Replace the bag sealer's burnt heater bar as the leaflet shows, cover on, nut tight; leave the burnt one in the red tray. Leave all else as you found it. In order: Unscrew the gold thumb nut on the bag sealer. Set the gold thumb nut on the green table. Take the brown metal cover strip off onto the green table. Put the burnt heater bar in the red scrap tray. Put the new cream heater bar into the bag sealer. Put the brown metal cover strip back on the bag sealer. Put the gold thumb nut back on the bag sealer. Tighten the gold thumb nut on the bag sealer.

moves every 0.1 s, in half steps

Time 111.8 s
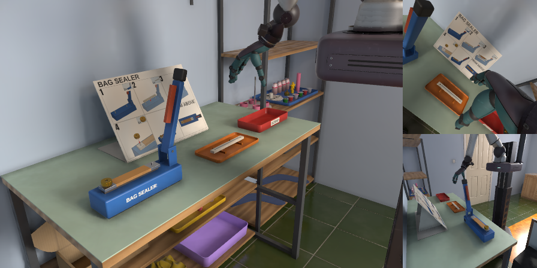C521 R535559519500600500418500557096t515488623i521606624m504606625r487607622l472604602e562423481

R500500497
hold
Ri501500500r500489501l500498501
Ri502500500m501500500r500458494l502476507
Ri502500500m502500500r502437467l506446496
Rm502500500r503449447l507439468
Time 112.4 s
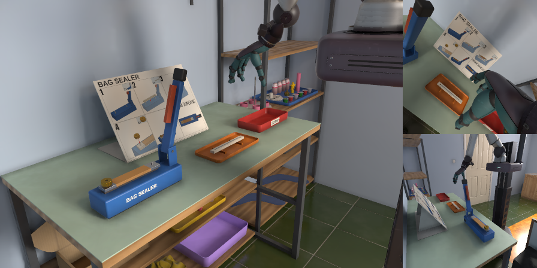C521 R535559519500600500418500557096t515488623i523605624m505606625r488563614l474577609e562423481

Rr502476457l505461455
Rl501489465
Rr500500496l500501484
Rr500500498l500501494
Rr500501495l501500497 B504500500
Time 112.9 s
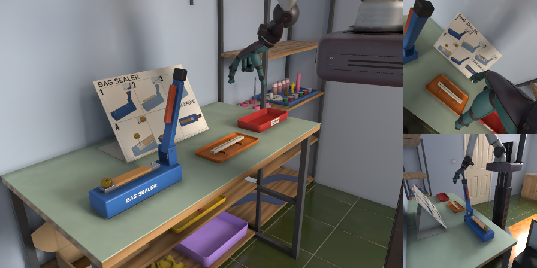C521 R535559519500600500418500557096t515488623i523606624m506606625r490539570l478539561e562423481

B513498500
Rr500500498 B521497500
Rr500500499 B519498500
hold
hold
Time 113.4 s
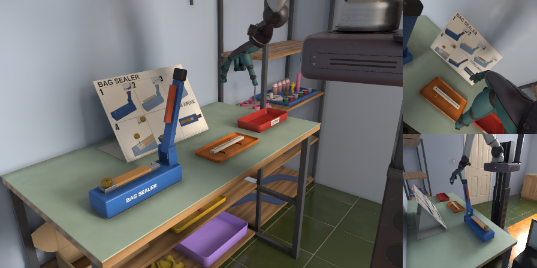C521 R529559524500600500418501557096t515488623i523606624m506606625r490540566l479539560e557423485

hold
hold
hold
R500502500
hold
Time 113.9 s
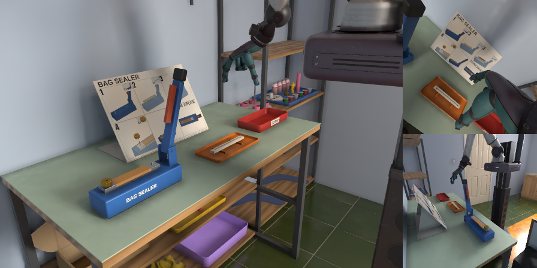C521 R530559524500600500418500557096t515488623i523606624m506606625r490540566l479539560e557423485

hold
R497502484t500509501i500488501m500491500
R490506469t500512501i500485501m500488500
R483512444t500513501i501487500m500488500
R477516424t500512500i501491500m500488500
R468522400t500506500m500495500
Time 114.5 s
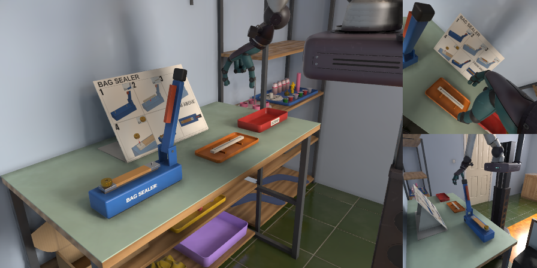C521 R527560517500600500418500557073t515502624i524589625m506592625r490540566l479539560e553423483

R462524381t500505500m500495500
R457528368t500506500i499497500m500497500l500500499
R456530360t501522499i499490500m500489499r500501498l500500498
R450532360t500508500i500496500m500496500r500501500l500500499
R445532362500504500500t500495500i500503500m500501500l500500501
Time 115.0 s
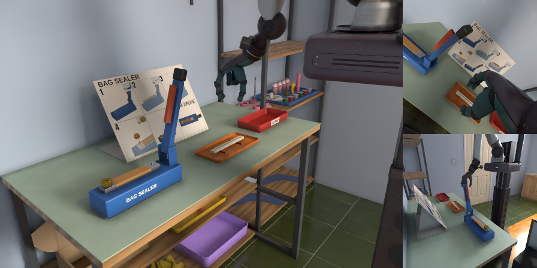C521 R519565492500600500418500557045t516520624i523579626m506581625r490540565l479539559e536427470

R434532368500510500500r500500501
R425532373500516500500e419534359
R414532379500522500500e435532347
R408532381500524500500e450532340
R404532382500526500500e465534340
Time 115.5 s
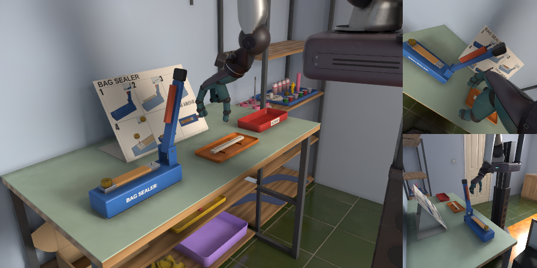C521 R503572468500600500424500565063t515508624i523586626m506586625r490540566l478539560e521433444

R404532385500524500500
R402532386500524500500
R401532387501524502500
R394532392501524502500e499556372
R386530402500524503500e487554433
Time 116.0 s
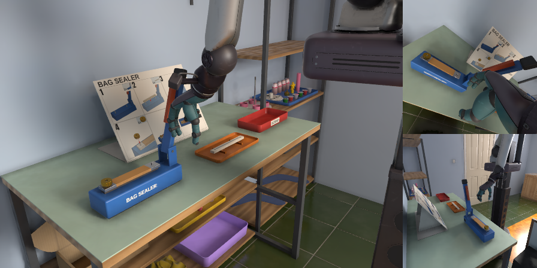C521 R483578446500600501436500577063t515508624i523586626m506586625r490540566l478539560e520441412

R376530423498526501500e466554499
R367528448497526500500e452558542
R360526474499526498500
R360522493499524498500
R366520503500524500500
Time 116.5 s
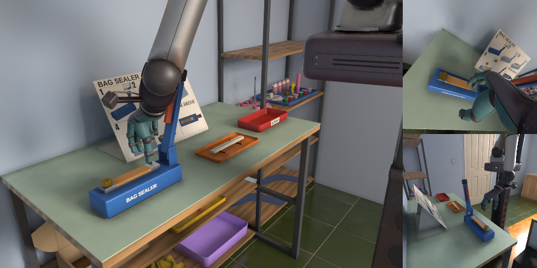C521 R456584436500600501450499586063t515508624i523586626m506586625r490540566l478539560e512452416

R375520509498522501500
R394522509498518501500
R415524507498514501500
R447526504498510501500
R473524501500508500500
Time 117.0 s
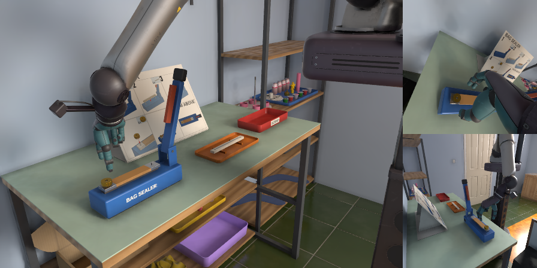C521 R436588437500600500460500592063t515508624i523586626m506586625r490540566l478539560e504467425

R491516502
R498508501501502502500
hold
R503500500
hold
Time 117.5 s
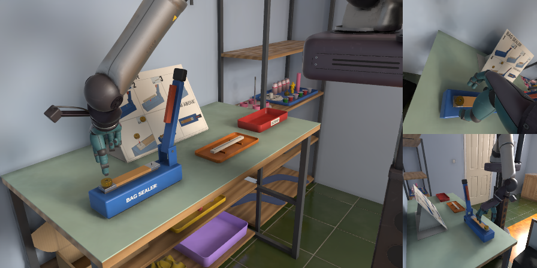C521 R434590437500600500462500593063t515508624i523586626m506586625r490540566l478539560e504471425

hold
hold
hold
hold
R507498499
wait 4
R503512497t500506500i500496500m500495500e497518500
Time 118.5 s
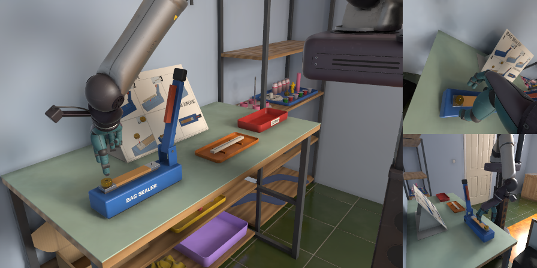C521 R434590437500600500462500593063t515508624i523586626m506586625r490540566l478539560e504470425

R505526496497500500500e495530497
R505540493t500506500i500496500m500495500e492544496
R505546496t500504500i500495500m500495500
R504544499t500504500i500495500m500495500
R504538502i500495500m500495500
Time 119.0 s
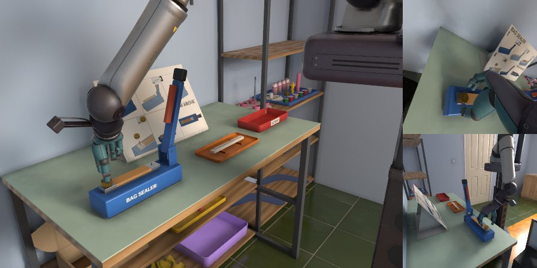C521 R435597436500600499462501593048t515516625i523579626m506578625r490540566l478539560e503476423

R504530502t500504500i500495500m500495500
R503522500t500504500i500495500m500495500
Rt500504500i500494500m500495500
Rt500504500i500494500m500495500
Rt500504500i500494500m500495500
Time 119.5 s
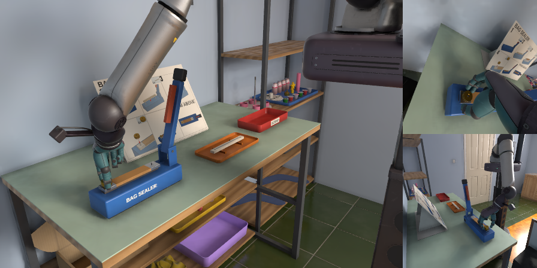C521 R435602436500600499462501593034t515521625i523570626m506570625r490540566l478539560e502480423

Rt500504500i500494500m500495500
Rt500505500i500494500m500495500
Rt500505500i500499500m500495500
Rt500505500m501500500
Rt499505500
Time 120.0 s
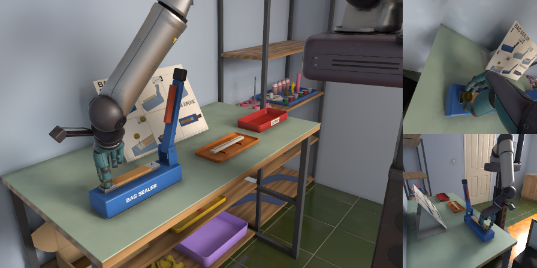C521 R434602436500600499462501593023t516528625i524566626m506565626r490540566l478539560e502480423

Rt499501499i500498499m500498499
Rt500507498i500493498m499493498r500500499l501500499
Rt502514495i499489497m499489496r500500497l501500497
Rt502520493i498487496m500487495
Ri498489497r500500497l501500497
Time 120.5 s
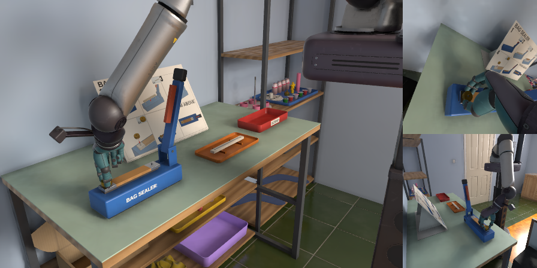C521 R435602436500600499462501593019t515530624i524564625m506564625r490540563l479539557e502480423

Rr500500497l501500497
R504498499501494502500
R503498500501470502500r500500497l500500498
R502498499501440502500t502519494r500500497l500500498
R502498499500416500500e506466492
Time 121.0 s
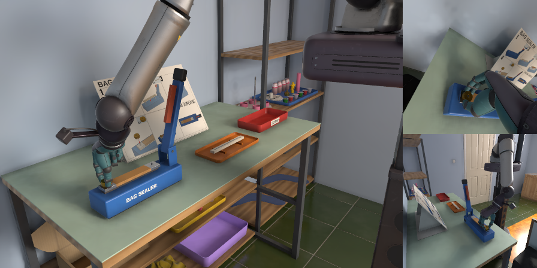C521 R435602436500600500446500584019t516530624i524564625m507564625r490540559l479539554e503478422

R502498499500410500500m499489496r500501497l500501498
R503498497499430498500
hold
hold
Rt502520493m500490496r500501499l500501499
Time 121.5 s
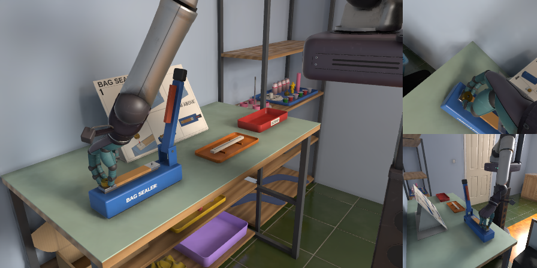C521 R434602436501600500420501559019t516530624i524563625m506563625r490541557l479540552e504473419

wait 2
Rt502515496i499493498m500492497r500501500l500501500
Rt500505499i500497499m500497499r499500500l500500501
Rt500499500i500501500m500501500r500499500
Rt500497500i500503500m500503500r500499500l500499500
Rt500497500i500504500m500503500
hold
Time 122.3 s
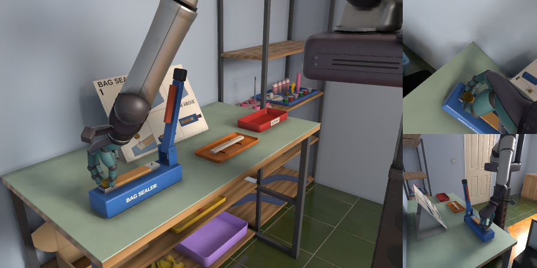C521 R434602436501600500419501559025t516527624i524566625m506567626r490541557l478541551e504473419

R506500501
hold
Rm500500499
hold
R507500505
R516498520
R528496531
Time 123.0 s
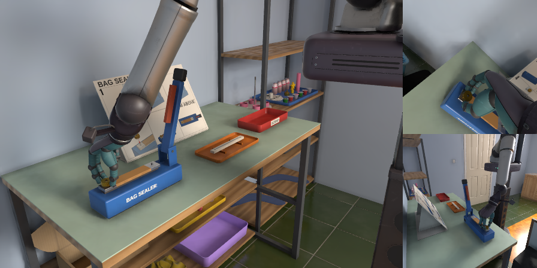C521 R435602437501600500419501559027t515526624i524568625m506568625r490541556l478541551e504473419

R537496517m500501501r500499502l500500502
R534498491l501500503e508500468
R512500457e503506482
R485500440r500500502e495514507
R458502442498500501500i499492499l500500501e485528535
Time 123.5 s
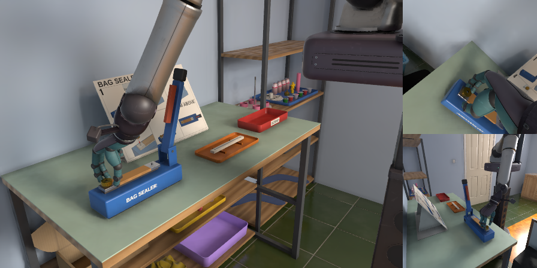C521 R437601435500600501420500560033t515526624i525575626m505573627r490540559l478540554e505472414

R446502462i499488498r500500502l500499501e482532554
R452502495m501492498e481534556
R469498538500502500500i500499500m501493498e486522555
R502498566i500502501m500498499r500500502l500500502
R531498570i500503501m500501500r500501504
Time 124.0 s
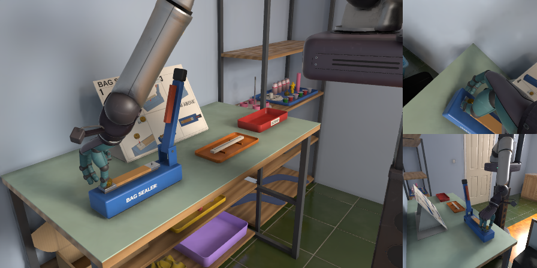C521 R429601435500600500420500560026t516525624i524566625m506567625r490540561l478540555e503475422

R557500554t499500500i500502500l500500503
R570500539r500500502
R562500506t489507499r500500501l501500501e512492452
R538498464l501500501e509496464
R506498438500502500500t500501500r500500501e502502490
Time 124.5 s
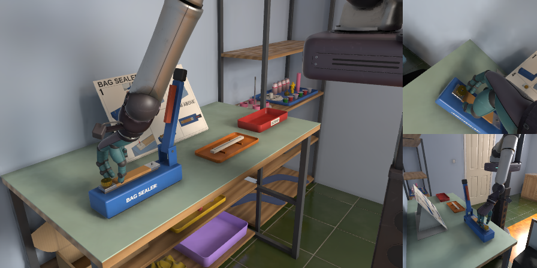C521 R439601439500600500420500561029t513526624i524570626m506569625r490541565l479539559e505472414

R477500431
R452500438
R444502460i500490499
R452500495m501493498
R471500537i500499500m500494499
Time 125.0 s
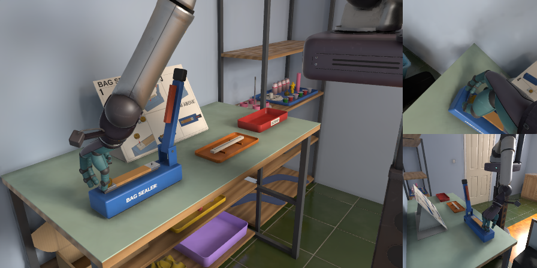C521 R430601431500600500421500561027t515525624i524567625m506569625r491540566l479539559e504475419

R503500564i500501500m500499500
R532500572e500490513
R557498554e507486477
R570500539502502499500t493503499e512488451
R561498505t490507499e512492452
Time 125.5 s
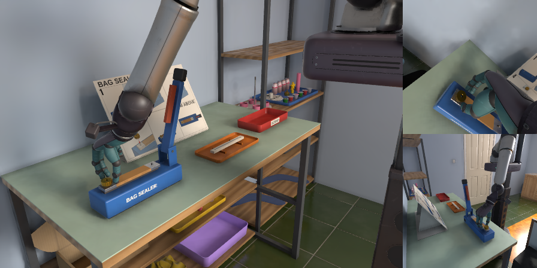C521 R437601442500600499421501561029t516524625i524568625m506568625r491540566l479539559e504473418

R537498463500502500500e511494463
R505498437t500501500e501504494
R476500432l500500501
R451500440498500501500
R443502462i500490499
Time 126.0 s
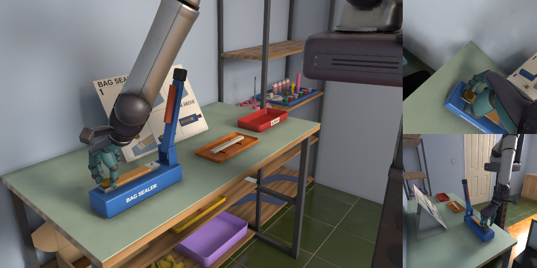C521 R434601433500600500422500563032t514526624i524570626m506575627r491540566l479539560e505473416

R452500495t501499500i500494499m501493498
R472498538i500499500
R505498566500502500500i500501500m500499500
R534500570
R557500551e506486479
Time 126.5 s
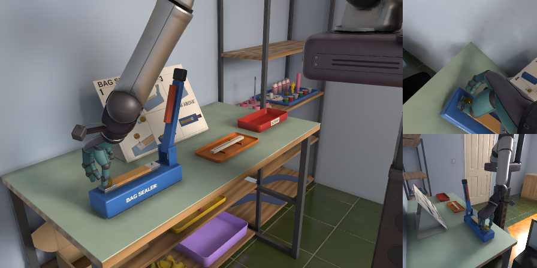C521 R431601438500600499422500563033t523520625i524568625m506568625r491540566l479539560e503474422

R570500536t493503499
R559498503t490508499
R537498463t496504499
R504498438500502500500t500501500
R476500432
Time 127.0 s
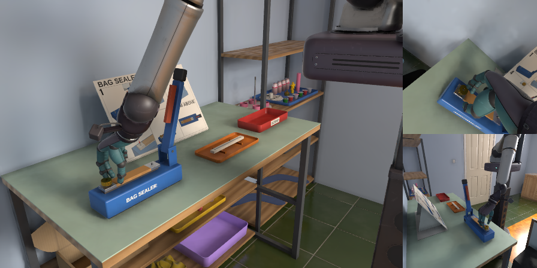C521 R439601438500600500423500564030t514526624i523572626m506568625r491540566l479539560e506471414

R451500440
R443502462i501490499
R451502496i500494499
R472500538i500499500m500494498
R505498566m500499499e494502533
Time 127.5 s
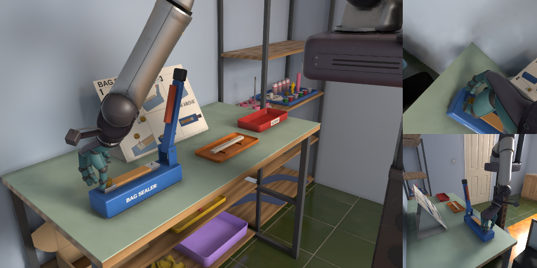C521 R429601434500600500423500564027t515525624i524567625m506568625r491540566l479539560e503475421

R534498570e499492506
R557498551500502500500i500501500
R572500534m500501501
R559500503t490508499
R538498461t497504499
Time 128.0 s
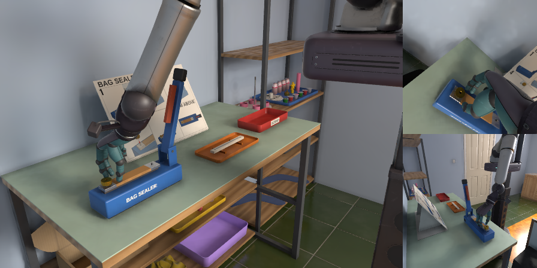C521 R439601441500600499424501564028t514526624i524568625m506569626r491540566l479539560e505472416

R504498438t500501500
R474500433
R449500441498500501500i500495499
R441502463i500490498
R452500498i500494499m501493498
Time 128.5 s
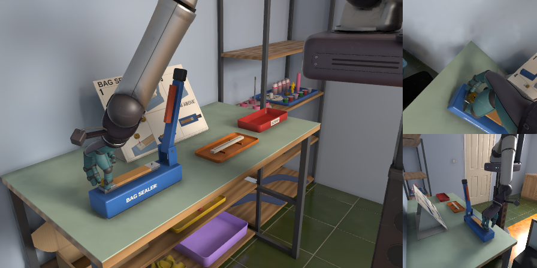C521 R432601431500600500424500565029t515526624i524568625m506571626r491540566l479539560e504474418

R472500538i500499500m501494498
R505498566500502500500i500501501m500498500e492506532
R535498569m500501500
R559498550m500501500
R572500534
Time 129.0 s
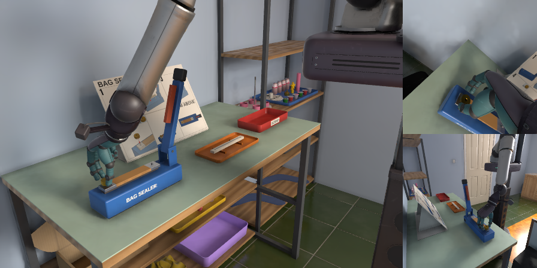C521 R434601440500600500424500565034t520520625i524568626m507569625r491540566l479539560e504473420

R559500503t490507499
R535498461t497504499
R502500436500502500500t500501500
R474500433
R449500441t501499500
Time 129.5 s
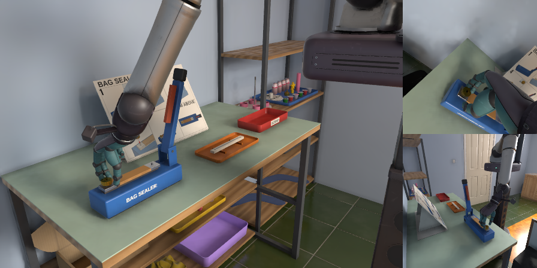C521 R437600435500600501426499567033t514526624i524575627m506572626r491540566l479539560e505472415

R442500460i500490498
R454500475i500493498m500493499
Ri500499500m500494499
R491500502m500499500
Ri500502501
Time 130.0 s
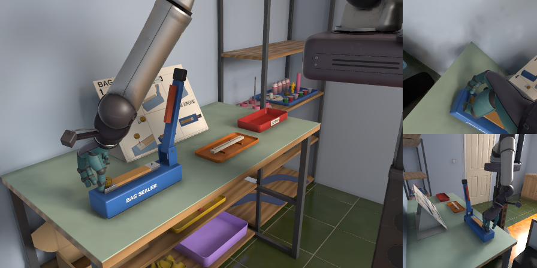C521 R429601430500600500425500566028t515525624i524568626m506568625r491540566l479539560e503476420

Ri500501500
hold
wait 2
R502498524e496508514
R502498547
R519498567
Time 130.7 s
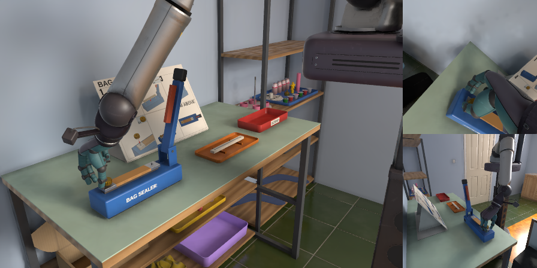C521 R429601434500600500425500566028t515525624i524568625m506568625r491540566l479539560e503476421

R540500568
R562500550500502500500
R572502532t492503500e511484463
R561500499t489509499
R536498458t497505499
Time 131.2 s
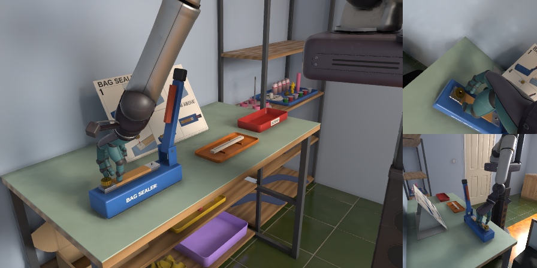C521 R439601441500600499426500567028t513526624i524568625m506568625r491540566l479539560e505472417

R501498438t500501500
R473500435t502499500
R448500442i500495499
R440502464i500490499
R450500499i500493499m501493498
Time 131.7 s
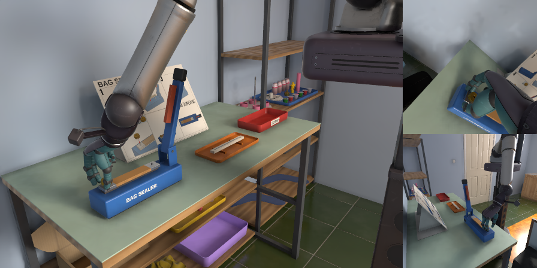C521 R432601431500600500426500567029t515525624i524568625m506570626r491540566l479539560e504474418

R473500540i500499500m500494498
R507498566i500501500m500499500e493504529
R537498568
R560498549
R572500532t493503499
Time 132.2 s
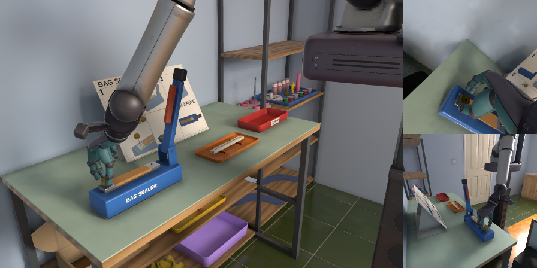C521 R435601440500600499426501567034t520519625i524568625m507568625r491540566l479539560e504473420

R560500501t490508499
R535498461t496504499
R501500438t500501500
R471500433
R448500442
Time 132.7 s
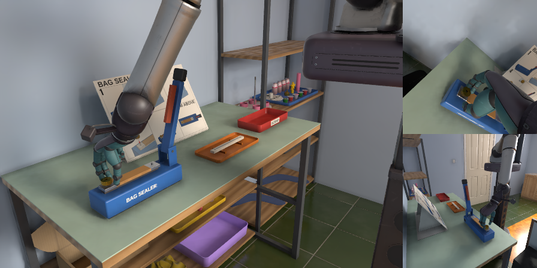C521 R437600435500600501426500568033t514526624i524575626m506572626r491540566l479539560e505472415

R440500464i500490499
R452500501i500494499
R473498540i500499500m500494498e487522544
R506500565i500501500m500499499
R537498568
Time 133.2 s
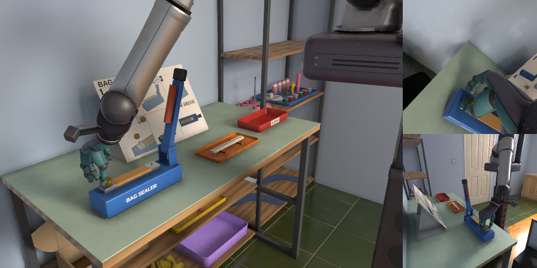C521 R430600436500600499426501567029t518524625i524568625m506568625r491540566l479539560e503475422

R560498549
R573500533m500501501
R560500501t490507499
R535500461t497504499e509496467
R501500438t500501500e501508489
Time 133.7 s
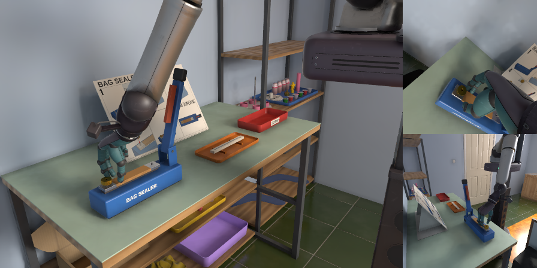C521 R440600439500600500426500567029t514526624i524570626m507569626r491540566l479539560e505471415

R471500433e493520511
R448500442
R441500466t501499500i500490498
R452500501i500494499m501493498
R473500540i500499500m500494498
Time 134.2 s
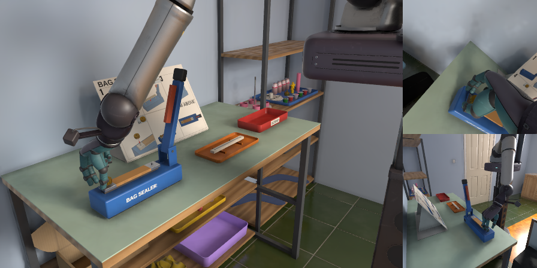C521 R430600432500600500426500567028t515525624i524567625m507569625r491540566l479539560e504475418

R506498565m500498499
R537498568i500501500
R559498550i500501500m500501500e506484479
R572500532t493503499e513482459
R560500501t490508499
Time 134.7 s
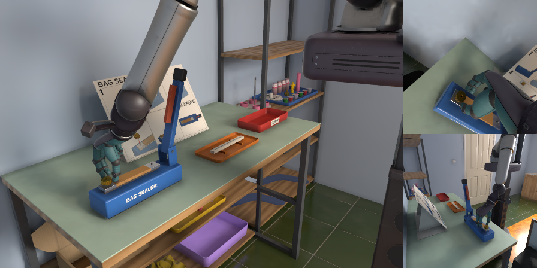C521 R437600441500600499426500567030t516523624i524568625m507568625r491540566l479539560e504472418

R535498461t496505499
R501500438t500501500
R471500433
R448500442
R440500464i500490499
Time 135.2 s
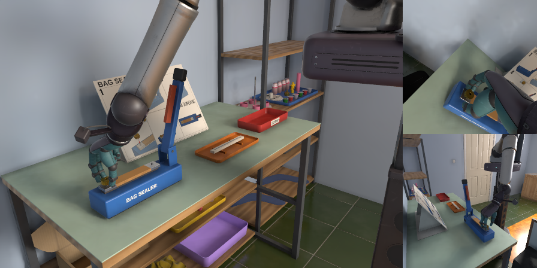C521 R434600432500600500426500567032t515526624i524570625m506575626r491540566l479539560e505473416

R452500498m500493499
R473500540i500499500m500494499e488520546
R507500566i500501500m500499500e494502531
R536498566e501488507
R555498546
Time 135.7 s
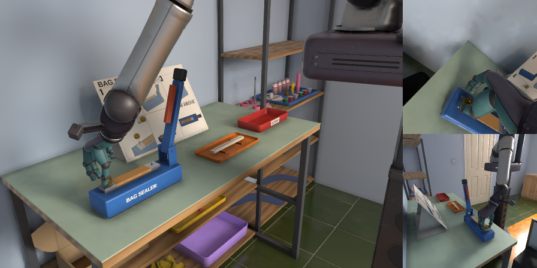C521 R432600438500600499425501567034t520519625i524568625m506568625r491540566l479539560e503474421

R557500523
R529502492t495509499
R502502465t499504500
R491502466t500501500
hold
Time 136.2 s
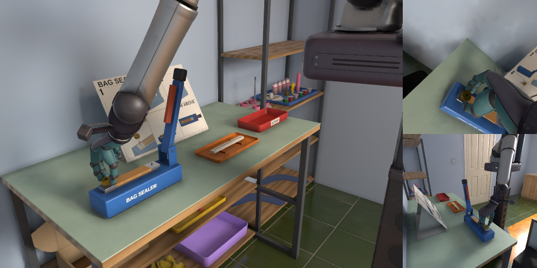C521 R435601437500600500426500567027t514526624i524568625m506568625r491540566l479539560e505473417

Rt501499500
hold
hold
hold
R502500499t500505500i500495500m500495500
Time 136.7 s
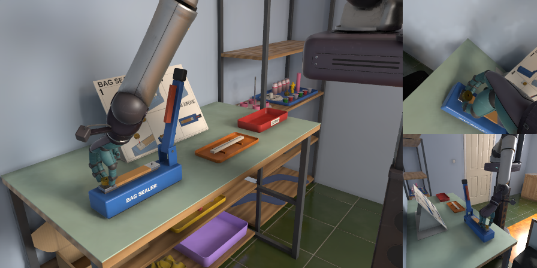C521 R435601436500600500426500567028t515525624i524568625m506568625r491540566l479539560e504473417

R499502496
Ri500495500m500498500
Rt500501500i500499500
R503502497t501506498i500498499m500496498l500500499
Rt501511497i499496499m500493498r500500497l500500497
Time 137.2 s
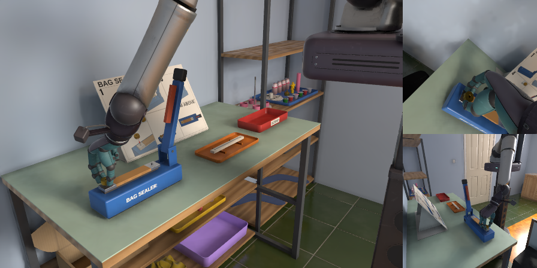C521 R434601435500600500426500567021t515530624i524564625m506567625r491540566l479539559e504473418

R503498500t502513496i499494498m500491497
R503494500l501500497
R503488500t501510497r499500497l501501498
R504484499t500508498i499497499m499493498l501501498
R504484499r500500497l500500498
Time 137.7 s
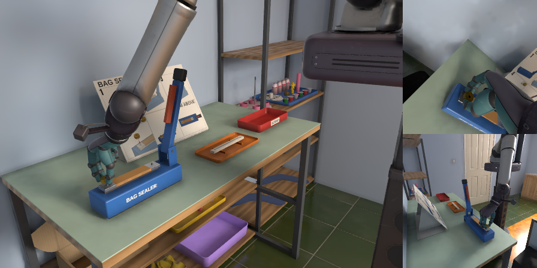C521 R434600435500600500426500567020t515530624i523563625m506566625r490540561l479540555e504473418

Rt500510497i499496499m499492497r500501497l500500498
Rt500508498i500497499m500494498l500500498
Rr500501497l500501498
Rl500501498
Rr500501498
hold
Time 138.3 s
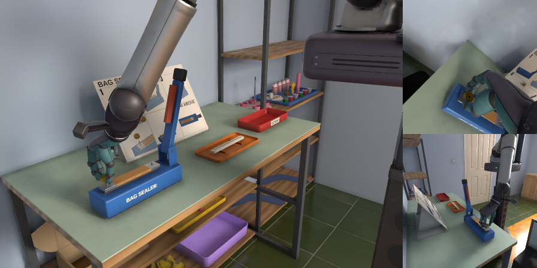C521 R434599435500600500426500567020t515530624i524563625m506566625r490542556l478541552e505471418

R503494500
R505484496
R507476487
R512476467
R516482441e509492472
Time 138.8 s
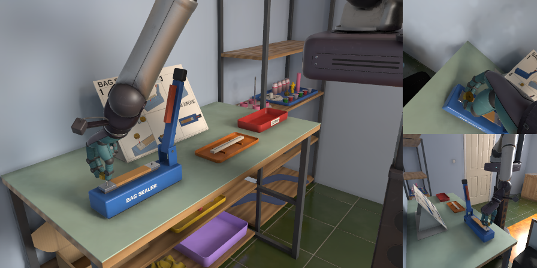C521 R435595433500600500426500567020t515530624i524563625m506566625r490542556l478541552e505469418

R523492414e512500457
R526504396e512510451
R530516388
R528536398
R522566420
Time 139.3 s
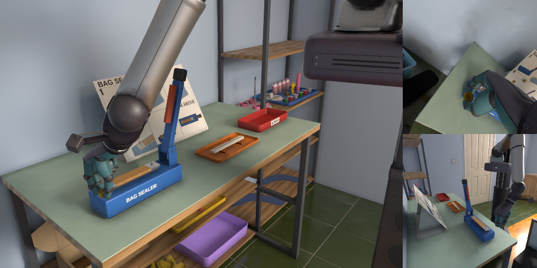C521 R439598413500600500426500567020t515530624i524563625m506566625r490542556l478541552e508470407

R517590448
R510600471
R507594489e494598492
R505578496t499509498m500493498r499501499l500501499
R504560499t499511497i499496499m500493497
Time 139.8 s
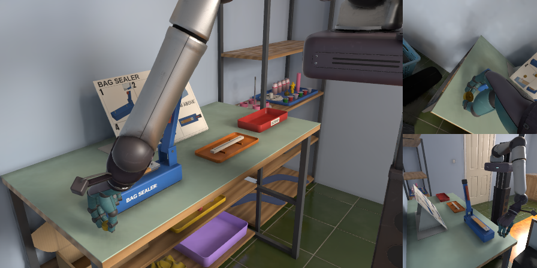C521 R440616408500600500426501567020t515530624i524563625m506566625r490542556l478542551e508487403

R503540500t499510497i499497499
R503522500t500509498i500498500m500494498
R503510500i500498500
hold
hold
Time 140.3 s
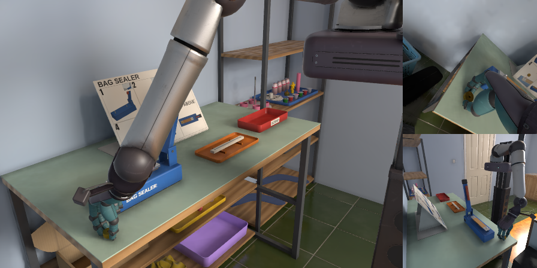C521 R440620408500600500426500567020t515530624i524563625m506566625r490543555l478542551e508492403

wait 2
R504500502t500505499i500498500m500496499
R504498502t500501500i500499500m500499500
Rt500498500i500502500m500502500
R504496502t500496500i500504500m500504500
R503484500t500492500i500509500m500508500r500499502l500499501
R503468500t500482500i500518500m500517500l501497503
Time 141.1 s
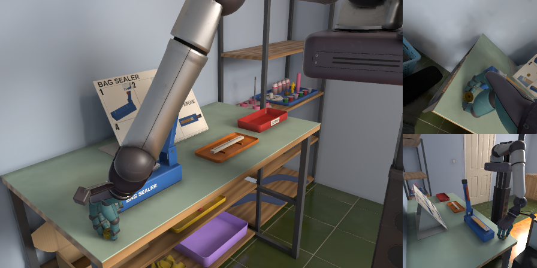C521 R441619408500600500426500567029t515525624i524568625m506570626r490542556l478542551e508491403

R503446500t500485500m500513500r500500505l500499503
R504428502r500499504l501499505
R504406512r500499507
R507396531e504406517
R511412564r500499504l500500502
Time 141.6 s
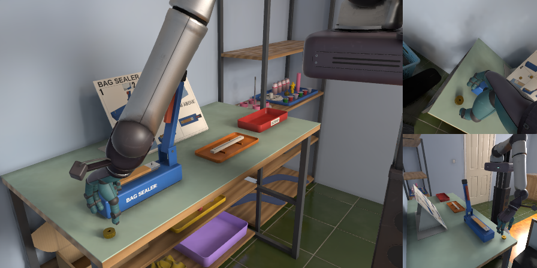C521 R441605409500600500426500567058t515510624i524583625m506583626r490541564l478540557e508477404

R517440597r500500502
R520468623l500500502
R520486636
R520494633e491496528
R521498624l501499501e492506519
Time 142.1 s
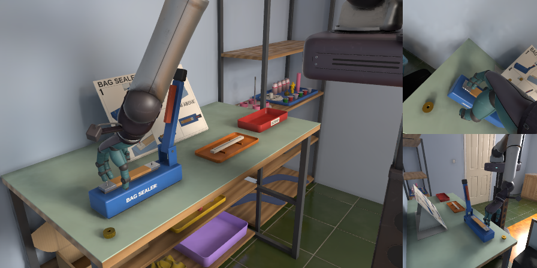C521 R443598431500600499426500567058t515510624i524583625m506583626r490540566l478540559e508468409

R519500606e493514511
R518502586e494516508
R514506561e493524503
R512508540e494522502
hold
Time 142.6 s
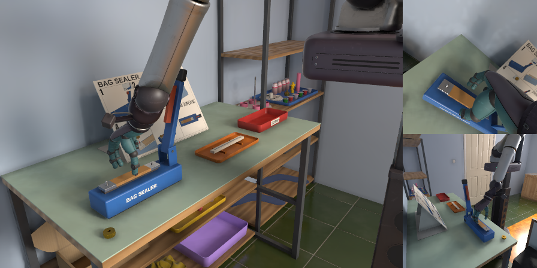C521 R445598448500600499426501567058t515510624i524583625m506583626r490540566l479539560e508470408

hold
hold
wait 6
R507500502
R508502504
hold
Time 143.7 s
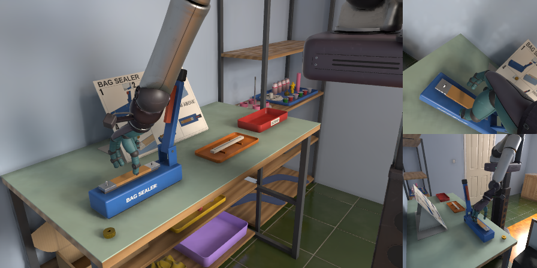C521 R445599449500600500426500567058t515510624i524583625m506583626r490540566l479539560e508471407

hold
R506500501
hold
hold
R508510504501500502500t500505500i500495500m500495500
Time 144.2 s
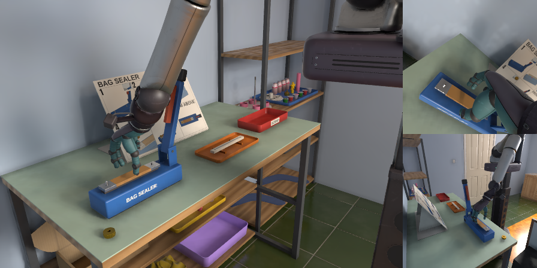C521 R446599449500600500426500567058t515510624i524583625m506583626r490540566l479539560e508471407

R509520505
R511530504t500505500i500495500m500494500e491534505
R508530504t500504500i500495500m500494500e488528517
R507526502t500504500i500495500m500494500e486522527
R504518502t500504500i500495500m500494500e489512527
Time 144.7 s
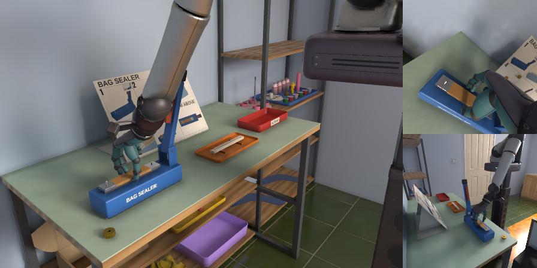C521 R446604449500600500426500567041t515518624i524574625m506573626r490540566l479539560e507475407

Rt500504500i500495500m500494500
Rt500504500i500495500m500494500
Rt500504500i500495500m500494500
Rt500505500i500495500m500494499
Rt500505500i500495500m500500499
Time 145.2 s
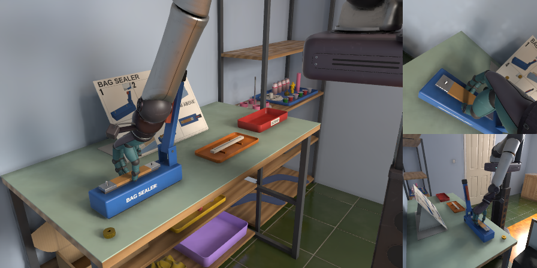C521 R446605449500600500426500567029t515523625i524567626m506567626r490540566l479539560e506476409

Rt500501500i500499500m500498499
Rt501511498i499495499m500493498r500500499l500500499
Rt502521494i498490497m500487496r500500497l500500497
Rt503529490i498485495m499484493l501500497
Rr500500497
Rt502528490i498485495m499483493r500500497l501501497
R507500502
Rr500500497
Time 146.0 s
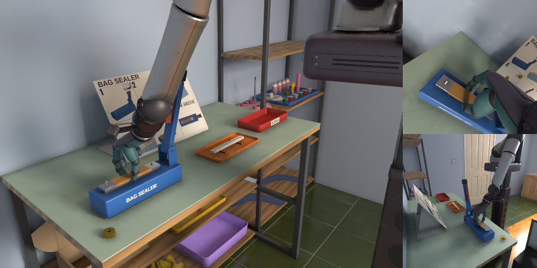C521 R446605449500600500426500567026t515525624i524566625m507566625r490540561l479540555e506476409

Rm499484494r500501497l500500498
hold
Rr500501497l500500498
hold
R506498501
R506494501r500501499l500501499
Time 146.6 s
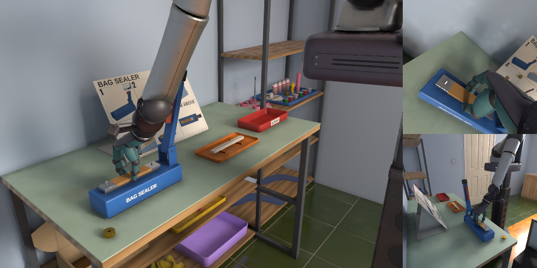C521 R446605449500600500426500567026t515525624i524566625m506566626r490541557l479540552e506476409

R504490502
R504486502
R504484502r499501499l500501499
R507484502
R507484502
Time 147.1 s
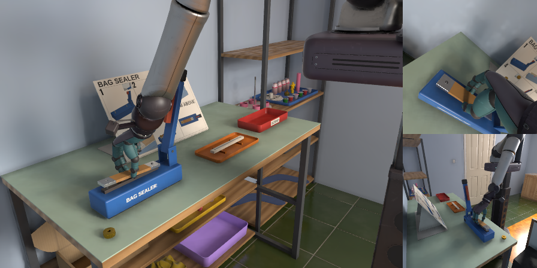C521 R446602449500600500426500567026t515525624i523566625m506566626r490543556l478542551e507474409

R506484501
R506482501
R506482501
R507482502
R506484501
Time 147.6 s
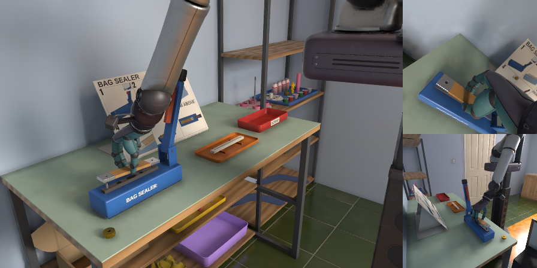C521 R446599449500600500426500567026t515525624i523566625m506566626r489543556l478542550e507471409

R507486502
hold
hold
hold
hold
R515500493
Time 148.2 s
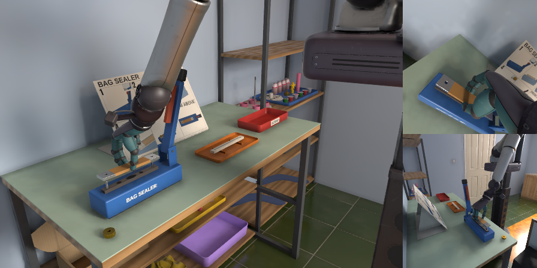C521 R446597449500600500426500567026t515525624i523566625m506566626r489543556l478542550e508469409

R526502481
R543504465
R559506452502500499500
R576506435503500497500e522492454
R589512425e527494444
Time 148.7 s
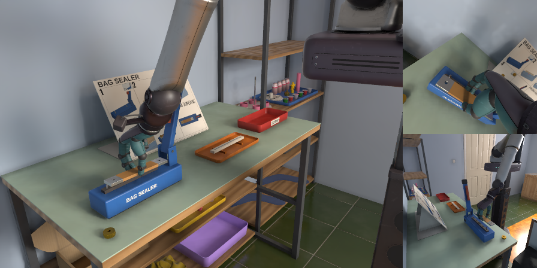C521 R453598442500600501426500567026t515525624i523566625m506566626r489543556l478542550e510467404

R592534423503500495500
R583558430
R559582452
R537594473
R518588490
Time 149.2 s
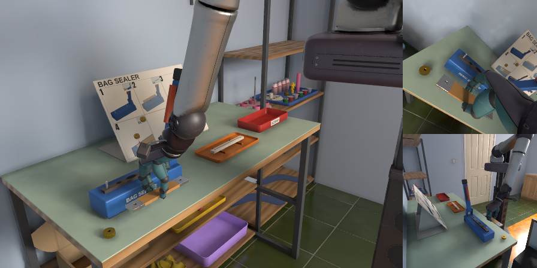C521 R467609430503600503426500567026t515525624i523566625m506566626r489543556l478542550e513474395

R507574497
R504550499
R503532500
hold
hold
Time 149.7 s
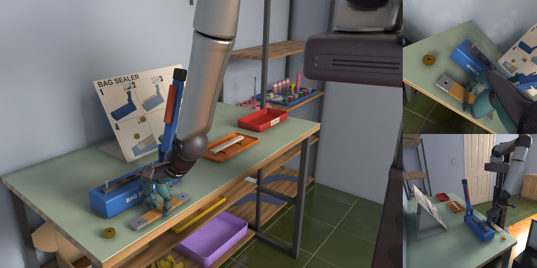C521 R468620430503600502426500567026t515525624i523566625m506566626r489543556l478542550e512484395

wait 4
R503500500
hold
hold
R501500502t501515496i499493498m499491497
R501498502t500501500i500499500m500499500
Rt500498500i500502500m500502500
R503494500t500497500i500505500m500505500
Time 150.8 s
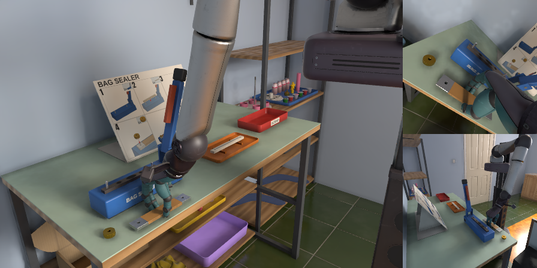C521 R468620430503600502426500567031t515522624i524567625m506567626r489543556l478542550e511484395

R503484500t500492500i500511500m500512500r500499502l500499501
R503472500m500511499r501497503l501498505
R503452500t500497500i500506500m500506499r500498506l500499504
R501434502i500501500r500499504l501498504
R495414509m500499500l501499504e509428505
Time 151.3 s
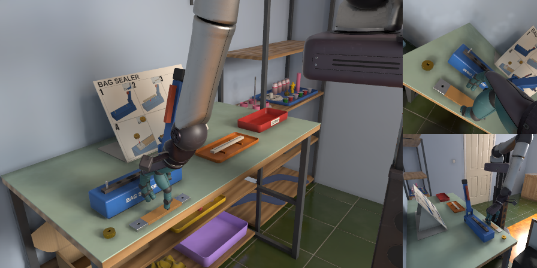C521 R467612429503600502426500567046t515516624i523577625m506577625r490540561l478539555e512478395

R482408522498500501500r500500502l501499504e509424514
R458426547r500500502e496450529
R439456568497500503500r500500502e481482546
R426480581r500500502l500500501e470510558
R425492579497500503500r500500502e469524556
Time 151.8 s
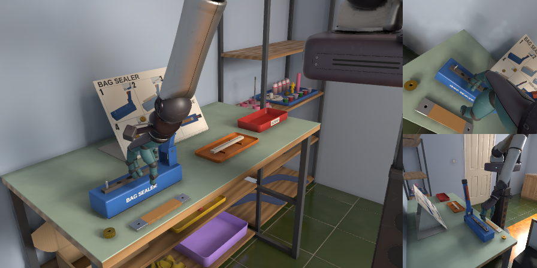C521 R457601440502600501426501567045t515517624i523577625m506577625r490540564l478539559e511469400

R436496570498500504500r500500502
R449498557e473524553
R463500543e478514552
R476500530e482506548
R488500517
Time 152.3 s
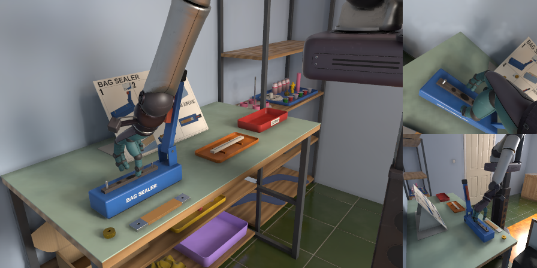C521 R447601449500600500426500567045t515517624i523577625m506577625r490540566l478539559e507471410

hold
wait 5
R506500501
R506502501t500505500i500495500m500495500
R506510501
R507520502498502501500t500505500i500495500m500495500
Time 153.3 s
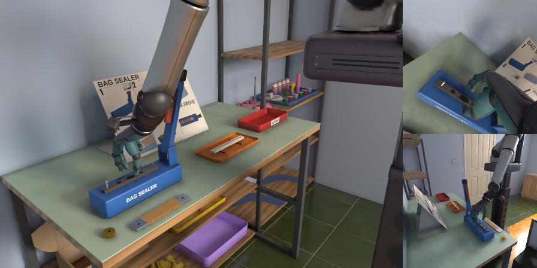C521 R447601450500600500426500567038t515520624i523573625m506573625r490540566l478539559e506471411

R507530502t500504500i500495500m500495500
R507532502t500504500i500495500m500495500
R504526502t500504500i500495500m500495500
R504518502500500500500t500504500i500495500m500495500
Rt500504500i500495500m500495500
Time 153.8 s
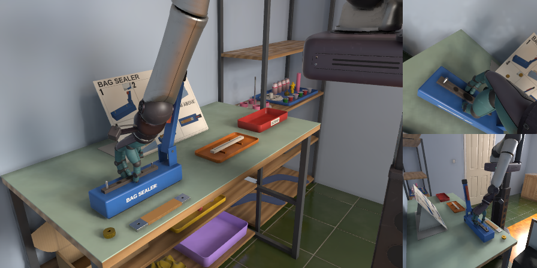C521 R447606450500600500426500568026t515525624i523566625m506566625r490540566l478539559e505476412

Rt500505500i500495500m500495500
Rt500505500i500495500m500495500
Rt500506500i500495500m500495500
Rt500507500i500499500m500500499
Rt500507500
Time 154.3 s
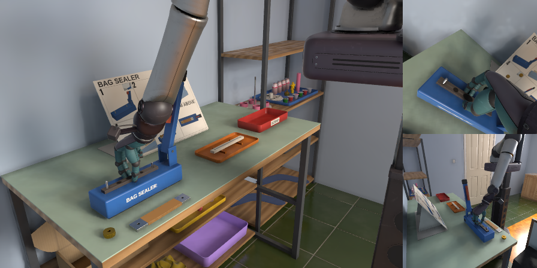C521 R446606450500600500426500568017t515529625i524560626m506561626r490540566l478539559e505476412

Rt500508499
Rt501506499i500496499m500497500
Rt501511496i499492497m500493498r500500498l501500498
Rt502517494i498489496m500491497r500500497
Rt502519493i498489496m499491496l501501497
Ri498490497r500500497
Rt502518494r500500497l501500497
Rm500492497l500500498
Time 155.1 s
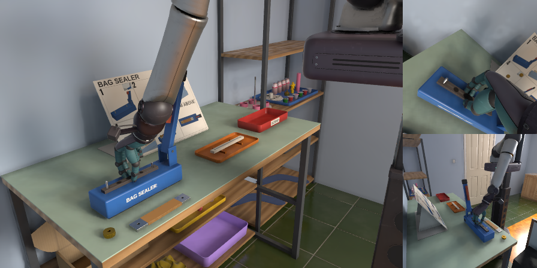C521 R447606450500600499426501568013t515532624i524560625m506560625r490540562l479540556e505476412

Rr500500497l500500498
R507500502l500500498
R506496501
R506492501r500501498l500501498
R506486501
R506482501
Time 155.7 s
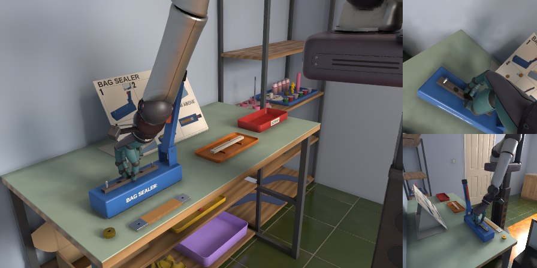C521 R447606450500600500426500568013t515532624i523560626m506560625r490541558l478540552e505475412

R506482501r500501499l500501499
R507484502
R507484502
R506484501r499501499
R506482501
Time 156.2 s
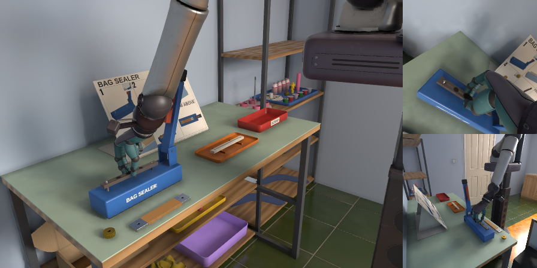C521 R447602450500600500426500568013t515532624i523560626m506560625r490542557l478541551e506472412

R506482501
R507484502
R507484502
R506484501
R504482502
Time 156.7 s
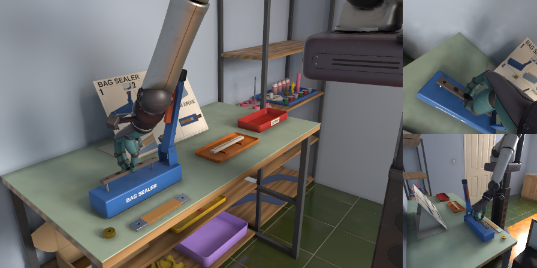C521 R447599450500600500426500568013t515532624i523560626m506560625r489542556l478541551e507469412

R506484501
hold
hold
hold
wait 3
R507500502
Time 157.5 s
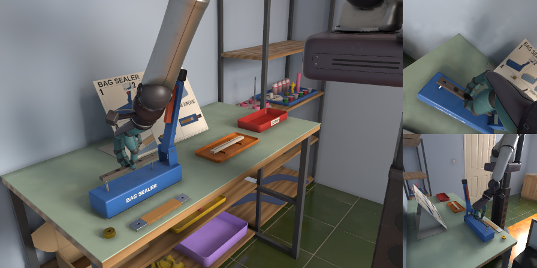C521 R447597450500600500426500568013t515532624i523560626m506560625r490542556l478541551e507467412

hold
hold
hold
R519500495e501506492
R534500488e505502483
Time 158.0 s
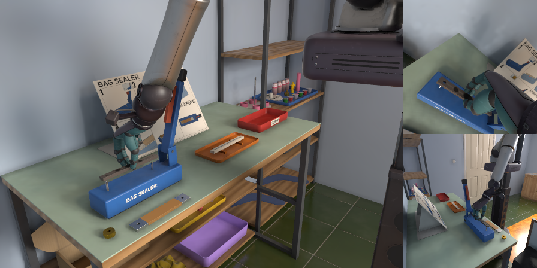C521 R447597450500600500426500568013t515532624i523560626m506560625r490542556l478541551e507467412

R556500477
R575500472
R602502476
R624504487
R637504513
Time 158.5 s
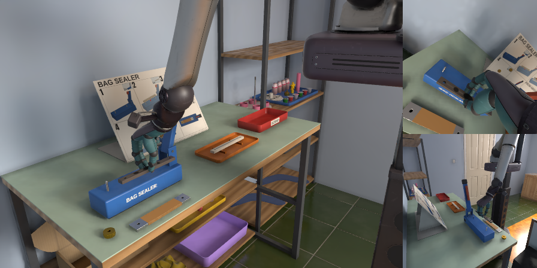C521 R462597446500600500427500568013t515532624i523560626m506560625r490542556l478541551e508462413

R638506537
R633506565
R624506582
R617506596
R610508604
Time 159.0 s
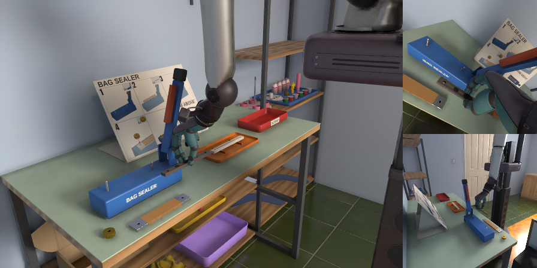C521 R487599458500600500426500568013t515532624i523560626m506560625r490542556l478541551e506460433

R605508610
R603508614
R599508618
R596508621t501517495m499491496r500501499
R593508623
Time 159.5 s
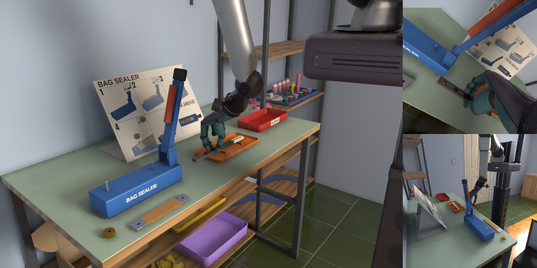C521 R507600481500600500426500567013t515532624i523560626m506560625r490542556l478541551e507464459

R589508626e540524625
R585508630501500502500
R582508629
R579508632
R574506633501502502500
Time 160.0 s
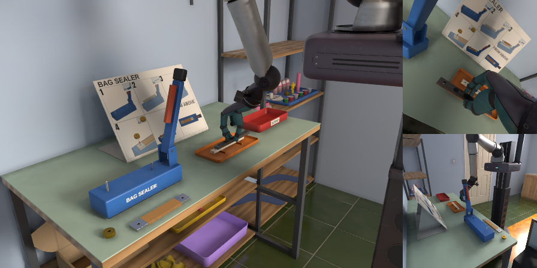C521 R523602506499600500426500567013t514532625i523559625m506560625r490543556l478541551e516468483

R574506633e569516594
R573506634503502500500e569516585
R573506634503500500500e569518578
R573506637e575520576
R573506634e575522570
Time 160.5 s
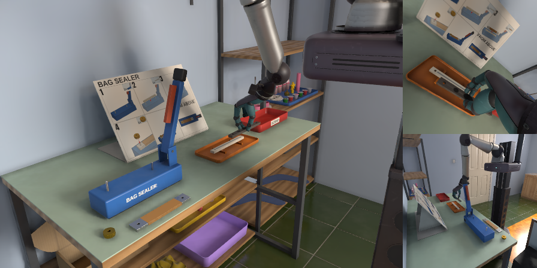C521 R536603533499600501427499568013t514532625i523559625m506560625r490543556l478541551e530471500

R573506634501500502500e577524566
R573506634e575530560
R571506635504502502500
R573506634
R572506632
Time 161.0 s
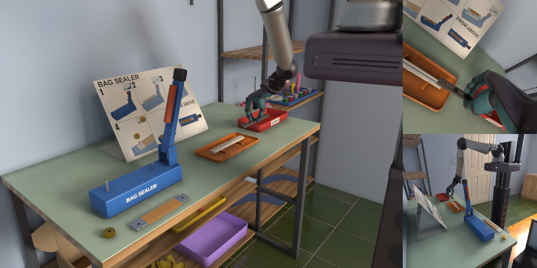C521 R550605560498600502427497568013t514532625i523559625m506560625r490543556l478541551e546476513

R569504629
R566504622
R559504607503500500500
R550504590
R537502568
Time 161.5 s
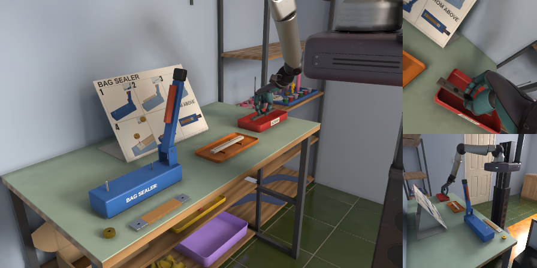C521 R562606584498600502427497568013t514532625i523559625m506560625r490543556l478541551e560485520

R526502548
hold
R509500511
hold
hold
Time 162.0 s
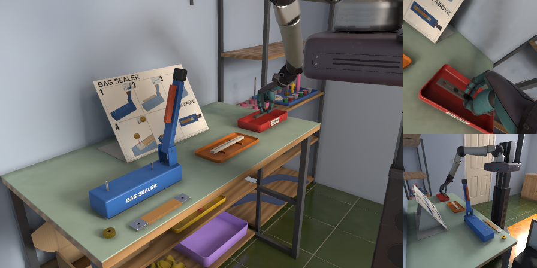C521 R566606590498600503427496568013t514532625i523559625m506560625r490543556l478541551e563489521

hold
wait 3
R496498495
R495498494
hold
hold
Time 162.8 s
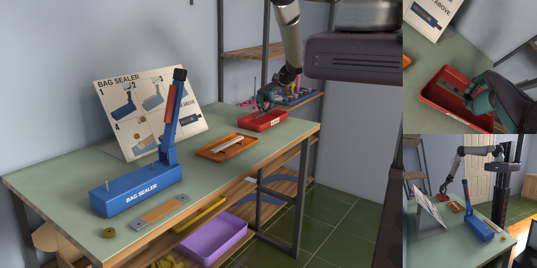C521 R565606590498600503427496568013t514532625i523559625m506560625r490543556l478541551e563489521

hold
R496508501
R492518506501500502500t503518494i499491497
R489538509500502503500
R491554508
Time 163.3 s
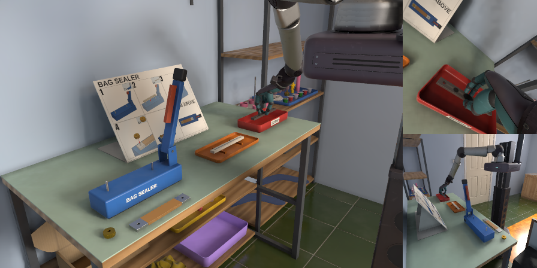C521 R564610591497600503427496568013t514532625i524559625m506560625r490543556l478541551e564491521

R494560502
R497556500
R499540498
R500526497
hold
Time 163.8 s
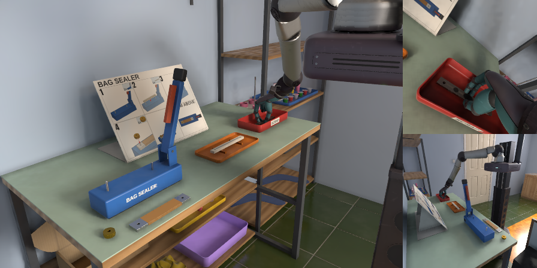C521 R563619592496600503428495569013t515532625i524559626m506560625r490543556l478541551e566501521

R500504497
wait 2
Rt501509497i499495498m500496498
R500502497t500501500i500500501m500499500
Rt500498500i500502500m500502500
R502498496t500496500i500504500m500504500
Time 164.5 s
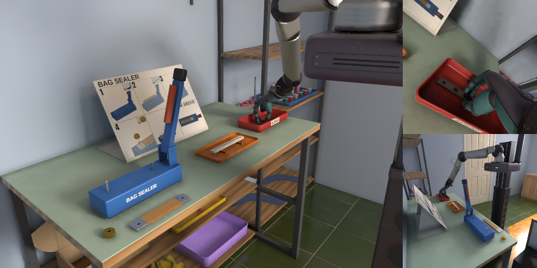C521 R563619592497600503428495569016t515530625i524561626m506561625r490543556l478541551e566501521

R502486496t500490500i500511499m500511500r500499502l500499502
R502470493t500483500i500517499m500516500r501497503l501497503
R494448487t500487500i500513500m500512500r500498506l501498505
R483434473t500495500i500506500r500499504
R462444443
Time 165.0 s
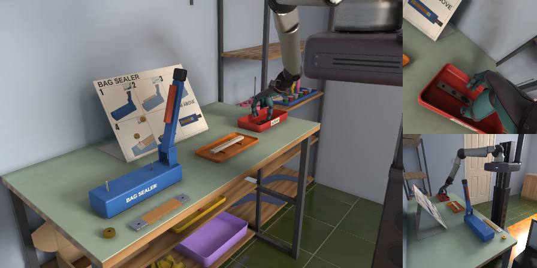C521 R562611590497600503428495569047t514515625i524577625m506577625r490540561l479539556e564494521

R441460414r500500502l500500502e426434475
R424480391499498498500r500500502e417444467
R416492380m501500500r500500502l500500502
R413496375497498497500r500500502
R412500373r500500502l501500502
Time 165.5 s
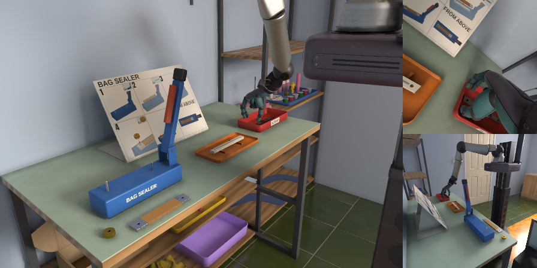C521 R547608569497600503427496568046t515516625i524577625m507577625r490540564l478539558e549482515

R414500372496498498500r500500502
R412500373496498498500e412478440
R413500375496498498500e413480434
R412500376497498497500
R418500381497498497500
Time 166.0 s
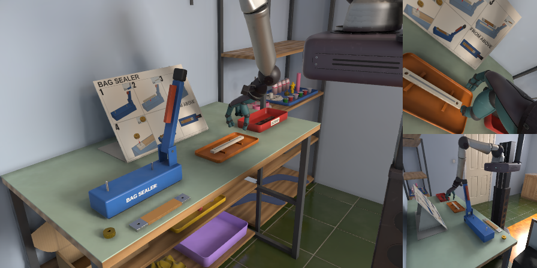C521 R529608545499600501426498568046t515516625i524577625m507577625r490540566l479539560e533476504

R426500390
R437508407
R451516427
R468522451
R483522473
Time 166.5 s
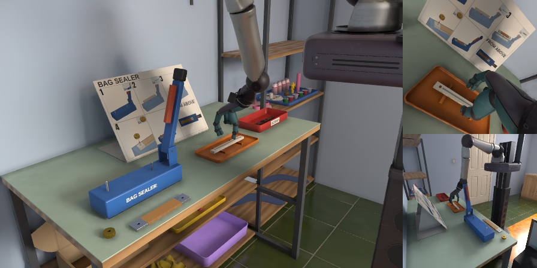C521 R519610529500600500426500567046t515516625i524577625m507577625r490540566l479539560e522475492

R496516488
hold
hold
R502502499
hold
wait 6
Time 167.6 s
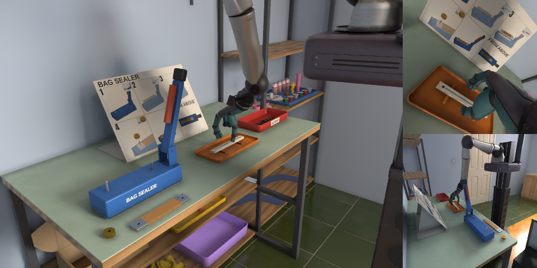C521 R518611529500600500426500567046t515516625i524577625m507577625r490540566l479539560e521477492

R503512495t500506500i500495500m500495500
R504522492499498498500
R504532492t500506500i500495500m500495500
R502532496t500505500i500495500m500495500
R502528496t500505500i500495500m500495500
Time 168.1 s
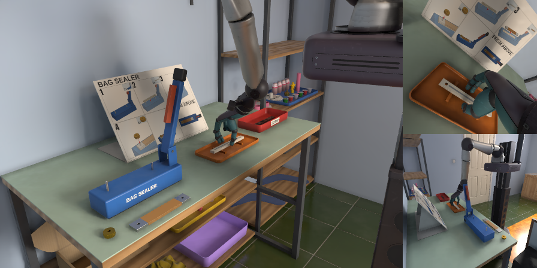C521 R518616528500600500425501567031t515524625i524570625m507570625r490540566l479539560e521481492

R503520497t500505500i500495500m500495500
Rt500505500i500495500m500495500
R502504499t500505500i500495500m500495500
Rt500505500i500495500m500495500
Rt500506500i500495500m500495500
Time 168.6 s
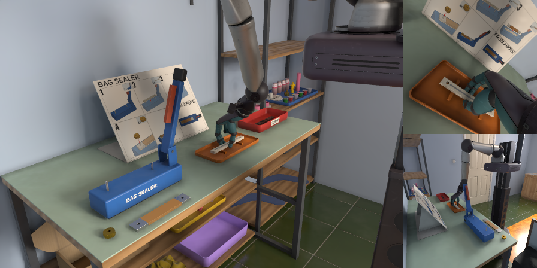C521 R519618528500600500425500567017t515531625i524562626m507562625r490540566l479539560e521483493

Rt500506500i500494500m500495500
Rt500504498i499498499m500498499
Rt501511496i499496498m499496497r500500498l500500498
Rt502517494i498493497m499493496r500500497
Rt502518494i499492497l501500497
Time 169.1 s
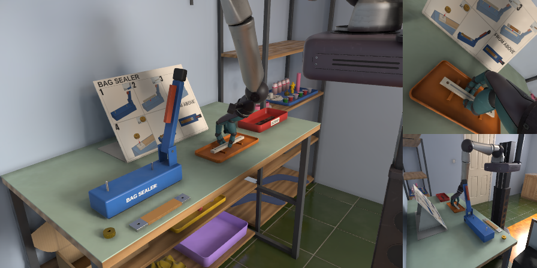C521 R519618528500600500425501567014t515533624i524561625m506561625r490540564l479539558e521483493

Rm500492497r500500497
Rr500500497l501501497
hold
Rr500500497l500500498
Rl500500498
hold
R502494499r500501498l500501498
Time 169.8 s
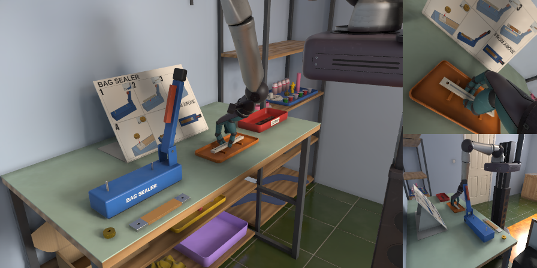C521 R519618528500600500425500567013t515533624i524561625m507561625r490540559l479540553e521483493

R502486499
R502474499e498480494
R502464499r499501499l500501499e495470491
R500450497
R500436497
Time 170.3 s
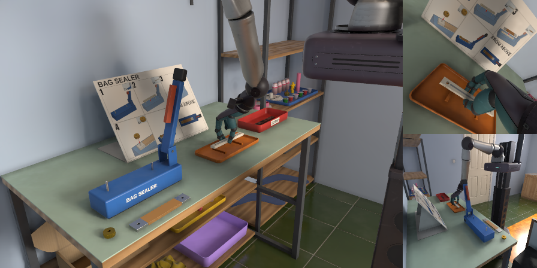C521 R519613528500600500426500567013t515533624i524561625m507561625r490542557l478541552e520478491

R499418486r500501499l500501499
R496408470
R491420435
R486446400
R482472373e455474410
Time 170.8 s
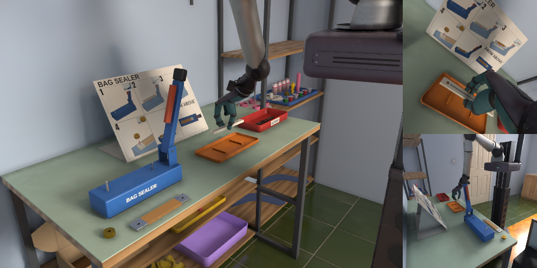C521 R517598520500600500426500567013t515533624i524561625m507561625r490542556l478542551e519463485

R479488360e447494396
R479498354
R477500354
R469502358
R459504361
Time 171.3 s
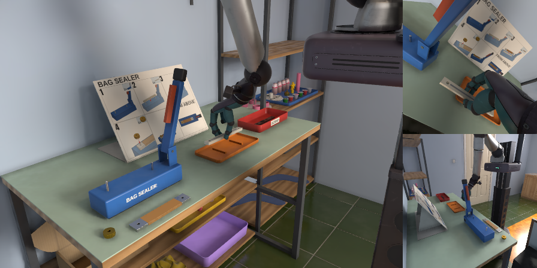C521 R512596492500600500426500567013t515533624i524561625m507561625r490542556l478542551e509462463

R442504369
R426504377
R414502385
R408502387
R406502388
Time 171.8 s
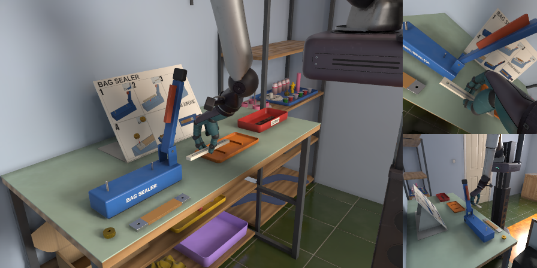C521 R498597469500600500425500567013t515533624i524561625m507561625r490542556l478542551e506460439

R404502388e512496372
R403502391
R402502392
R396502401
R388502419
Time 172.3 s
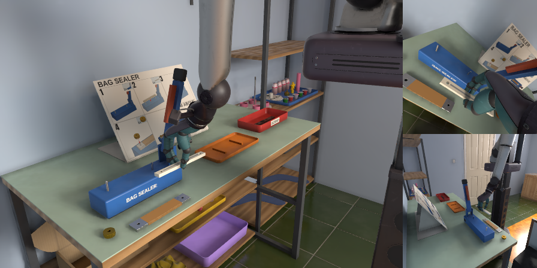C521 R478598448501600500426500567013t515533624i524561625m507561625r490542556l478542551e509460414

R379500456
R373500495
R379498526
R389498541
R409498538
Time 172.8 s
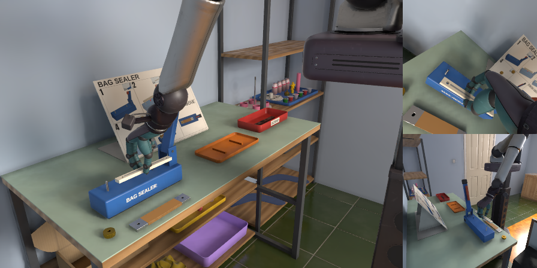C521 R454598446501600500426501567013t515533624i524561625m507561625r490542556l478542551e512470399

R428498532
R451498522
R470498514
R486498509
hold
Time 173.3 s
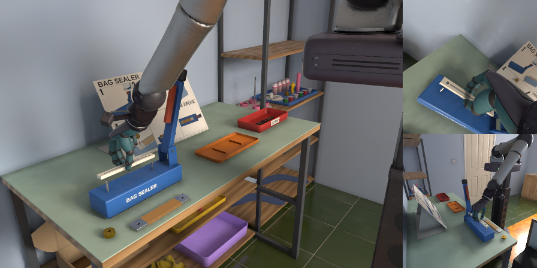C521 R444598450501600500425501567013t515533624i524561625m507561625r490542556l478542551e512481394

Rm499491496r500501500
hold
hold
hold
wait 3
R505498503
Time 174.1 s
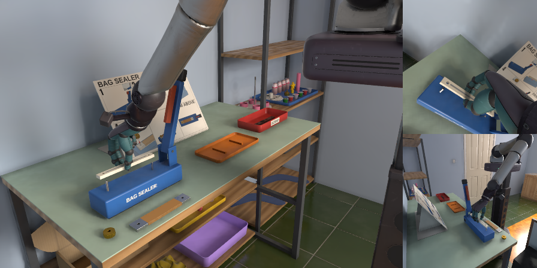C521 R443598450500600500425500567013t515533624i524561625m507561625r490543556l478542551e512481394

hold
hold
hold
hold
R507502499503502500500
R510504497504504499500
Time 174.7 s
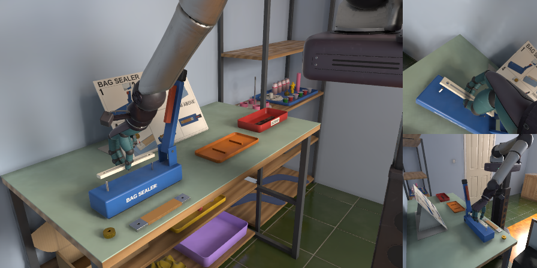C521 R444598451501600500426500567013t515533624i524561625m507561625r490543556l478542551e512481394

R513508494506504501500
R512510493506504501500
R509510495
R507512497
R507510497
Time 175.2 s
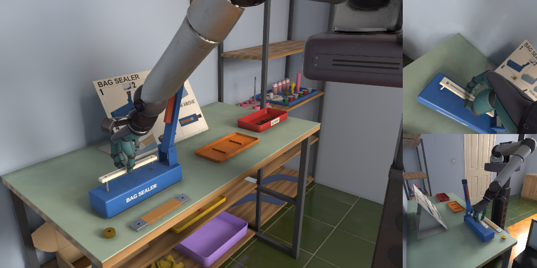C521 R445600449501600503427498569013t515533624i524561625m507561625r490543556l478542551e516488387

R510510497
R511508494
R511508494
R509510498
R503508503
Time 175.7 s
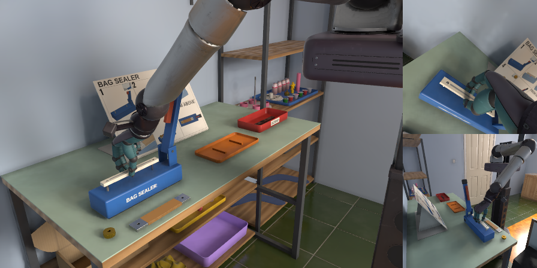C521 R446602448501600503427498568013t515533624i524561625m507561625r490543556l478542551e517489386

R499506506
R498506507
hold
R504504502
hold
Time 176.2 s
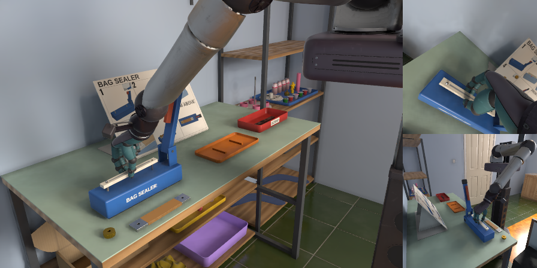C521 R445603449501600503427498568013t515533624i524561625m507561625r490543556l478542551e517491387

hold
hold
hold
R504506502
R503510500500498500500
R503516500
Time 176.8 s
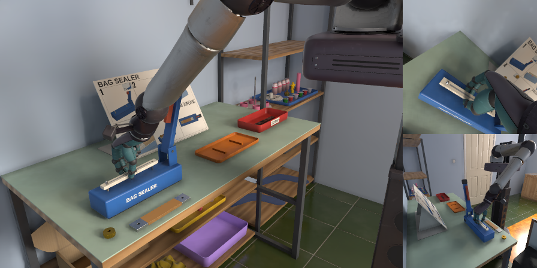C521 R445604449501600503427498568013t515533624i524561625m507561625r490543556l478542551e516491387

R503516500
R503514500
R503510500
hold
hold
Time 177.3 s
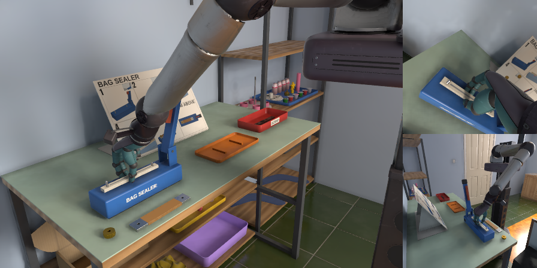C521 R445606449501600503427498568013t515533624i524561625m507561625r490543556l478542551e516493388

hold
Rt501508498i499496499m500496498
R503500500t501500500i500499500m500499500
R503498500t500498500i500502500m500502500
R504496499t500496500i500504500m500504500
R504484499t500492500i500508500m500508500r500499502l500499501
R504470502t500492500i500507500r500500504l501497503
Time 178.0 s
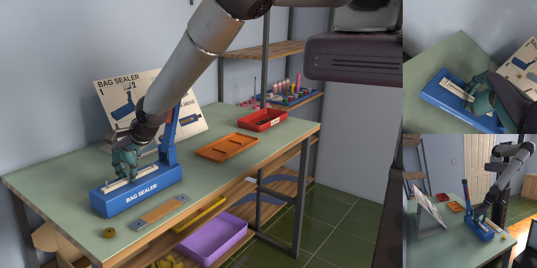C521 R446606448501600503427499568022t515528624i524566625m507566625r490543556l478542551e516493388

R504458502t500495500r500499504l500499504
R504454502r500497504l500499503
R503466500r500497504l501499506
Rr500499504
Rr500501503
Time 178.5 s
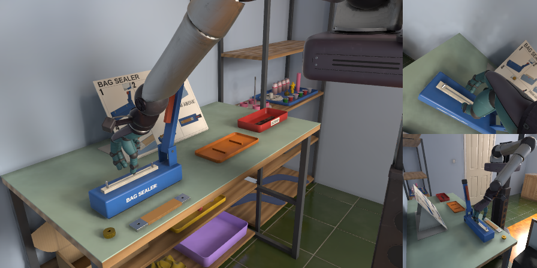C521 R446599449501600503427498568032t515523624i524570625m507570625r490540563l479539558e516486387

Rm499500500r500500502
Rr500500502
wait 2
Rt500497501i499505502m500496498
Rt500486502i497517502m499483486
Rt500474501i494527500m499477470
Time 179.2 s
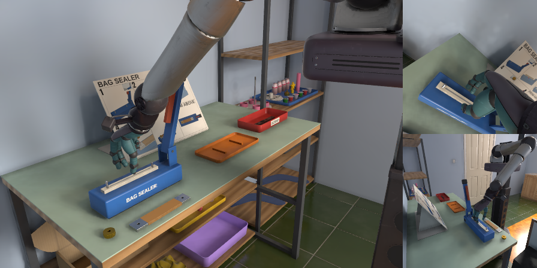C521 R445599449501600503427498568036t515519625i523577627m506564621r490540566l479539559e516486387

Rt500470498i493528497m500481460
Rt501478496i494519496m501490467
hold
Rm501498493
Rm500500496
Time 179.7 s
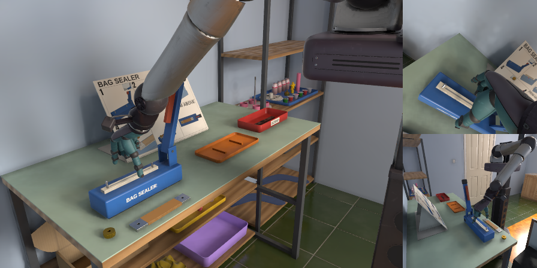C521 R445599449501600503427498568069t516489623i515602625m506543577r490540566l479539559e516486387

hold
hold
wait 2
R513500494t499513502i499493501
R524502485t500518498i500488500
R540506473t500517495i500490500
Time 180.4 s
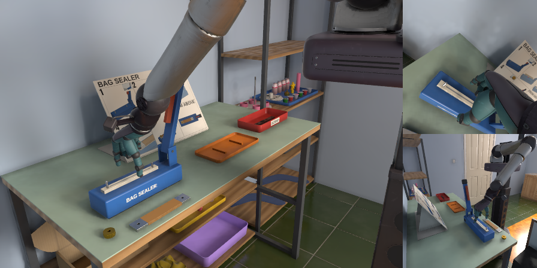C521 R447599447501600503427498568050t515502623i515592627m506544575r490540566l479539559e517485387

R555510460t500513488i500495498
R571512448498500501500t500511486i500492488
R585516436497500500500t500505491i501489482
R594524431t500502496i501492489e499450511
R593534430496498501500t500505497i500501504m500500498r500500499l500500499e492462519
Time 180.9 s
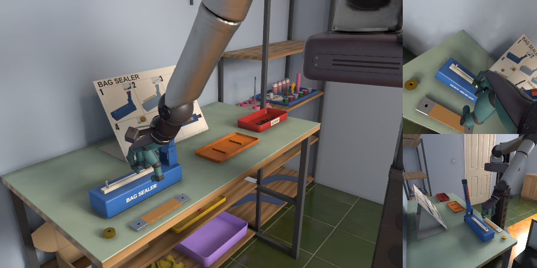C521 R460601438500600502426499568032t516514609i516579611m506544575r490540566l479539559e520478384

R574554448t500502498i499502501m500500499r500499500l500500501e478496530
R549574465496498501500t500501501i500498497r499500500l500501500e476536525
R525580483t500503501i501492493m500500498r500500498l500501499e475560523
R512572493t500499500i500498495m500500501r500501500l501500500e478564520
R506554498t500502499i500500501m500500501l500499500e486550514
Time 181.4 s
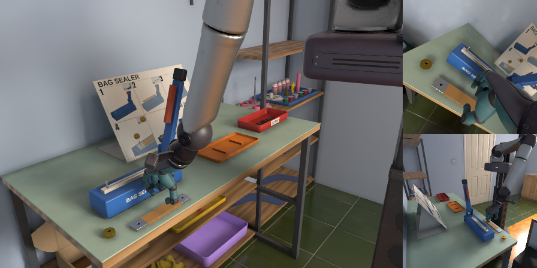C521 R469615430500600500426500567027t516518608i516576609m506543573r490540565l479539559e516482388

R504538499t501505497i501496497m500500498r500500498l500500498e490538510
Rt500499499i500501498m500500501r500500501l500500501e494524508
Rm500500501l500500501
Rr500500502
hold
Rt500499500
hold
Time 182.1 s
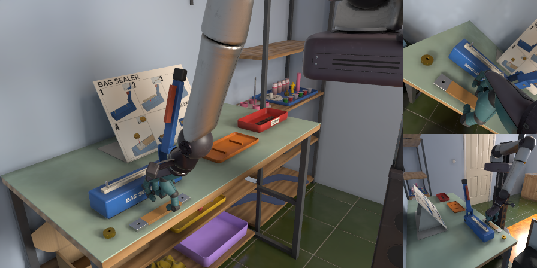C521 R469619430500600500426500567029t516516607i516577607m506544574r490540566l478539560e515486389

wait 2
R501510502t501505499i501495500
R501520502
R501530502
R503530500t500503500i500495500
R503524500
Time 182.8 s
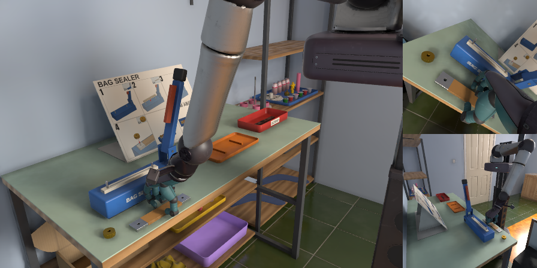C521 R469623430500600500426500567021t517522606i517571607m506544574r490540566l478539560e515489389

R503516500i500495500
Rt500502500i500495500
Rt501503500i500500501
R503502500t500499500i500499500
Rt500502500i500497499m500500499r500500499l501500499
Rt500505499i501494498m500500497r500500497l501500497
Rt500507498i501493497
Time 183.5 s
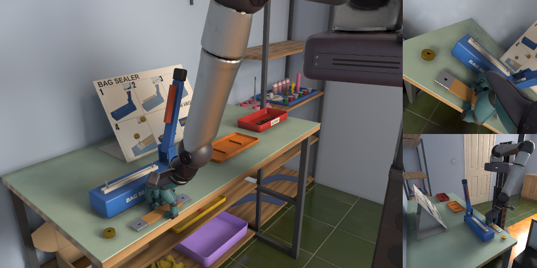C521 R469625430500600500426500567017t517524606i517567607m506544573r490540565l479539559e515491389

Rm500500497r500500497l501500497
Rt501508497i502491497m500500497r500500497l501500497
Rm500500497
Ri501491497m500500497r500500497l500500498
Rm500500497r500500497l500500498
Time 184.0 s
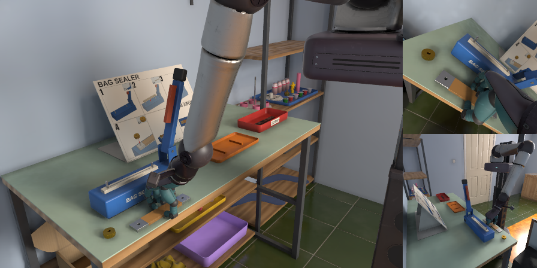C521 R469625430500600500426500567016t517525606i518567607m506544568r490540561l479539554e515491389

hold
Rm500500497r500501497l500501498
R503496500
R503488500
R503474500m500501498r499501499l500501499
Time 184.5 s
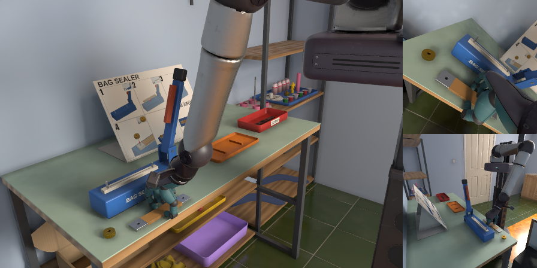C521 R469624430500600500426500567016t517525607i517567608m506544564r490541557l479540552e515491389

R501462502
R504448502
R501436502r500502499l500501500
R501418504
R495406509
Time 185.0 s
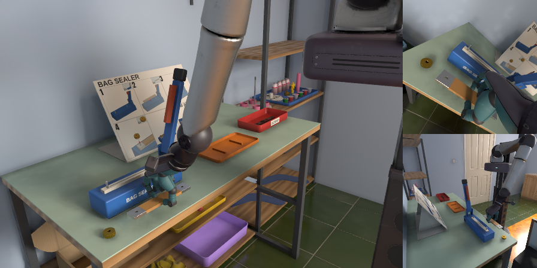C521 R469614430500600500426500567016t518525607i517567608m506545563r490543556l478542551e516481389

R474406529
R451420550
R427450572499500498500
R413476583
R412496585
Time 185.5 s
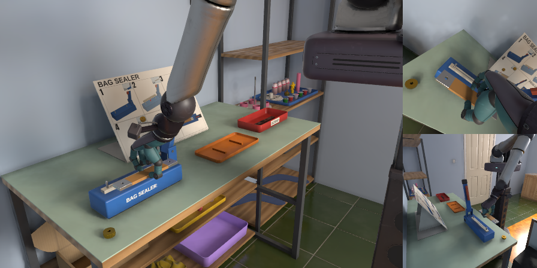C521 R459601440500600500426501567016t518525607i517567608m506545563r490543556l478542551e514472394

R419502578
R432502566
R448502553
R463502537t499507497
R478502523
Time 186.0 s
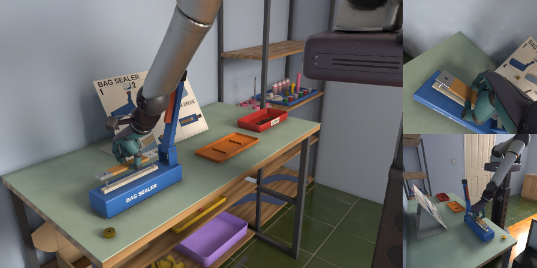C521 R445601452501600500426501567016t517525607i517567608m506545563r490543556l478542551e510480399

R490500513
hold
hold
hold
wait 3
R509500495
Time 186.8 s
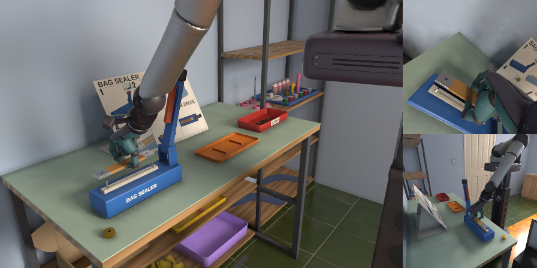C521 R443601454501600500426501567016t517525607i517568608m506545563r490543556l478542551e509481400

R514502489498500501500
R519504485
R519506485497500503500
R517508489
R514508491
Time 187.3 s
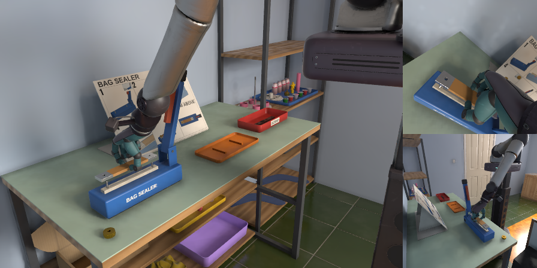C521 R445602451500600498426501567016t517525607i517568608m506545563r490543556l478542551e509479402

R511510494
R509510495
R510510497
R509508495
R509508495
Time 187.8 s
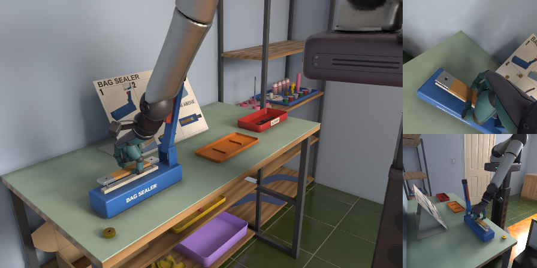C521 R447604450500600498426501567016t517525607i517568608m506545563r490543556l478542551e508479403

R509508495
R507506499
R504506502
R501506504
R499506506
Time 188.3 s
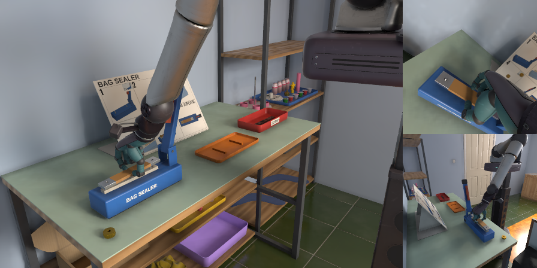C521 R447606450500600498426501567016t517525607i517568608m506545563r490543556l478542551e508480403

R501506504
R504506502
hold
R504500499
hold
hold
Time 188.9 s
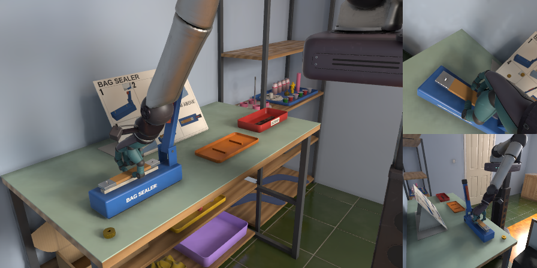C521 R447607450500600498426501567016t517525607i517568608m506545563r490543556l478542551e508481403

hold
R503504500501502502500
R503508500
R503510500
R504508502
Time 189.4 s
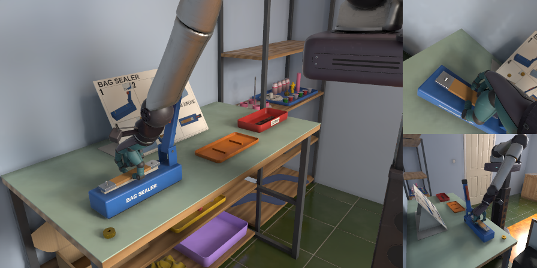C521 R447608450499600499426500568016t517525607i517568608m506545563r490543556l478542551e509483401

hold
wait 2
Rt500505498i501493497
Rt500502499i501497499
R504496502t500499500i500501500
R504494502t500496500i500503500
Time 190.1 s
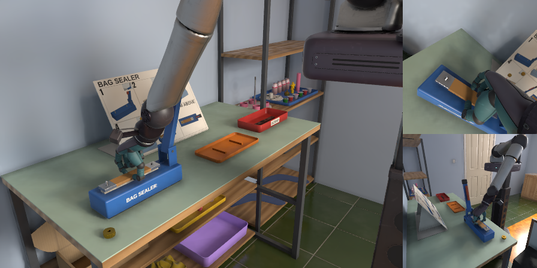C521 R447609450499600499426500568017t517525607i517568608m506545563r490543556l478542551e508483401

R503482500t499494500i499505500
R503470500t499491500i499509499m500499505r500498504l501498502
R503458500t499495500i499507499m500498507r500499503l500499503
R504456502t500498500i499503500m500499509r500498507l501498506
R504466502m500500506r500500504
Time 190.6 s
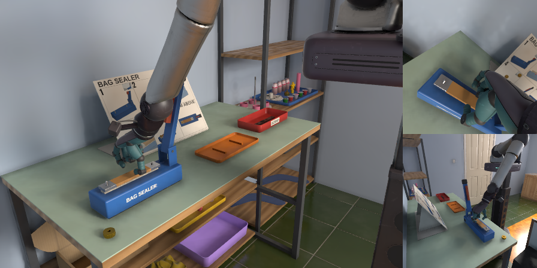C521 R447603450499600499426500568029t516517607i516577607m506543570r490541560l478540554e509478401

Rm500501504r500500504l500500503
Rr500500502l500500502
Rr500500502l500500502
Rm500500501
Rr500499501
Rr500499501
Rt501498504i500503505m500500504
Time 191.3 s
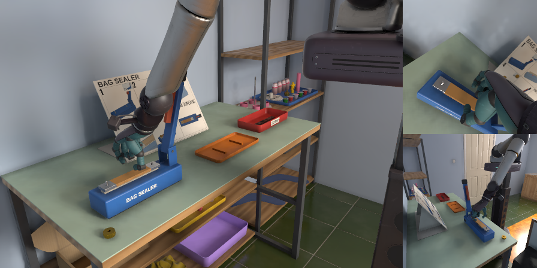C521 R447601450499600499426500568029t516517607i516577608m506544574r490540565l478539559e510477400

Rt503491513i501512514m499505523
Rt501481516i504522516m499523542
Rt498476512i505523510m500554544
Rt499481504i506512503m501556527
Rt498490500i505506500m501540508
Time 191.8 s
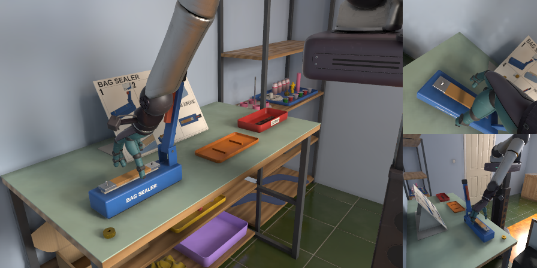C521 R447601450499600499426500568095t516490624i522603625m506597626r490540565l478539559e510477401

Rt499496499
hold
hold
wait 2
R502490496t500508502i500496501m500496500
R501482486t500516502i500488501m500489500
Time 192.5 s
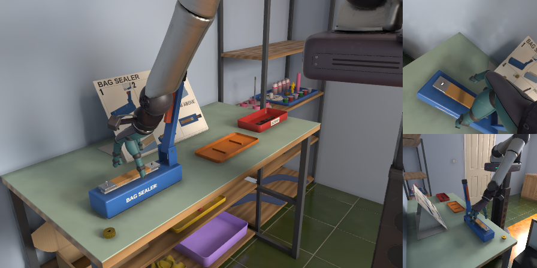C521 R447600450499600499426500568095t515492624i524600626m506603625r490540565l478539559e510477400

R498480463t500515501i500490500m500488500e525520446
R495484440t500510500i500494499m500488500e539536422
R491490412t500508499i500493499m500488500e559564395
R485494393t500504500i500490500m500488500e574586385
R484496379t500505500i500491500m500495500
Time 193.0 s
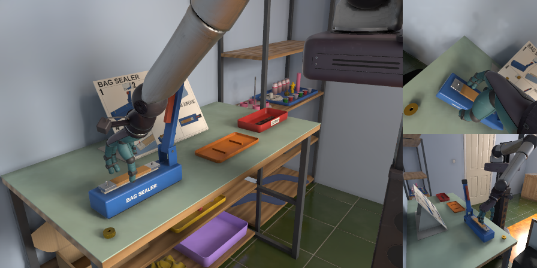C521 R445598436499600499426500568061t515508625i524584626m506584626r490540565l478539559e519483384

R483498372502498499500t500504500i500496500m500496500
R484504369t500502500i500501500
R485514373t500506499i500498499m500495499r500500499l501500499
R488540399t500501500i500499500m500499500r500500501l501500500e547592475
R493564431t500507499i500495499m500497499r500500499l500500499
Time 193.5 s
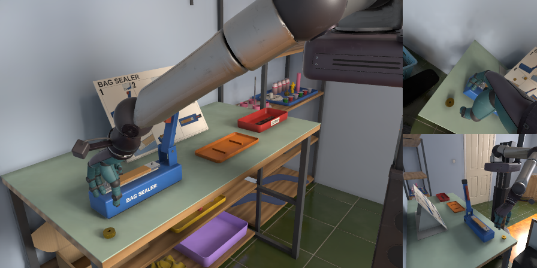C521 R441599413500600499426500567052t515514624i524581625m506580625r490540565l479539559e534500369

R498576463t500499500i500500501m501502500r500500501l500500501
R502574483i500501500
R503556495500500500500
R503540500
R503522500t500499500
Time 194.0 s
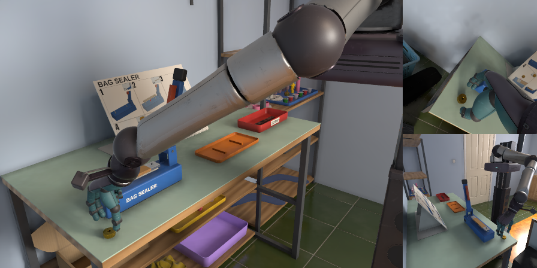C521 R441613409500600500426500567054t515513624i524581625m507581625r490540566l479539560e536513371

hold
hold
hold
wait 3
Re486490509
Re476480512
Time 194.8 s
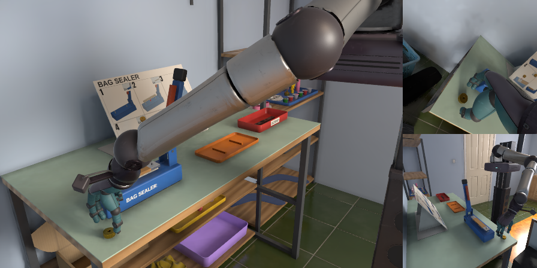C521 R441614409500600500426500567054t515513624i524582625m507581625r490540566l479539560e536514371

Re470470514
Re467468517
R501500502t500505500i500495500m500495500e468474518
R503508497e475488517
R503520495t500505500i500495500e487508516
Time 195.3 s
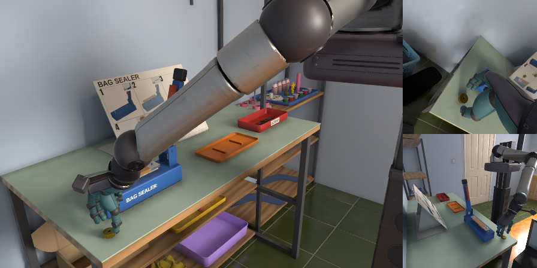C521 R441614409500600500426500567046t515516624i524577625m507577625r490540566l479539560e532508373

R503528495t500504500i500495500m500495500e488522517
R503532497t500504500i500495500
R502526499i500495500m500496500
R503518500t500503500i500495500m500496500
Rt500504500i500495500m500496500
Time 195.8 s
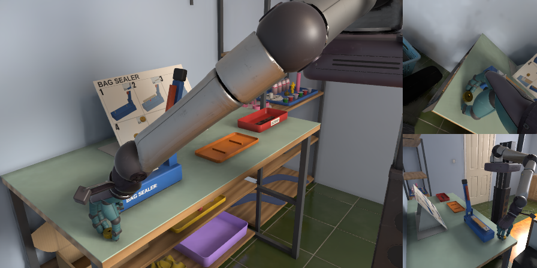C521 R441620408500600500426501567034t515521624i524570625m507571625r490540566l479539560e531512375

Ri500495500m500496500
Rt500504500i500495500m500496500
Rt500504500i500495500m500496500
Rt500504500i500495500m500496500
Rt500504500i500495500m500495500
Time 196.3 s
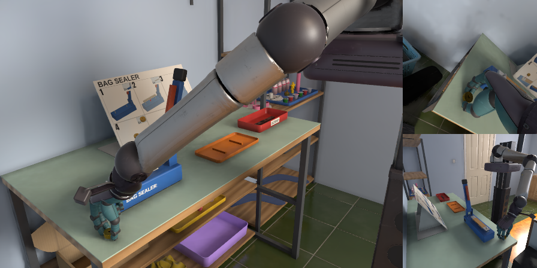C521 R441620408500600500426500567023t515526624i524563626m507565625r490540566l479539560e531512375

Rt500501500m500495500
Rt500503499i500498499m500499499
Rt500509497i499496498m499498498r500500498l500500498
Rt501515496i499495498m499496498r500500497
Rt501515496i499494498m499495498l501500497
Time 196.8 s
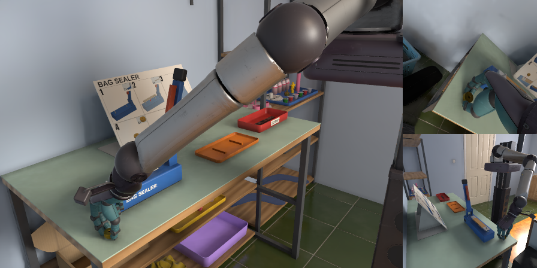C521 R441620408500600500426501567020t515528624i524562625m506564625r490540564l479539558e531512375

Rt502513497i499493498m500494498r500500497
Rr500500497l501501498
Rl500500498
Rr500500497l500500498
R503494500
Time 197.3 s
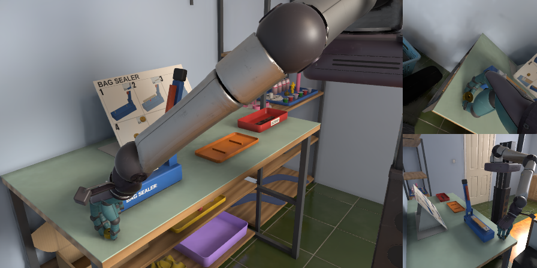C521 R441620408500600500426500567020t515528624i524561625m506564625r490540560l479540555e531512375

R503486500t501513497r500501497l500501498
R503474500
R503462500
R503450500r500501498l500501498
R503438500500498500500
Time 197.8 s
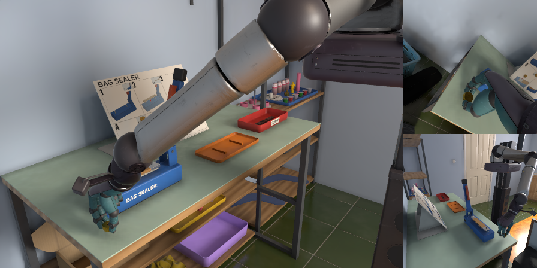C521 R441614408500600500426500567019t515529624i524561625m506564625r490541557l478541552e531507373

R503420500500496500500
R502406506500494500500r499501499
R497402528500488500500
R494410556502484499500
R488438590500480500500
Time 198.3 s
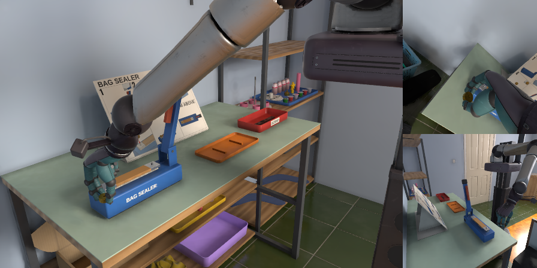C521 R440597413500600500421500562019t515529624i524561625m506564625r490542556l478542551e529489373

R486468609500480500500
R485490615500480500500
R485500608501482502500
R486502591501486502500
R490502573
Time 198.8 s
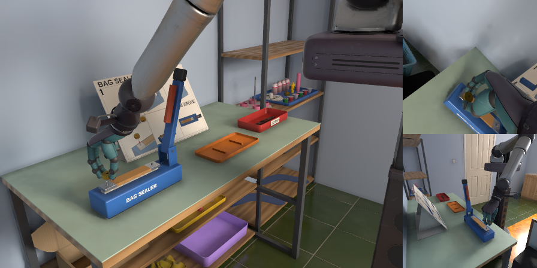C521 R436595433500600500414500552019t515529624i524561625m506564625r490542556l478542551e514476392

R493502552
R498500533
R501500517
hold
hold
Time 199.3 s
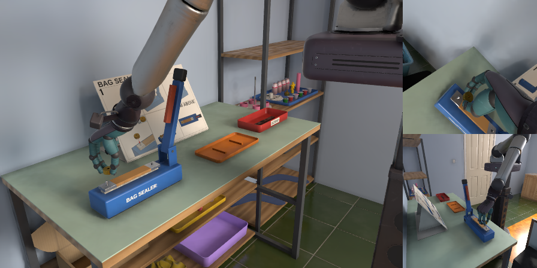C521 R435595439500600500414500551019t515529624i524561625m506564625r490542556l478542551e511474399

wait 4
R502500499
R501500494
R498502491
R497504487
R497506487
R497506490
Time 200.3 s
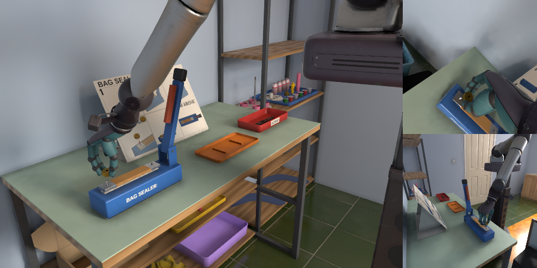C521 R435596437500600500414500551019t515529624i524561625m506564625r490542556l478542551e511476398

R498508491
R499510496
R502510496
R502512499
R502512499
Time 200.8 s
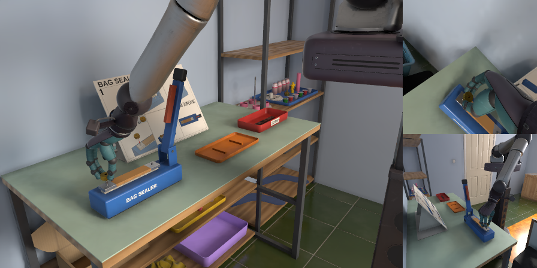C521 R434598436500600500414500551019t515529624i524561625m506564625r490542556l478542551e511478397

R503512500
R503512500
R504514502
R503514500
hold
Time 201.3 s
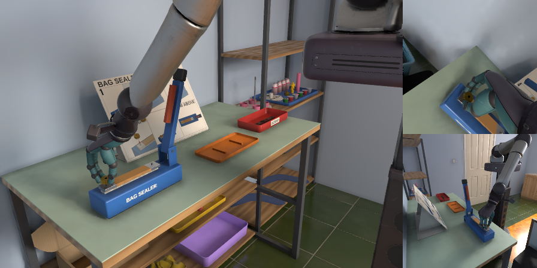C521 R434601436500600500414500551019t515528624i524561625m506564625r490542556l478542551e511481397

R503504500498500501500
hold
hold
R503500500
hold
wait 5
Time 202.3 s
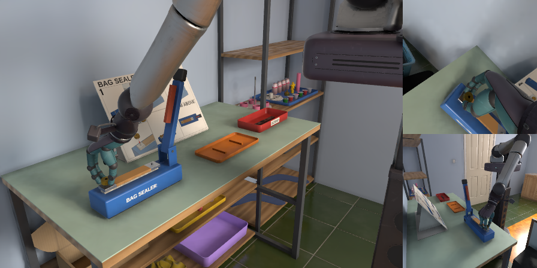C521 R434601436500600500414500551019t515528624i524561625m506564625r490542556l478542551e511481398

R504500502500518500500
R504502502500536500500
R504502502500552500500
R503502500500558500500
R503502500500562500500
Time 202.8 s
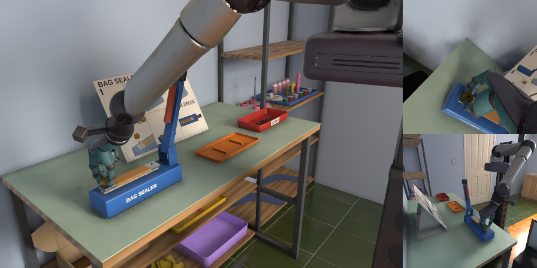C521 R434601436500600499430501572019t515528624i524561625m506564625r490542556l478542551e516490388

R503500500501560502500
R504500499503544500500
hold
Rt503513496i498493498r500501500
R504502502500504500500
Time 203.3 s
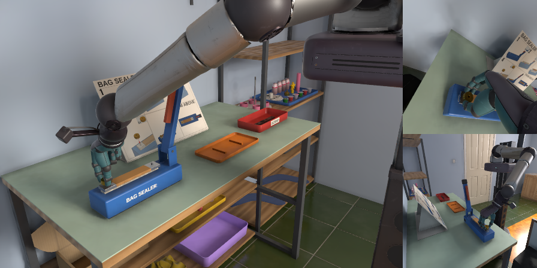C521 R434601436500600500449500586019t515529624i524561625m506564625r490543556l478542551e520501383

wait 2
Rt502510498i499494498m500496499
Rt501503499i500498499m500499499
Rt500499500i500501500m500501500
Rt500497500i500503500m500503500
Ri500503500m500503500
Rt500498500
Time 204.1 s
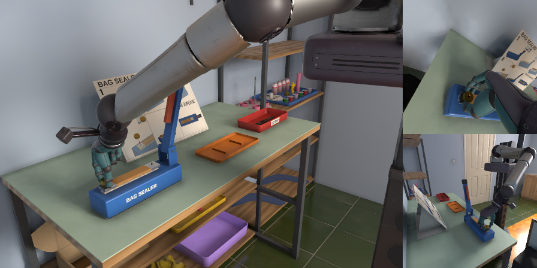C521 R434602436500600500449500586025t515526624i524565625m506567625r490543556l478542551e520501383

Rt500501500i500504500r500499501l500500501
Rt500501500r500497503
R499498498t500500501r500498506l501498505
R486496489t500499500r500499506l500499503
R474494480m500501501r500500504
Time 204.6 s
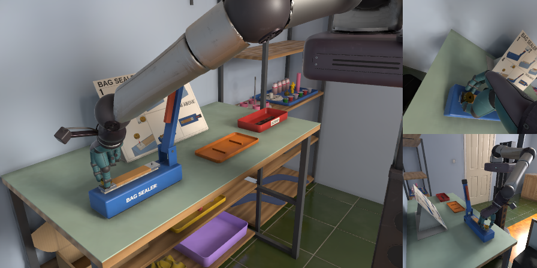C521 R433601435500600500449500586028t515525624i524568625m506568625r490540562l478540555e520501384

R487494472500498500500r500501503l500500502
R513496471500496500500r500500502l500500503
R546498491500494500500r500500502l501500502
R565498517500494500500l500500502
R564502544500494500500m499493498r500500501
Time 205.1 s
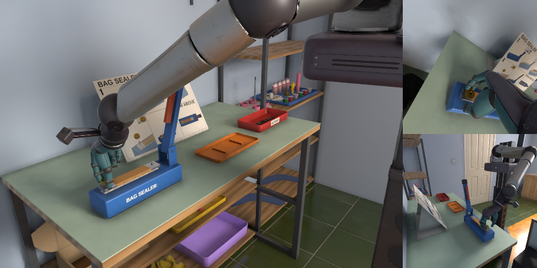C521 R436600434499600500446499584035t515525624i525573626m507576627r490541565l478540558e522499381

R544502557m499489497
R507502553499496498500i498492499m500493498l501499501
R468500537500494500500i498494499m500499500
R442500508500494500500i500499500m500501501
R433500477500494500500
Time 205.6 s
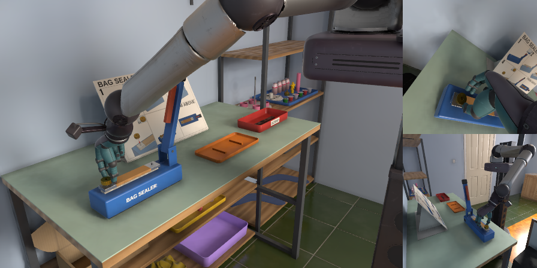C521 R435601441501600500443500582030t511522624i524567625m506567625r490541566l479539559e518497385

R447498450500494500500m500501500
R464498434500494503500t509506501m500501500
R500498443501494502500t513512501
R541500464500494500500t505506500
R566498498500494500500t500501500
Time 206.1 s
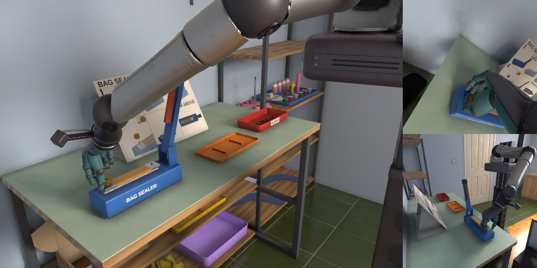C521 R432601431500600500440500580028t517526625i524568625m507570626r490541566l479539559e519500384

R574498528498494501500
R563502555500494500500t498499500
R540502562m498489497
R504502556500496497500i497492499m499493498
R465500533500494500500i498494499m500499500e468514546
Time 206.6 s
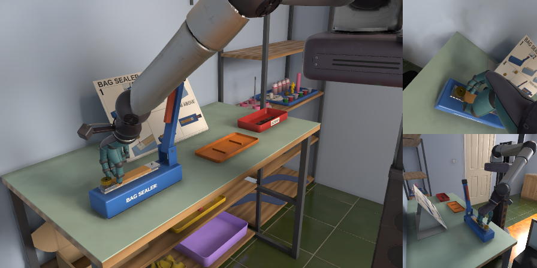C521 R439601441500600500437500578027t515526625i524568626m506567625r490541566l479539559e518492384

R440500500500494500500i500499500e476534537
R435500471500494500500e486548524
R452500444500494500500m500501500
R470498432500494503500t509505500i500501500
R505496442500494503500t514511500
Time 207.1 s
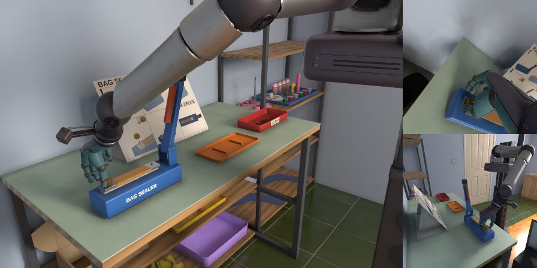C521 R429601434500600500433500575030t514523625i524568626m506568625r490541566l479539559e517497387

R543500467500494500500
R565498504500494500500t500501500
R571500533500494500500
R558502561500496500500t498499500
R534502568500496500500m499489498
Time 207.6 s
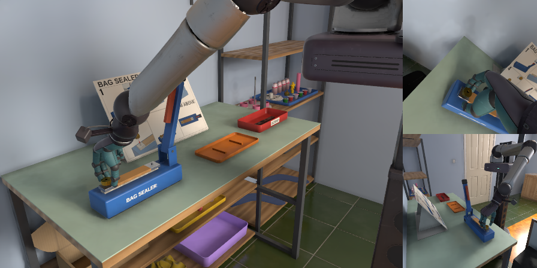C521 R438601437500600500430499572032t515526625i525575626m506571626r490541566l479539559e519491384

R500502557499496498500i498492499m500492498
R463500530500494500500m500498500
R441500494500494500500i500499500m500501500
R440500464500494500500
R455498439500494500500
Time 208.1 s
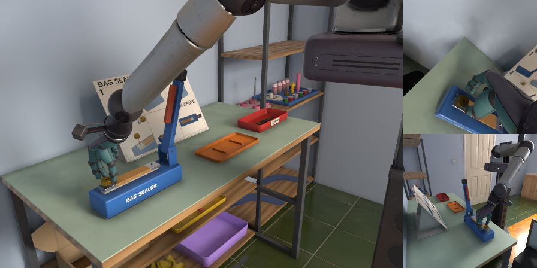C521 R432601440501600500428500569034t505519624i524568626m506568625r490541566l479539559e514491390

R478498428500494503500t509504500
R509498441500494503500t514511500
R545500473500494500500t506507499
R566498511t500501500
R567498541500494500500
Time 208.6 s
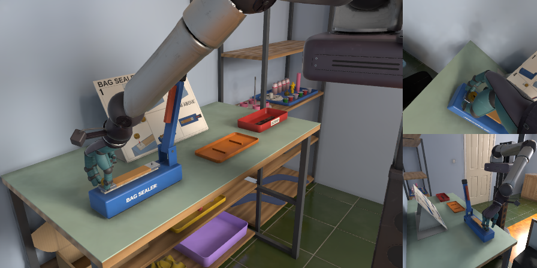C521 R434601432500600500424500566031t517526624i524568626m508576627r490541566l479539559e518491385

R552502564500494500500
R528502570m498489498
R494502553499496498500m499493498
R459500526500494500500i498494499m500499500
R440500487500494500500i499499499
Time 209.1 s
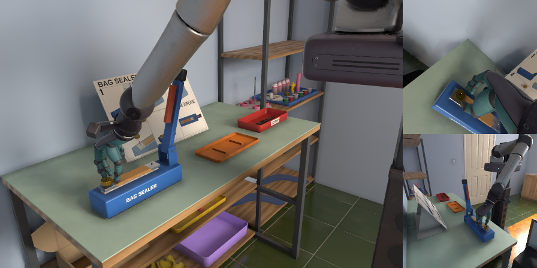C521 R435601442500600500422500563027t516525624i523567625m506567625r490541566l479539559e512484394

R442500457500494500500
R463498435500494500500t501501500m500501500
R483498426500494503500t508505500
R514498442500494503500t513511500
R549500478500494500500
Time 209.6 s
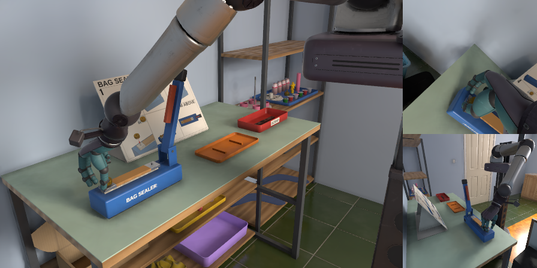C521 R431601431500600500419500559028t516526624i523568625m506568625r490541566l479539559e515489390

R564498518t501501500i501500501
R562498548500494500500t499499500
R546502569500496500500t498499500
R521502570500494500500m499490498
R490504552i497493498m500494498
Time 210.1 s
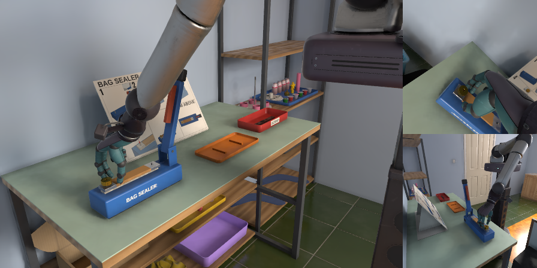C521 R439601440500600500417500556028t515526624i525570626m506568625r490541566l479539559e512481396

R457500520500494500500i498494499m500499500
R444500481500494500500i499499500m500501500
R447500450500494500500i500501500
R469498433500494500500
R491498425498494501500t508504500
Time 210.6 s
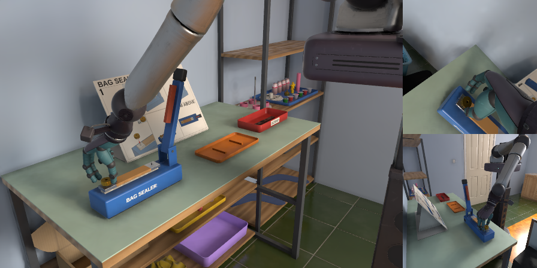C521 R431602436501600500415501553036t506517624i523568625m506568625r490541566l479539559e510484398

R517496442500494503500t514509500
R549500481500494500500
R563500524t501501500
R557498554498494501500t498500500
R538502572500494500500t498499500
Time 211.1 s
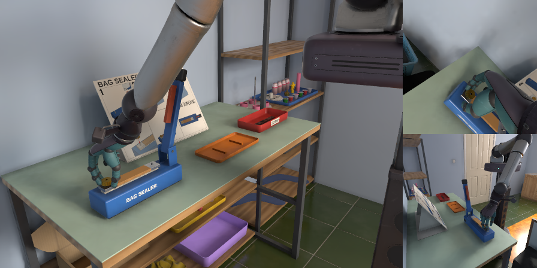C521 R437601435499600500413499549033t516526624i525573626m507575627r490541566l479539559e512480396

R518502573m499490498
R506502555i499493499m500494499
R498498530500498500500i500495500m500499500
Ri500499500m500501500
hold
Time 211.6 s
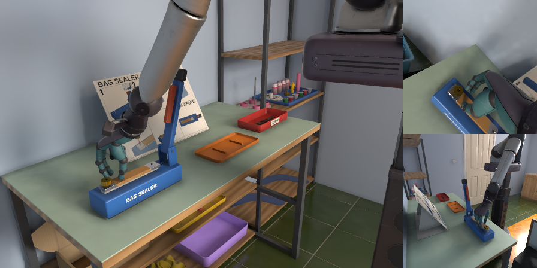C521 R438601443500600500412500547028t515525624i524568625m506568625r490541566l479539559e507476407

hold
hold
hold
R502500499
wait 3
R479500494500498500500
R459500484500496500500
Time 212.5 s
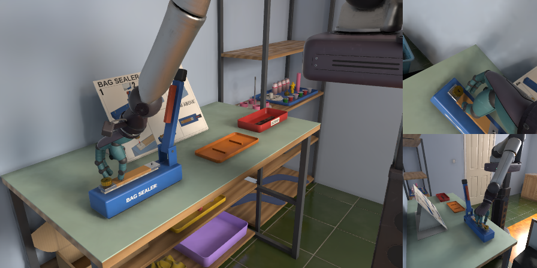C521 R437601443500600500412500547028t515525624i524568625m506568625r490541566l479539559e507476407

R447500463500494500500
R453500443500494500500
R476498426500494500500
R498498422498494501500t509505500
R524496444t513511500
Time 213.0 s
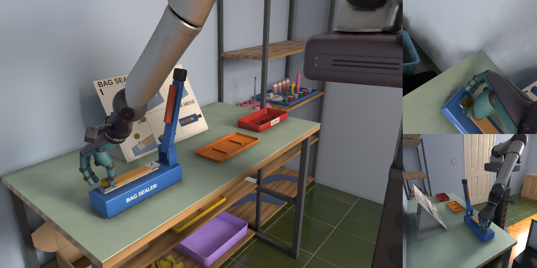C521 R430601433500600500410500543033t512520625i524568625m506568625r490541566l479539559e509481401

R551500487
R560500529t500501500
R554500557
R532502574
R509502575t499499500m498490498
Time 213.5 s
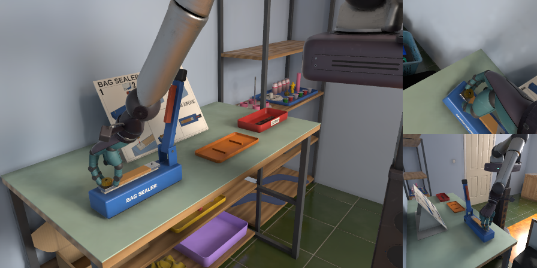C521 R437601436499600500409499542033t516526624i525574626m507573626r490541566l479539559e508475404

R482502551m499493498
R456500515i499494499m500499500
R447500473i500499500
R453500443
R476498426
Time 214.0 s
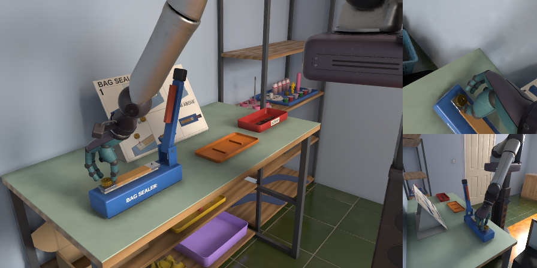C521 R431602440501600500409501543032t508521624i524568625m506568625r490541566l479539559e507479407

R498498422t508504500
R524498444t514511500
R551500487t506507500
R560498529t501502500
R554498557t498499500
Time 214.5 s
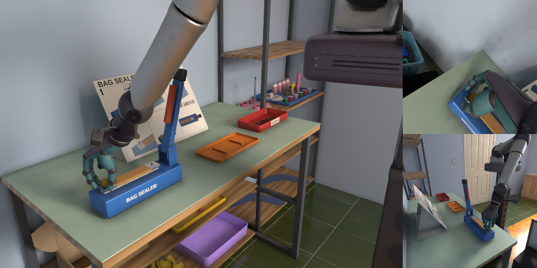C521 R435601431500600500409500542029t517527624i524568625m507572626r490541566l479539559e510478399

R533502576
R509504575m498490497
R482504551m499493498
R455500514i499494499m500499500
R447500473i500499500
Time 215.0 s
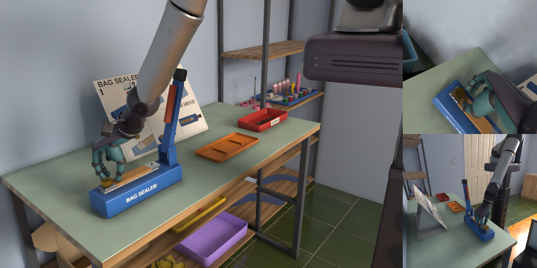C521 R435602442500600500409500542027t515525624i524568625m506567625r490541566l479539559e506476410

R453498443
R478498428m500501500
R498496422t508504501
R524496444t514510500
R551500487t506507500
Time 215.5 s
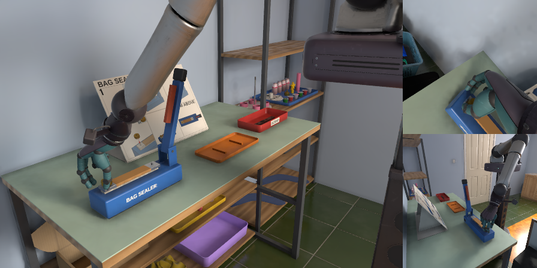C521 R431602431501600500409500542029t515524625i524568625m506568625r490541566l479539559e510481400

R560500529t501502500
R554500557t498500500
R532502574t498499500
R511502574m499490498
R481502549m500493498
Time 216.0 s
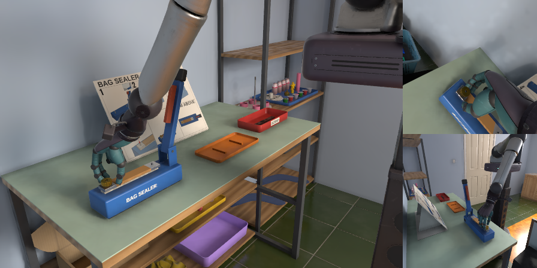C521 R438602439500600500409500542031t515526625i525573626m506569625r490541566l479539559e507475407

R456500515i498494499m500499500
R446500472i499499500
R453500443
R478498428
R499498423t509504500
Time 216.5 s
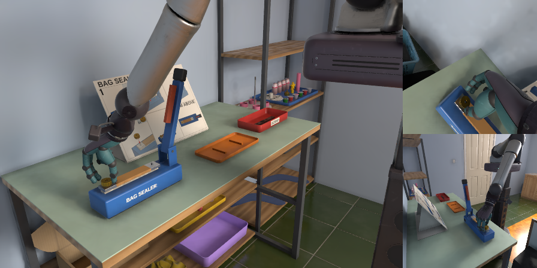C521 R431602437501600500409501542037t504516624i523568626m506568625r490541566l479539559e507480405

R524496447t513511500
R551500487
R558498527t500501500
R553500555
R532502574
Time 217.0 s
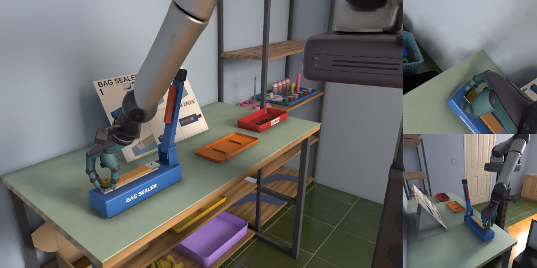C521 R436601433499600500409500542032t516526624i523568626m508577627r490541566l479539559e509477401

R511504576m498490498
R482502551m499493498
R456498515i499494499m500499500
R446498472i500499500
R453500443
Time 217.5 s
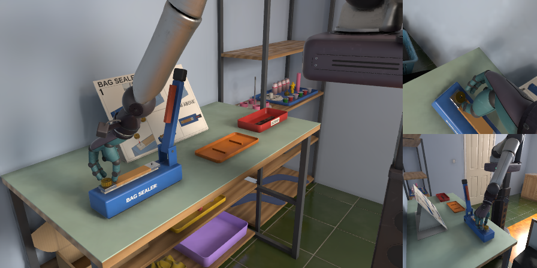C521 R433602441501600500410501543028t514524625i523567626m506568625r490541566l479539559e506478409

R478498428m500501500
R499498423
R524498444t514511500
R550500485
R560500529t501502500
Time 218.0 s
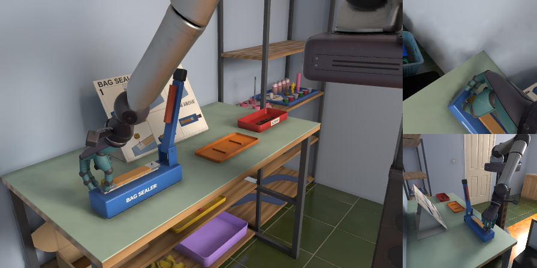C521 R433602430500600500409500542027t517526624i523568626m506568625r490541566l479539559e510480399

R554498557t498499500
R533500576
R511502576m498490498
R483502552i498494499m499491498
R456500515i499494498m500498499
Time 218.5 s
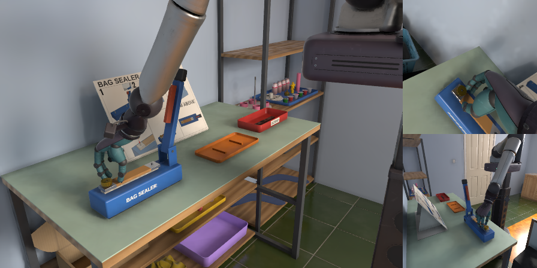C521 R437602442500600500409500542028t515525624i524569626m506568625r490541566l479539559e507475409

R446500472i500499499
R455500444m501502500
R481498436
R505498439t509504500
R519498466t517505501
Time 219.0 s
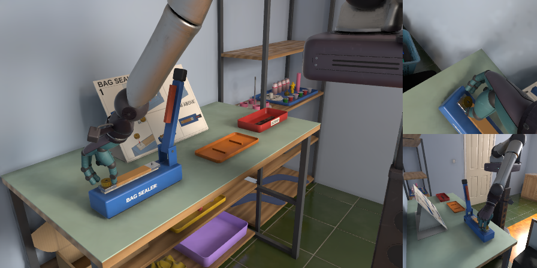C521 R431602435501600500409501542035t507518624i524568625m507568625r490541566l479539559e508480403

R528500506t513510499
R526502525t502502500
Rt498500500
hold
Rt498499500
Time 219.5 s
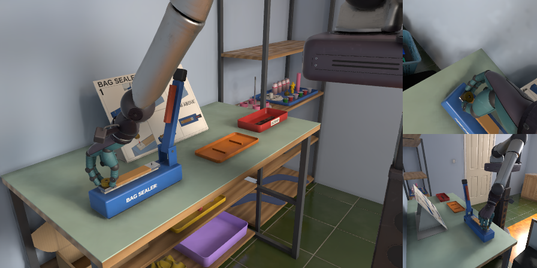C521 R434602436500600500409500542027t516526624i524568625m507568625r490541566l479539559e508478403

hold
hold
hold
hold
R503500503
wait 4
R504498499t500504500i500497500m500496500
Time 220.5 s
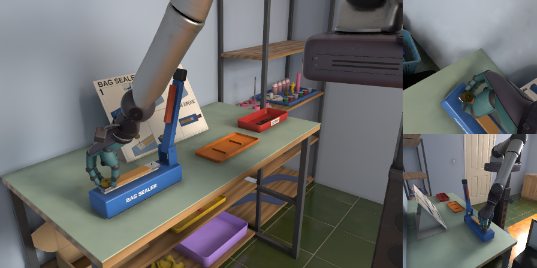C521 R434602436500600500409500542028t515525624i524568625m507568625r490541566l479539559e508478404

R506498501
Rt500504500i500496500m500496500
Rt500499500i500496500
Rt500505499i500499500m499497499
Rt501517495i499494498m499492497r500500498l500500498
Rt502527490i498489496m499488495r500500497
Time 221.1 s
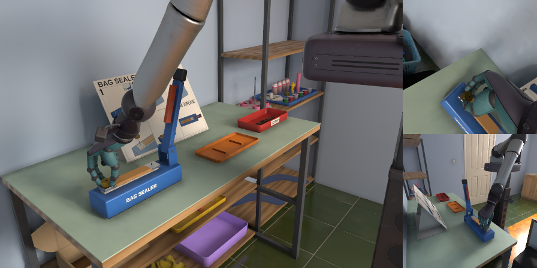C521 R435602436500600500409500542020t515530624i524564625m506565625r490540565l479539558e508478404

R503498500500502500500l501500497
R503498500500514500500t503527490i498487496m499486494r500500497
R503498503500528500500t504528489i498486495m499485494r500500497l501501498
R501498502501538502500l500500498
R504498502501542502500r500500497l500500498
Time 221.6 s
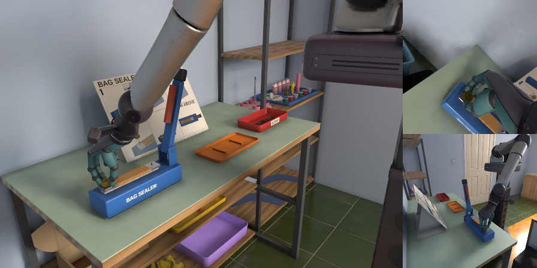C521 R435602436500600500416500554018t514530624i524563625m505564625r490540561l479540555e511482397

R503498500501536502500l500500498
R503498500500528500500
R503498500500520500500t506529488m501487494r500501498l500501498
R503498500500516500500
R503498500500516500500
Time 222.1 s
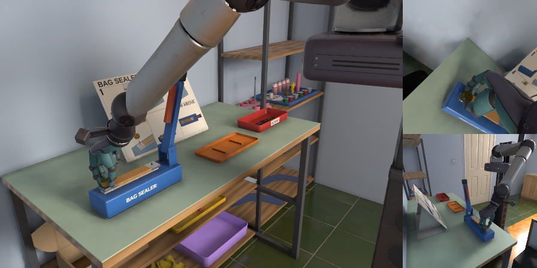C521 R435602436500600500427500568018t514530624i525563625m506564625r490541558l478541552e516490388

R503498500500516500500r500501499l500501499
R503498500500524500500
R503498500501532502500
R503498500501540502500t507529489m499486494r499501499
R504498502501542502500
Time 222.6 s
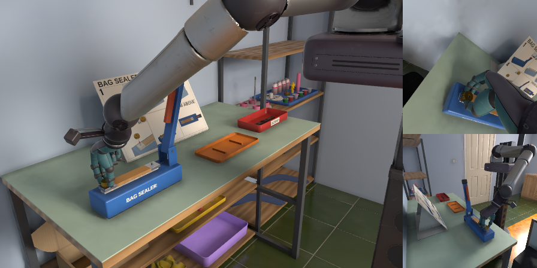C521 R434602436500600500441500581018t512531624i524563624m507564625r490542556l478541551e519497384

R504498502500536500500
R504498502500528500500t509528488r500501499
R504498502500520500500
R504498502500518500500
R504498502500516500500t510528488i497486495m499485493
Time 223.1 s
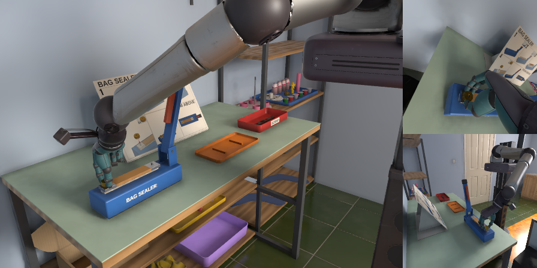C521 R434602436500600500455500589018t512531623i525563624m506564625r490543556l478542551e520502384

R503498503500516500500
R503498503500516500500
R503498503500516500500
R504498502500516500500
R503498500500498500500
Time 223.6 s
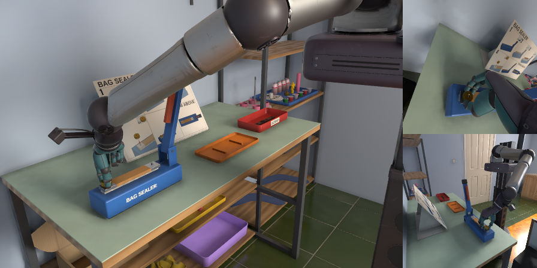C521 R434602436500600500465500594017t513531624i525563624m506564625r490543556l478542551e520504385

Rt510529488
hold
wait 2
Rt507523491i497489496m500489495
Rt503509498i499496499m500495499
R504496502t500499500i500501500m500501500
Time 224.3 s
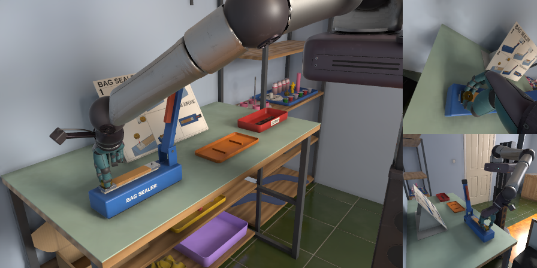C521 R434602436500600500461500592019t515530624i525563625m506564625r490543556l478542551e520503384

R504494502t500497500i500503500m500503500
R503486500t500496500i500505500m500505500
R504476499t500484500i500516500m500515500r500499502l501498502
R503462497t500484500r500498506l501498506
R509450495500496500500t500489500i499510500r500498504l500499504
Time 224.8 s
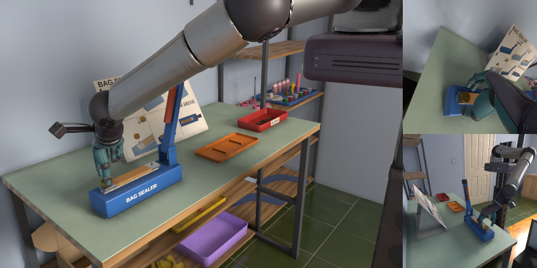C521 R435598436500600500462500592050t515514624i525579625m506579625r490541560l479539555e520501384

R517438486500486500500t500497500r500497504l500499503
R527430473500472500500r500498503l500500502
R540434457500462500500r500499503
R552442447500458500500r500500502l501500502
R557452440500458500500r500500502
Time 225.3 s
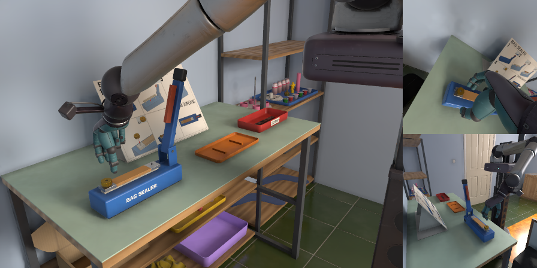C521 R440586429500600500444500583052t515513624i524580625m506580625r490539564l479539558e525486377

R557460443500460500500l500500502
R549468450500466500500r500501501
R541474459500472500500r500501501l500500501
R530482470500480500500r500501501
R522488480500486500500
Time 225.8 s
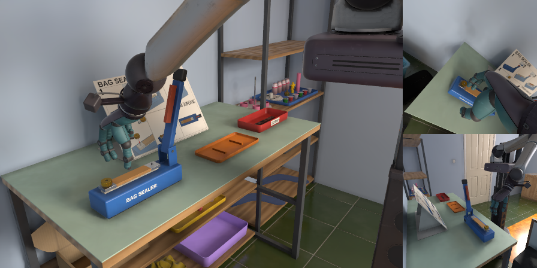C521 R449580421500600500428500569052t515513624i524580625m506580625r490540566l479539559e532471373

R512494490
hold
hold
hold
hold
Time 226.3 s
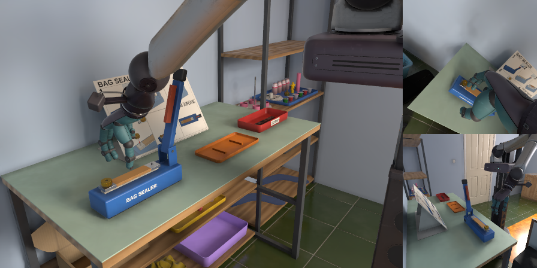C521 R449580420500600500426500568052t515513624i524580625m506580625r490540566l479539559e533469373

hold
hold
hold
hold
hold
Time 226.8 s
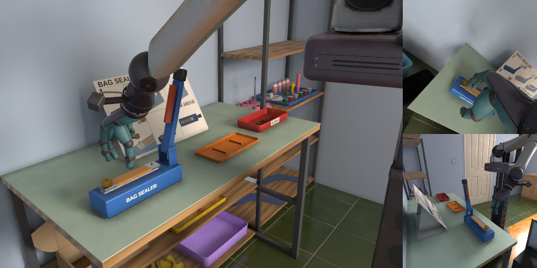C521 R449580420500600500426500568052t515513624i524580625m506580625r490540566l479539559e533469373

done
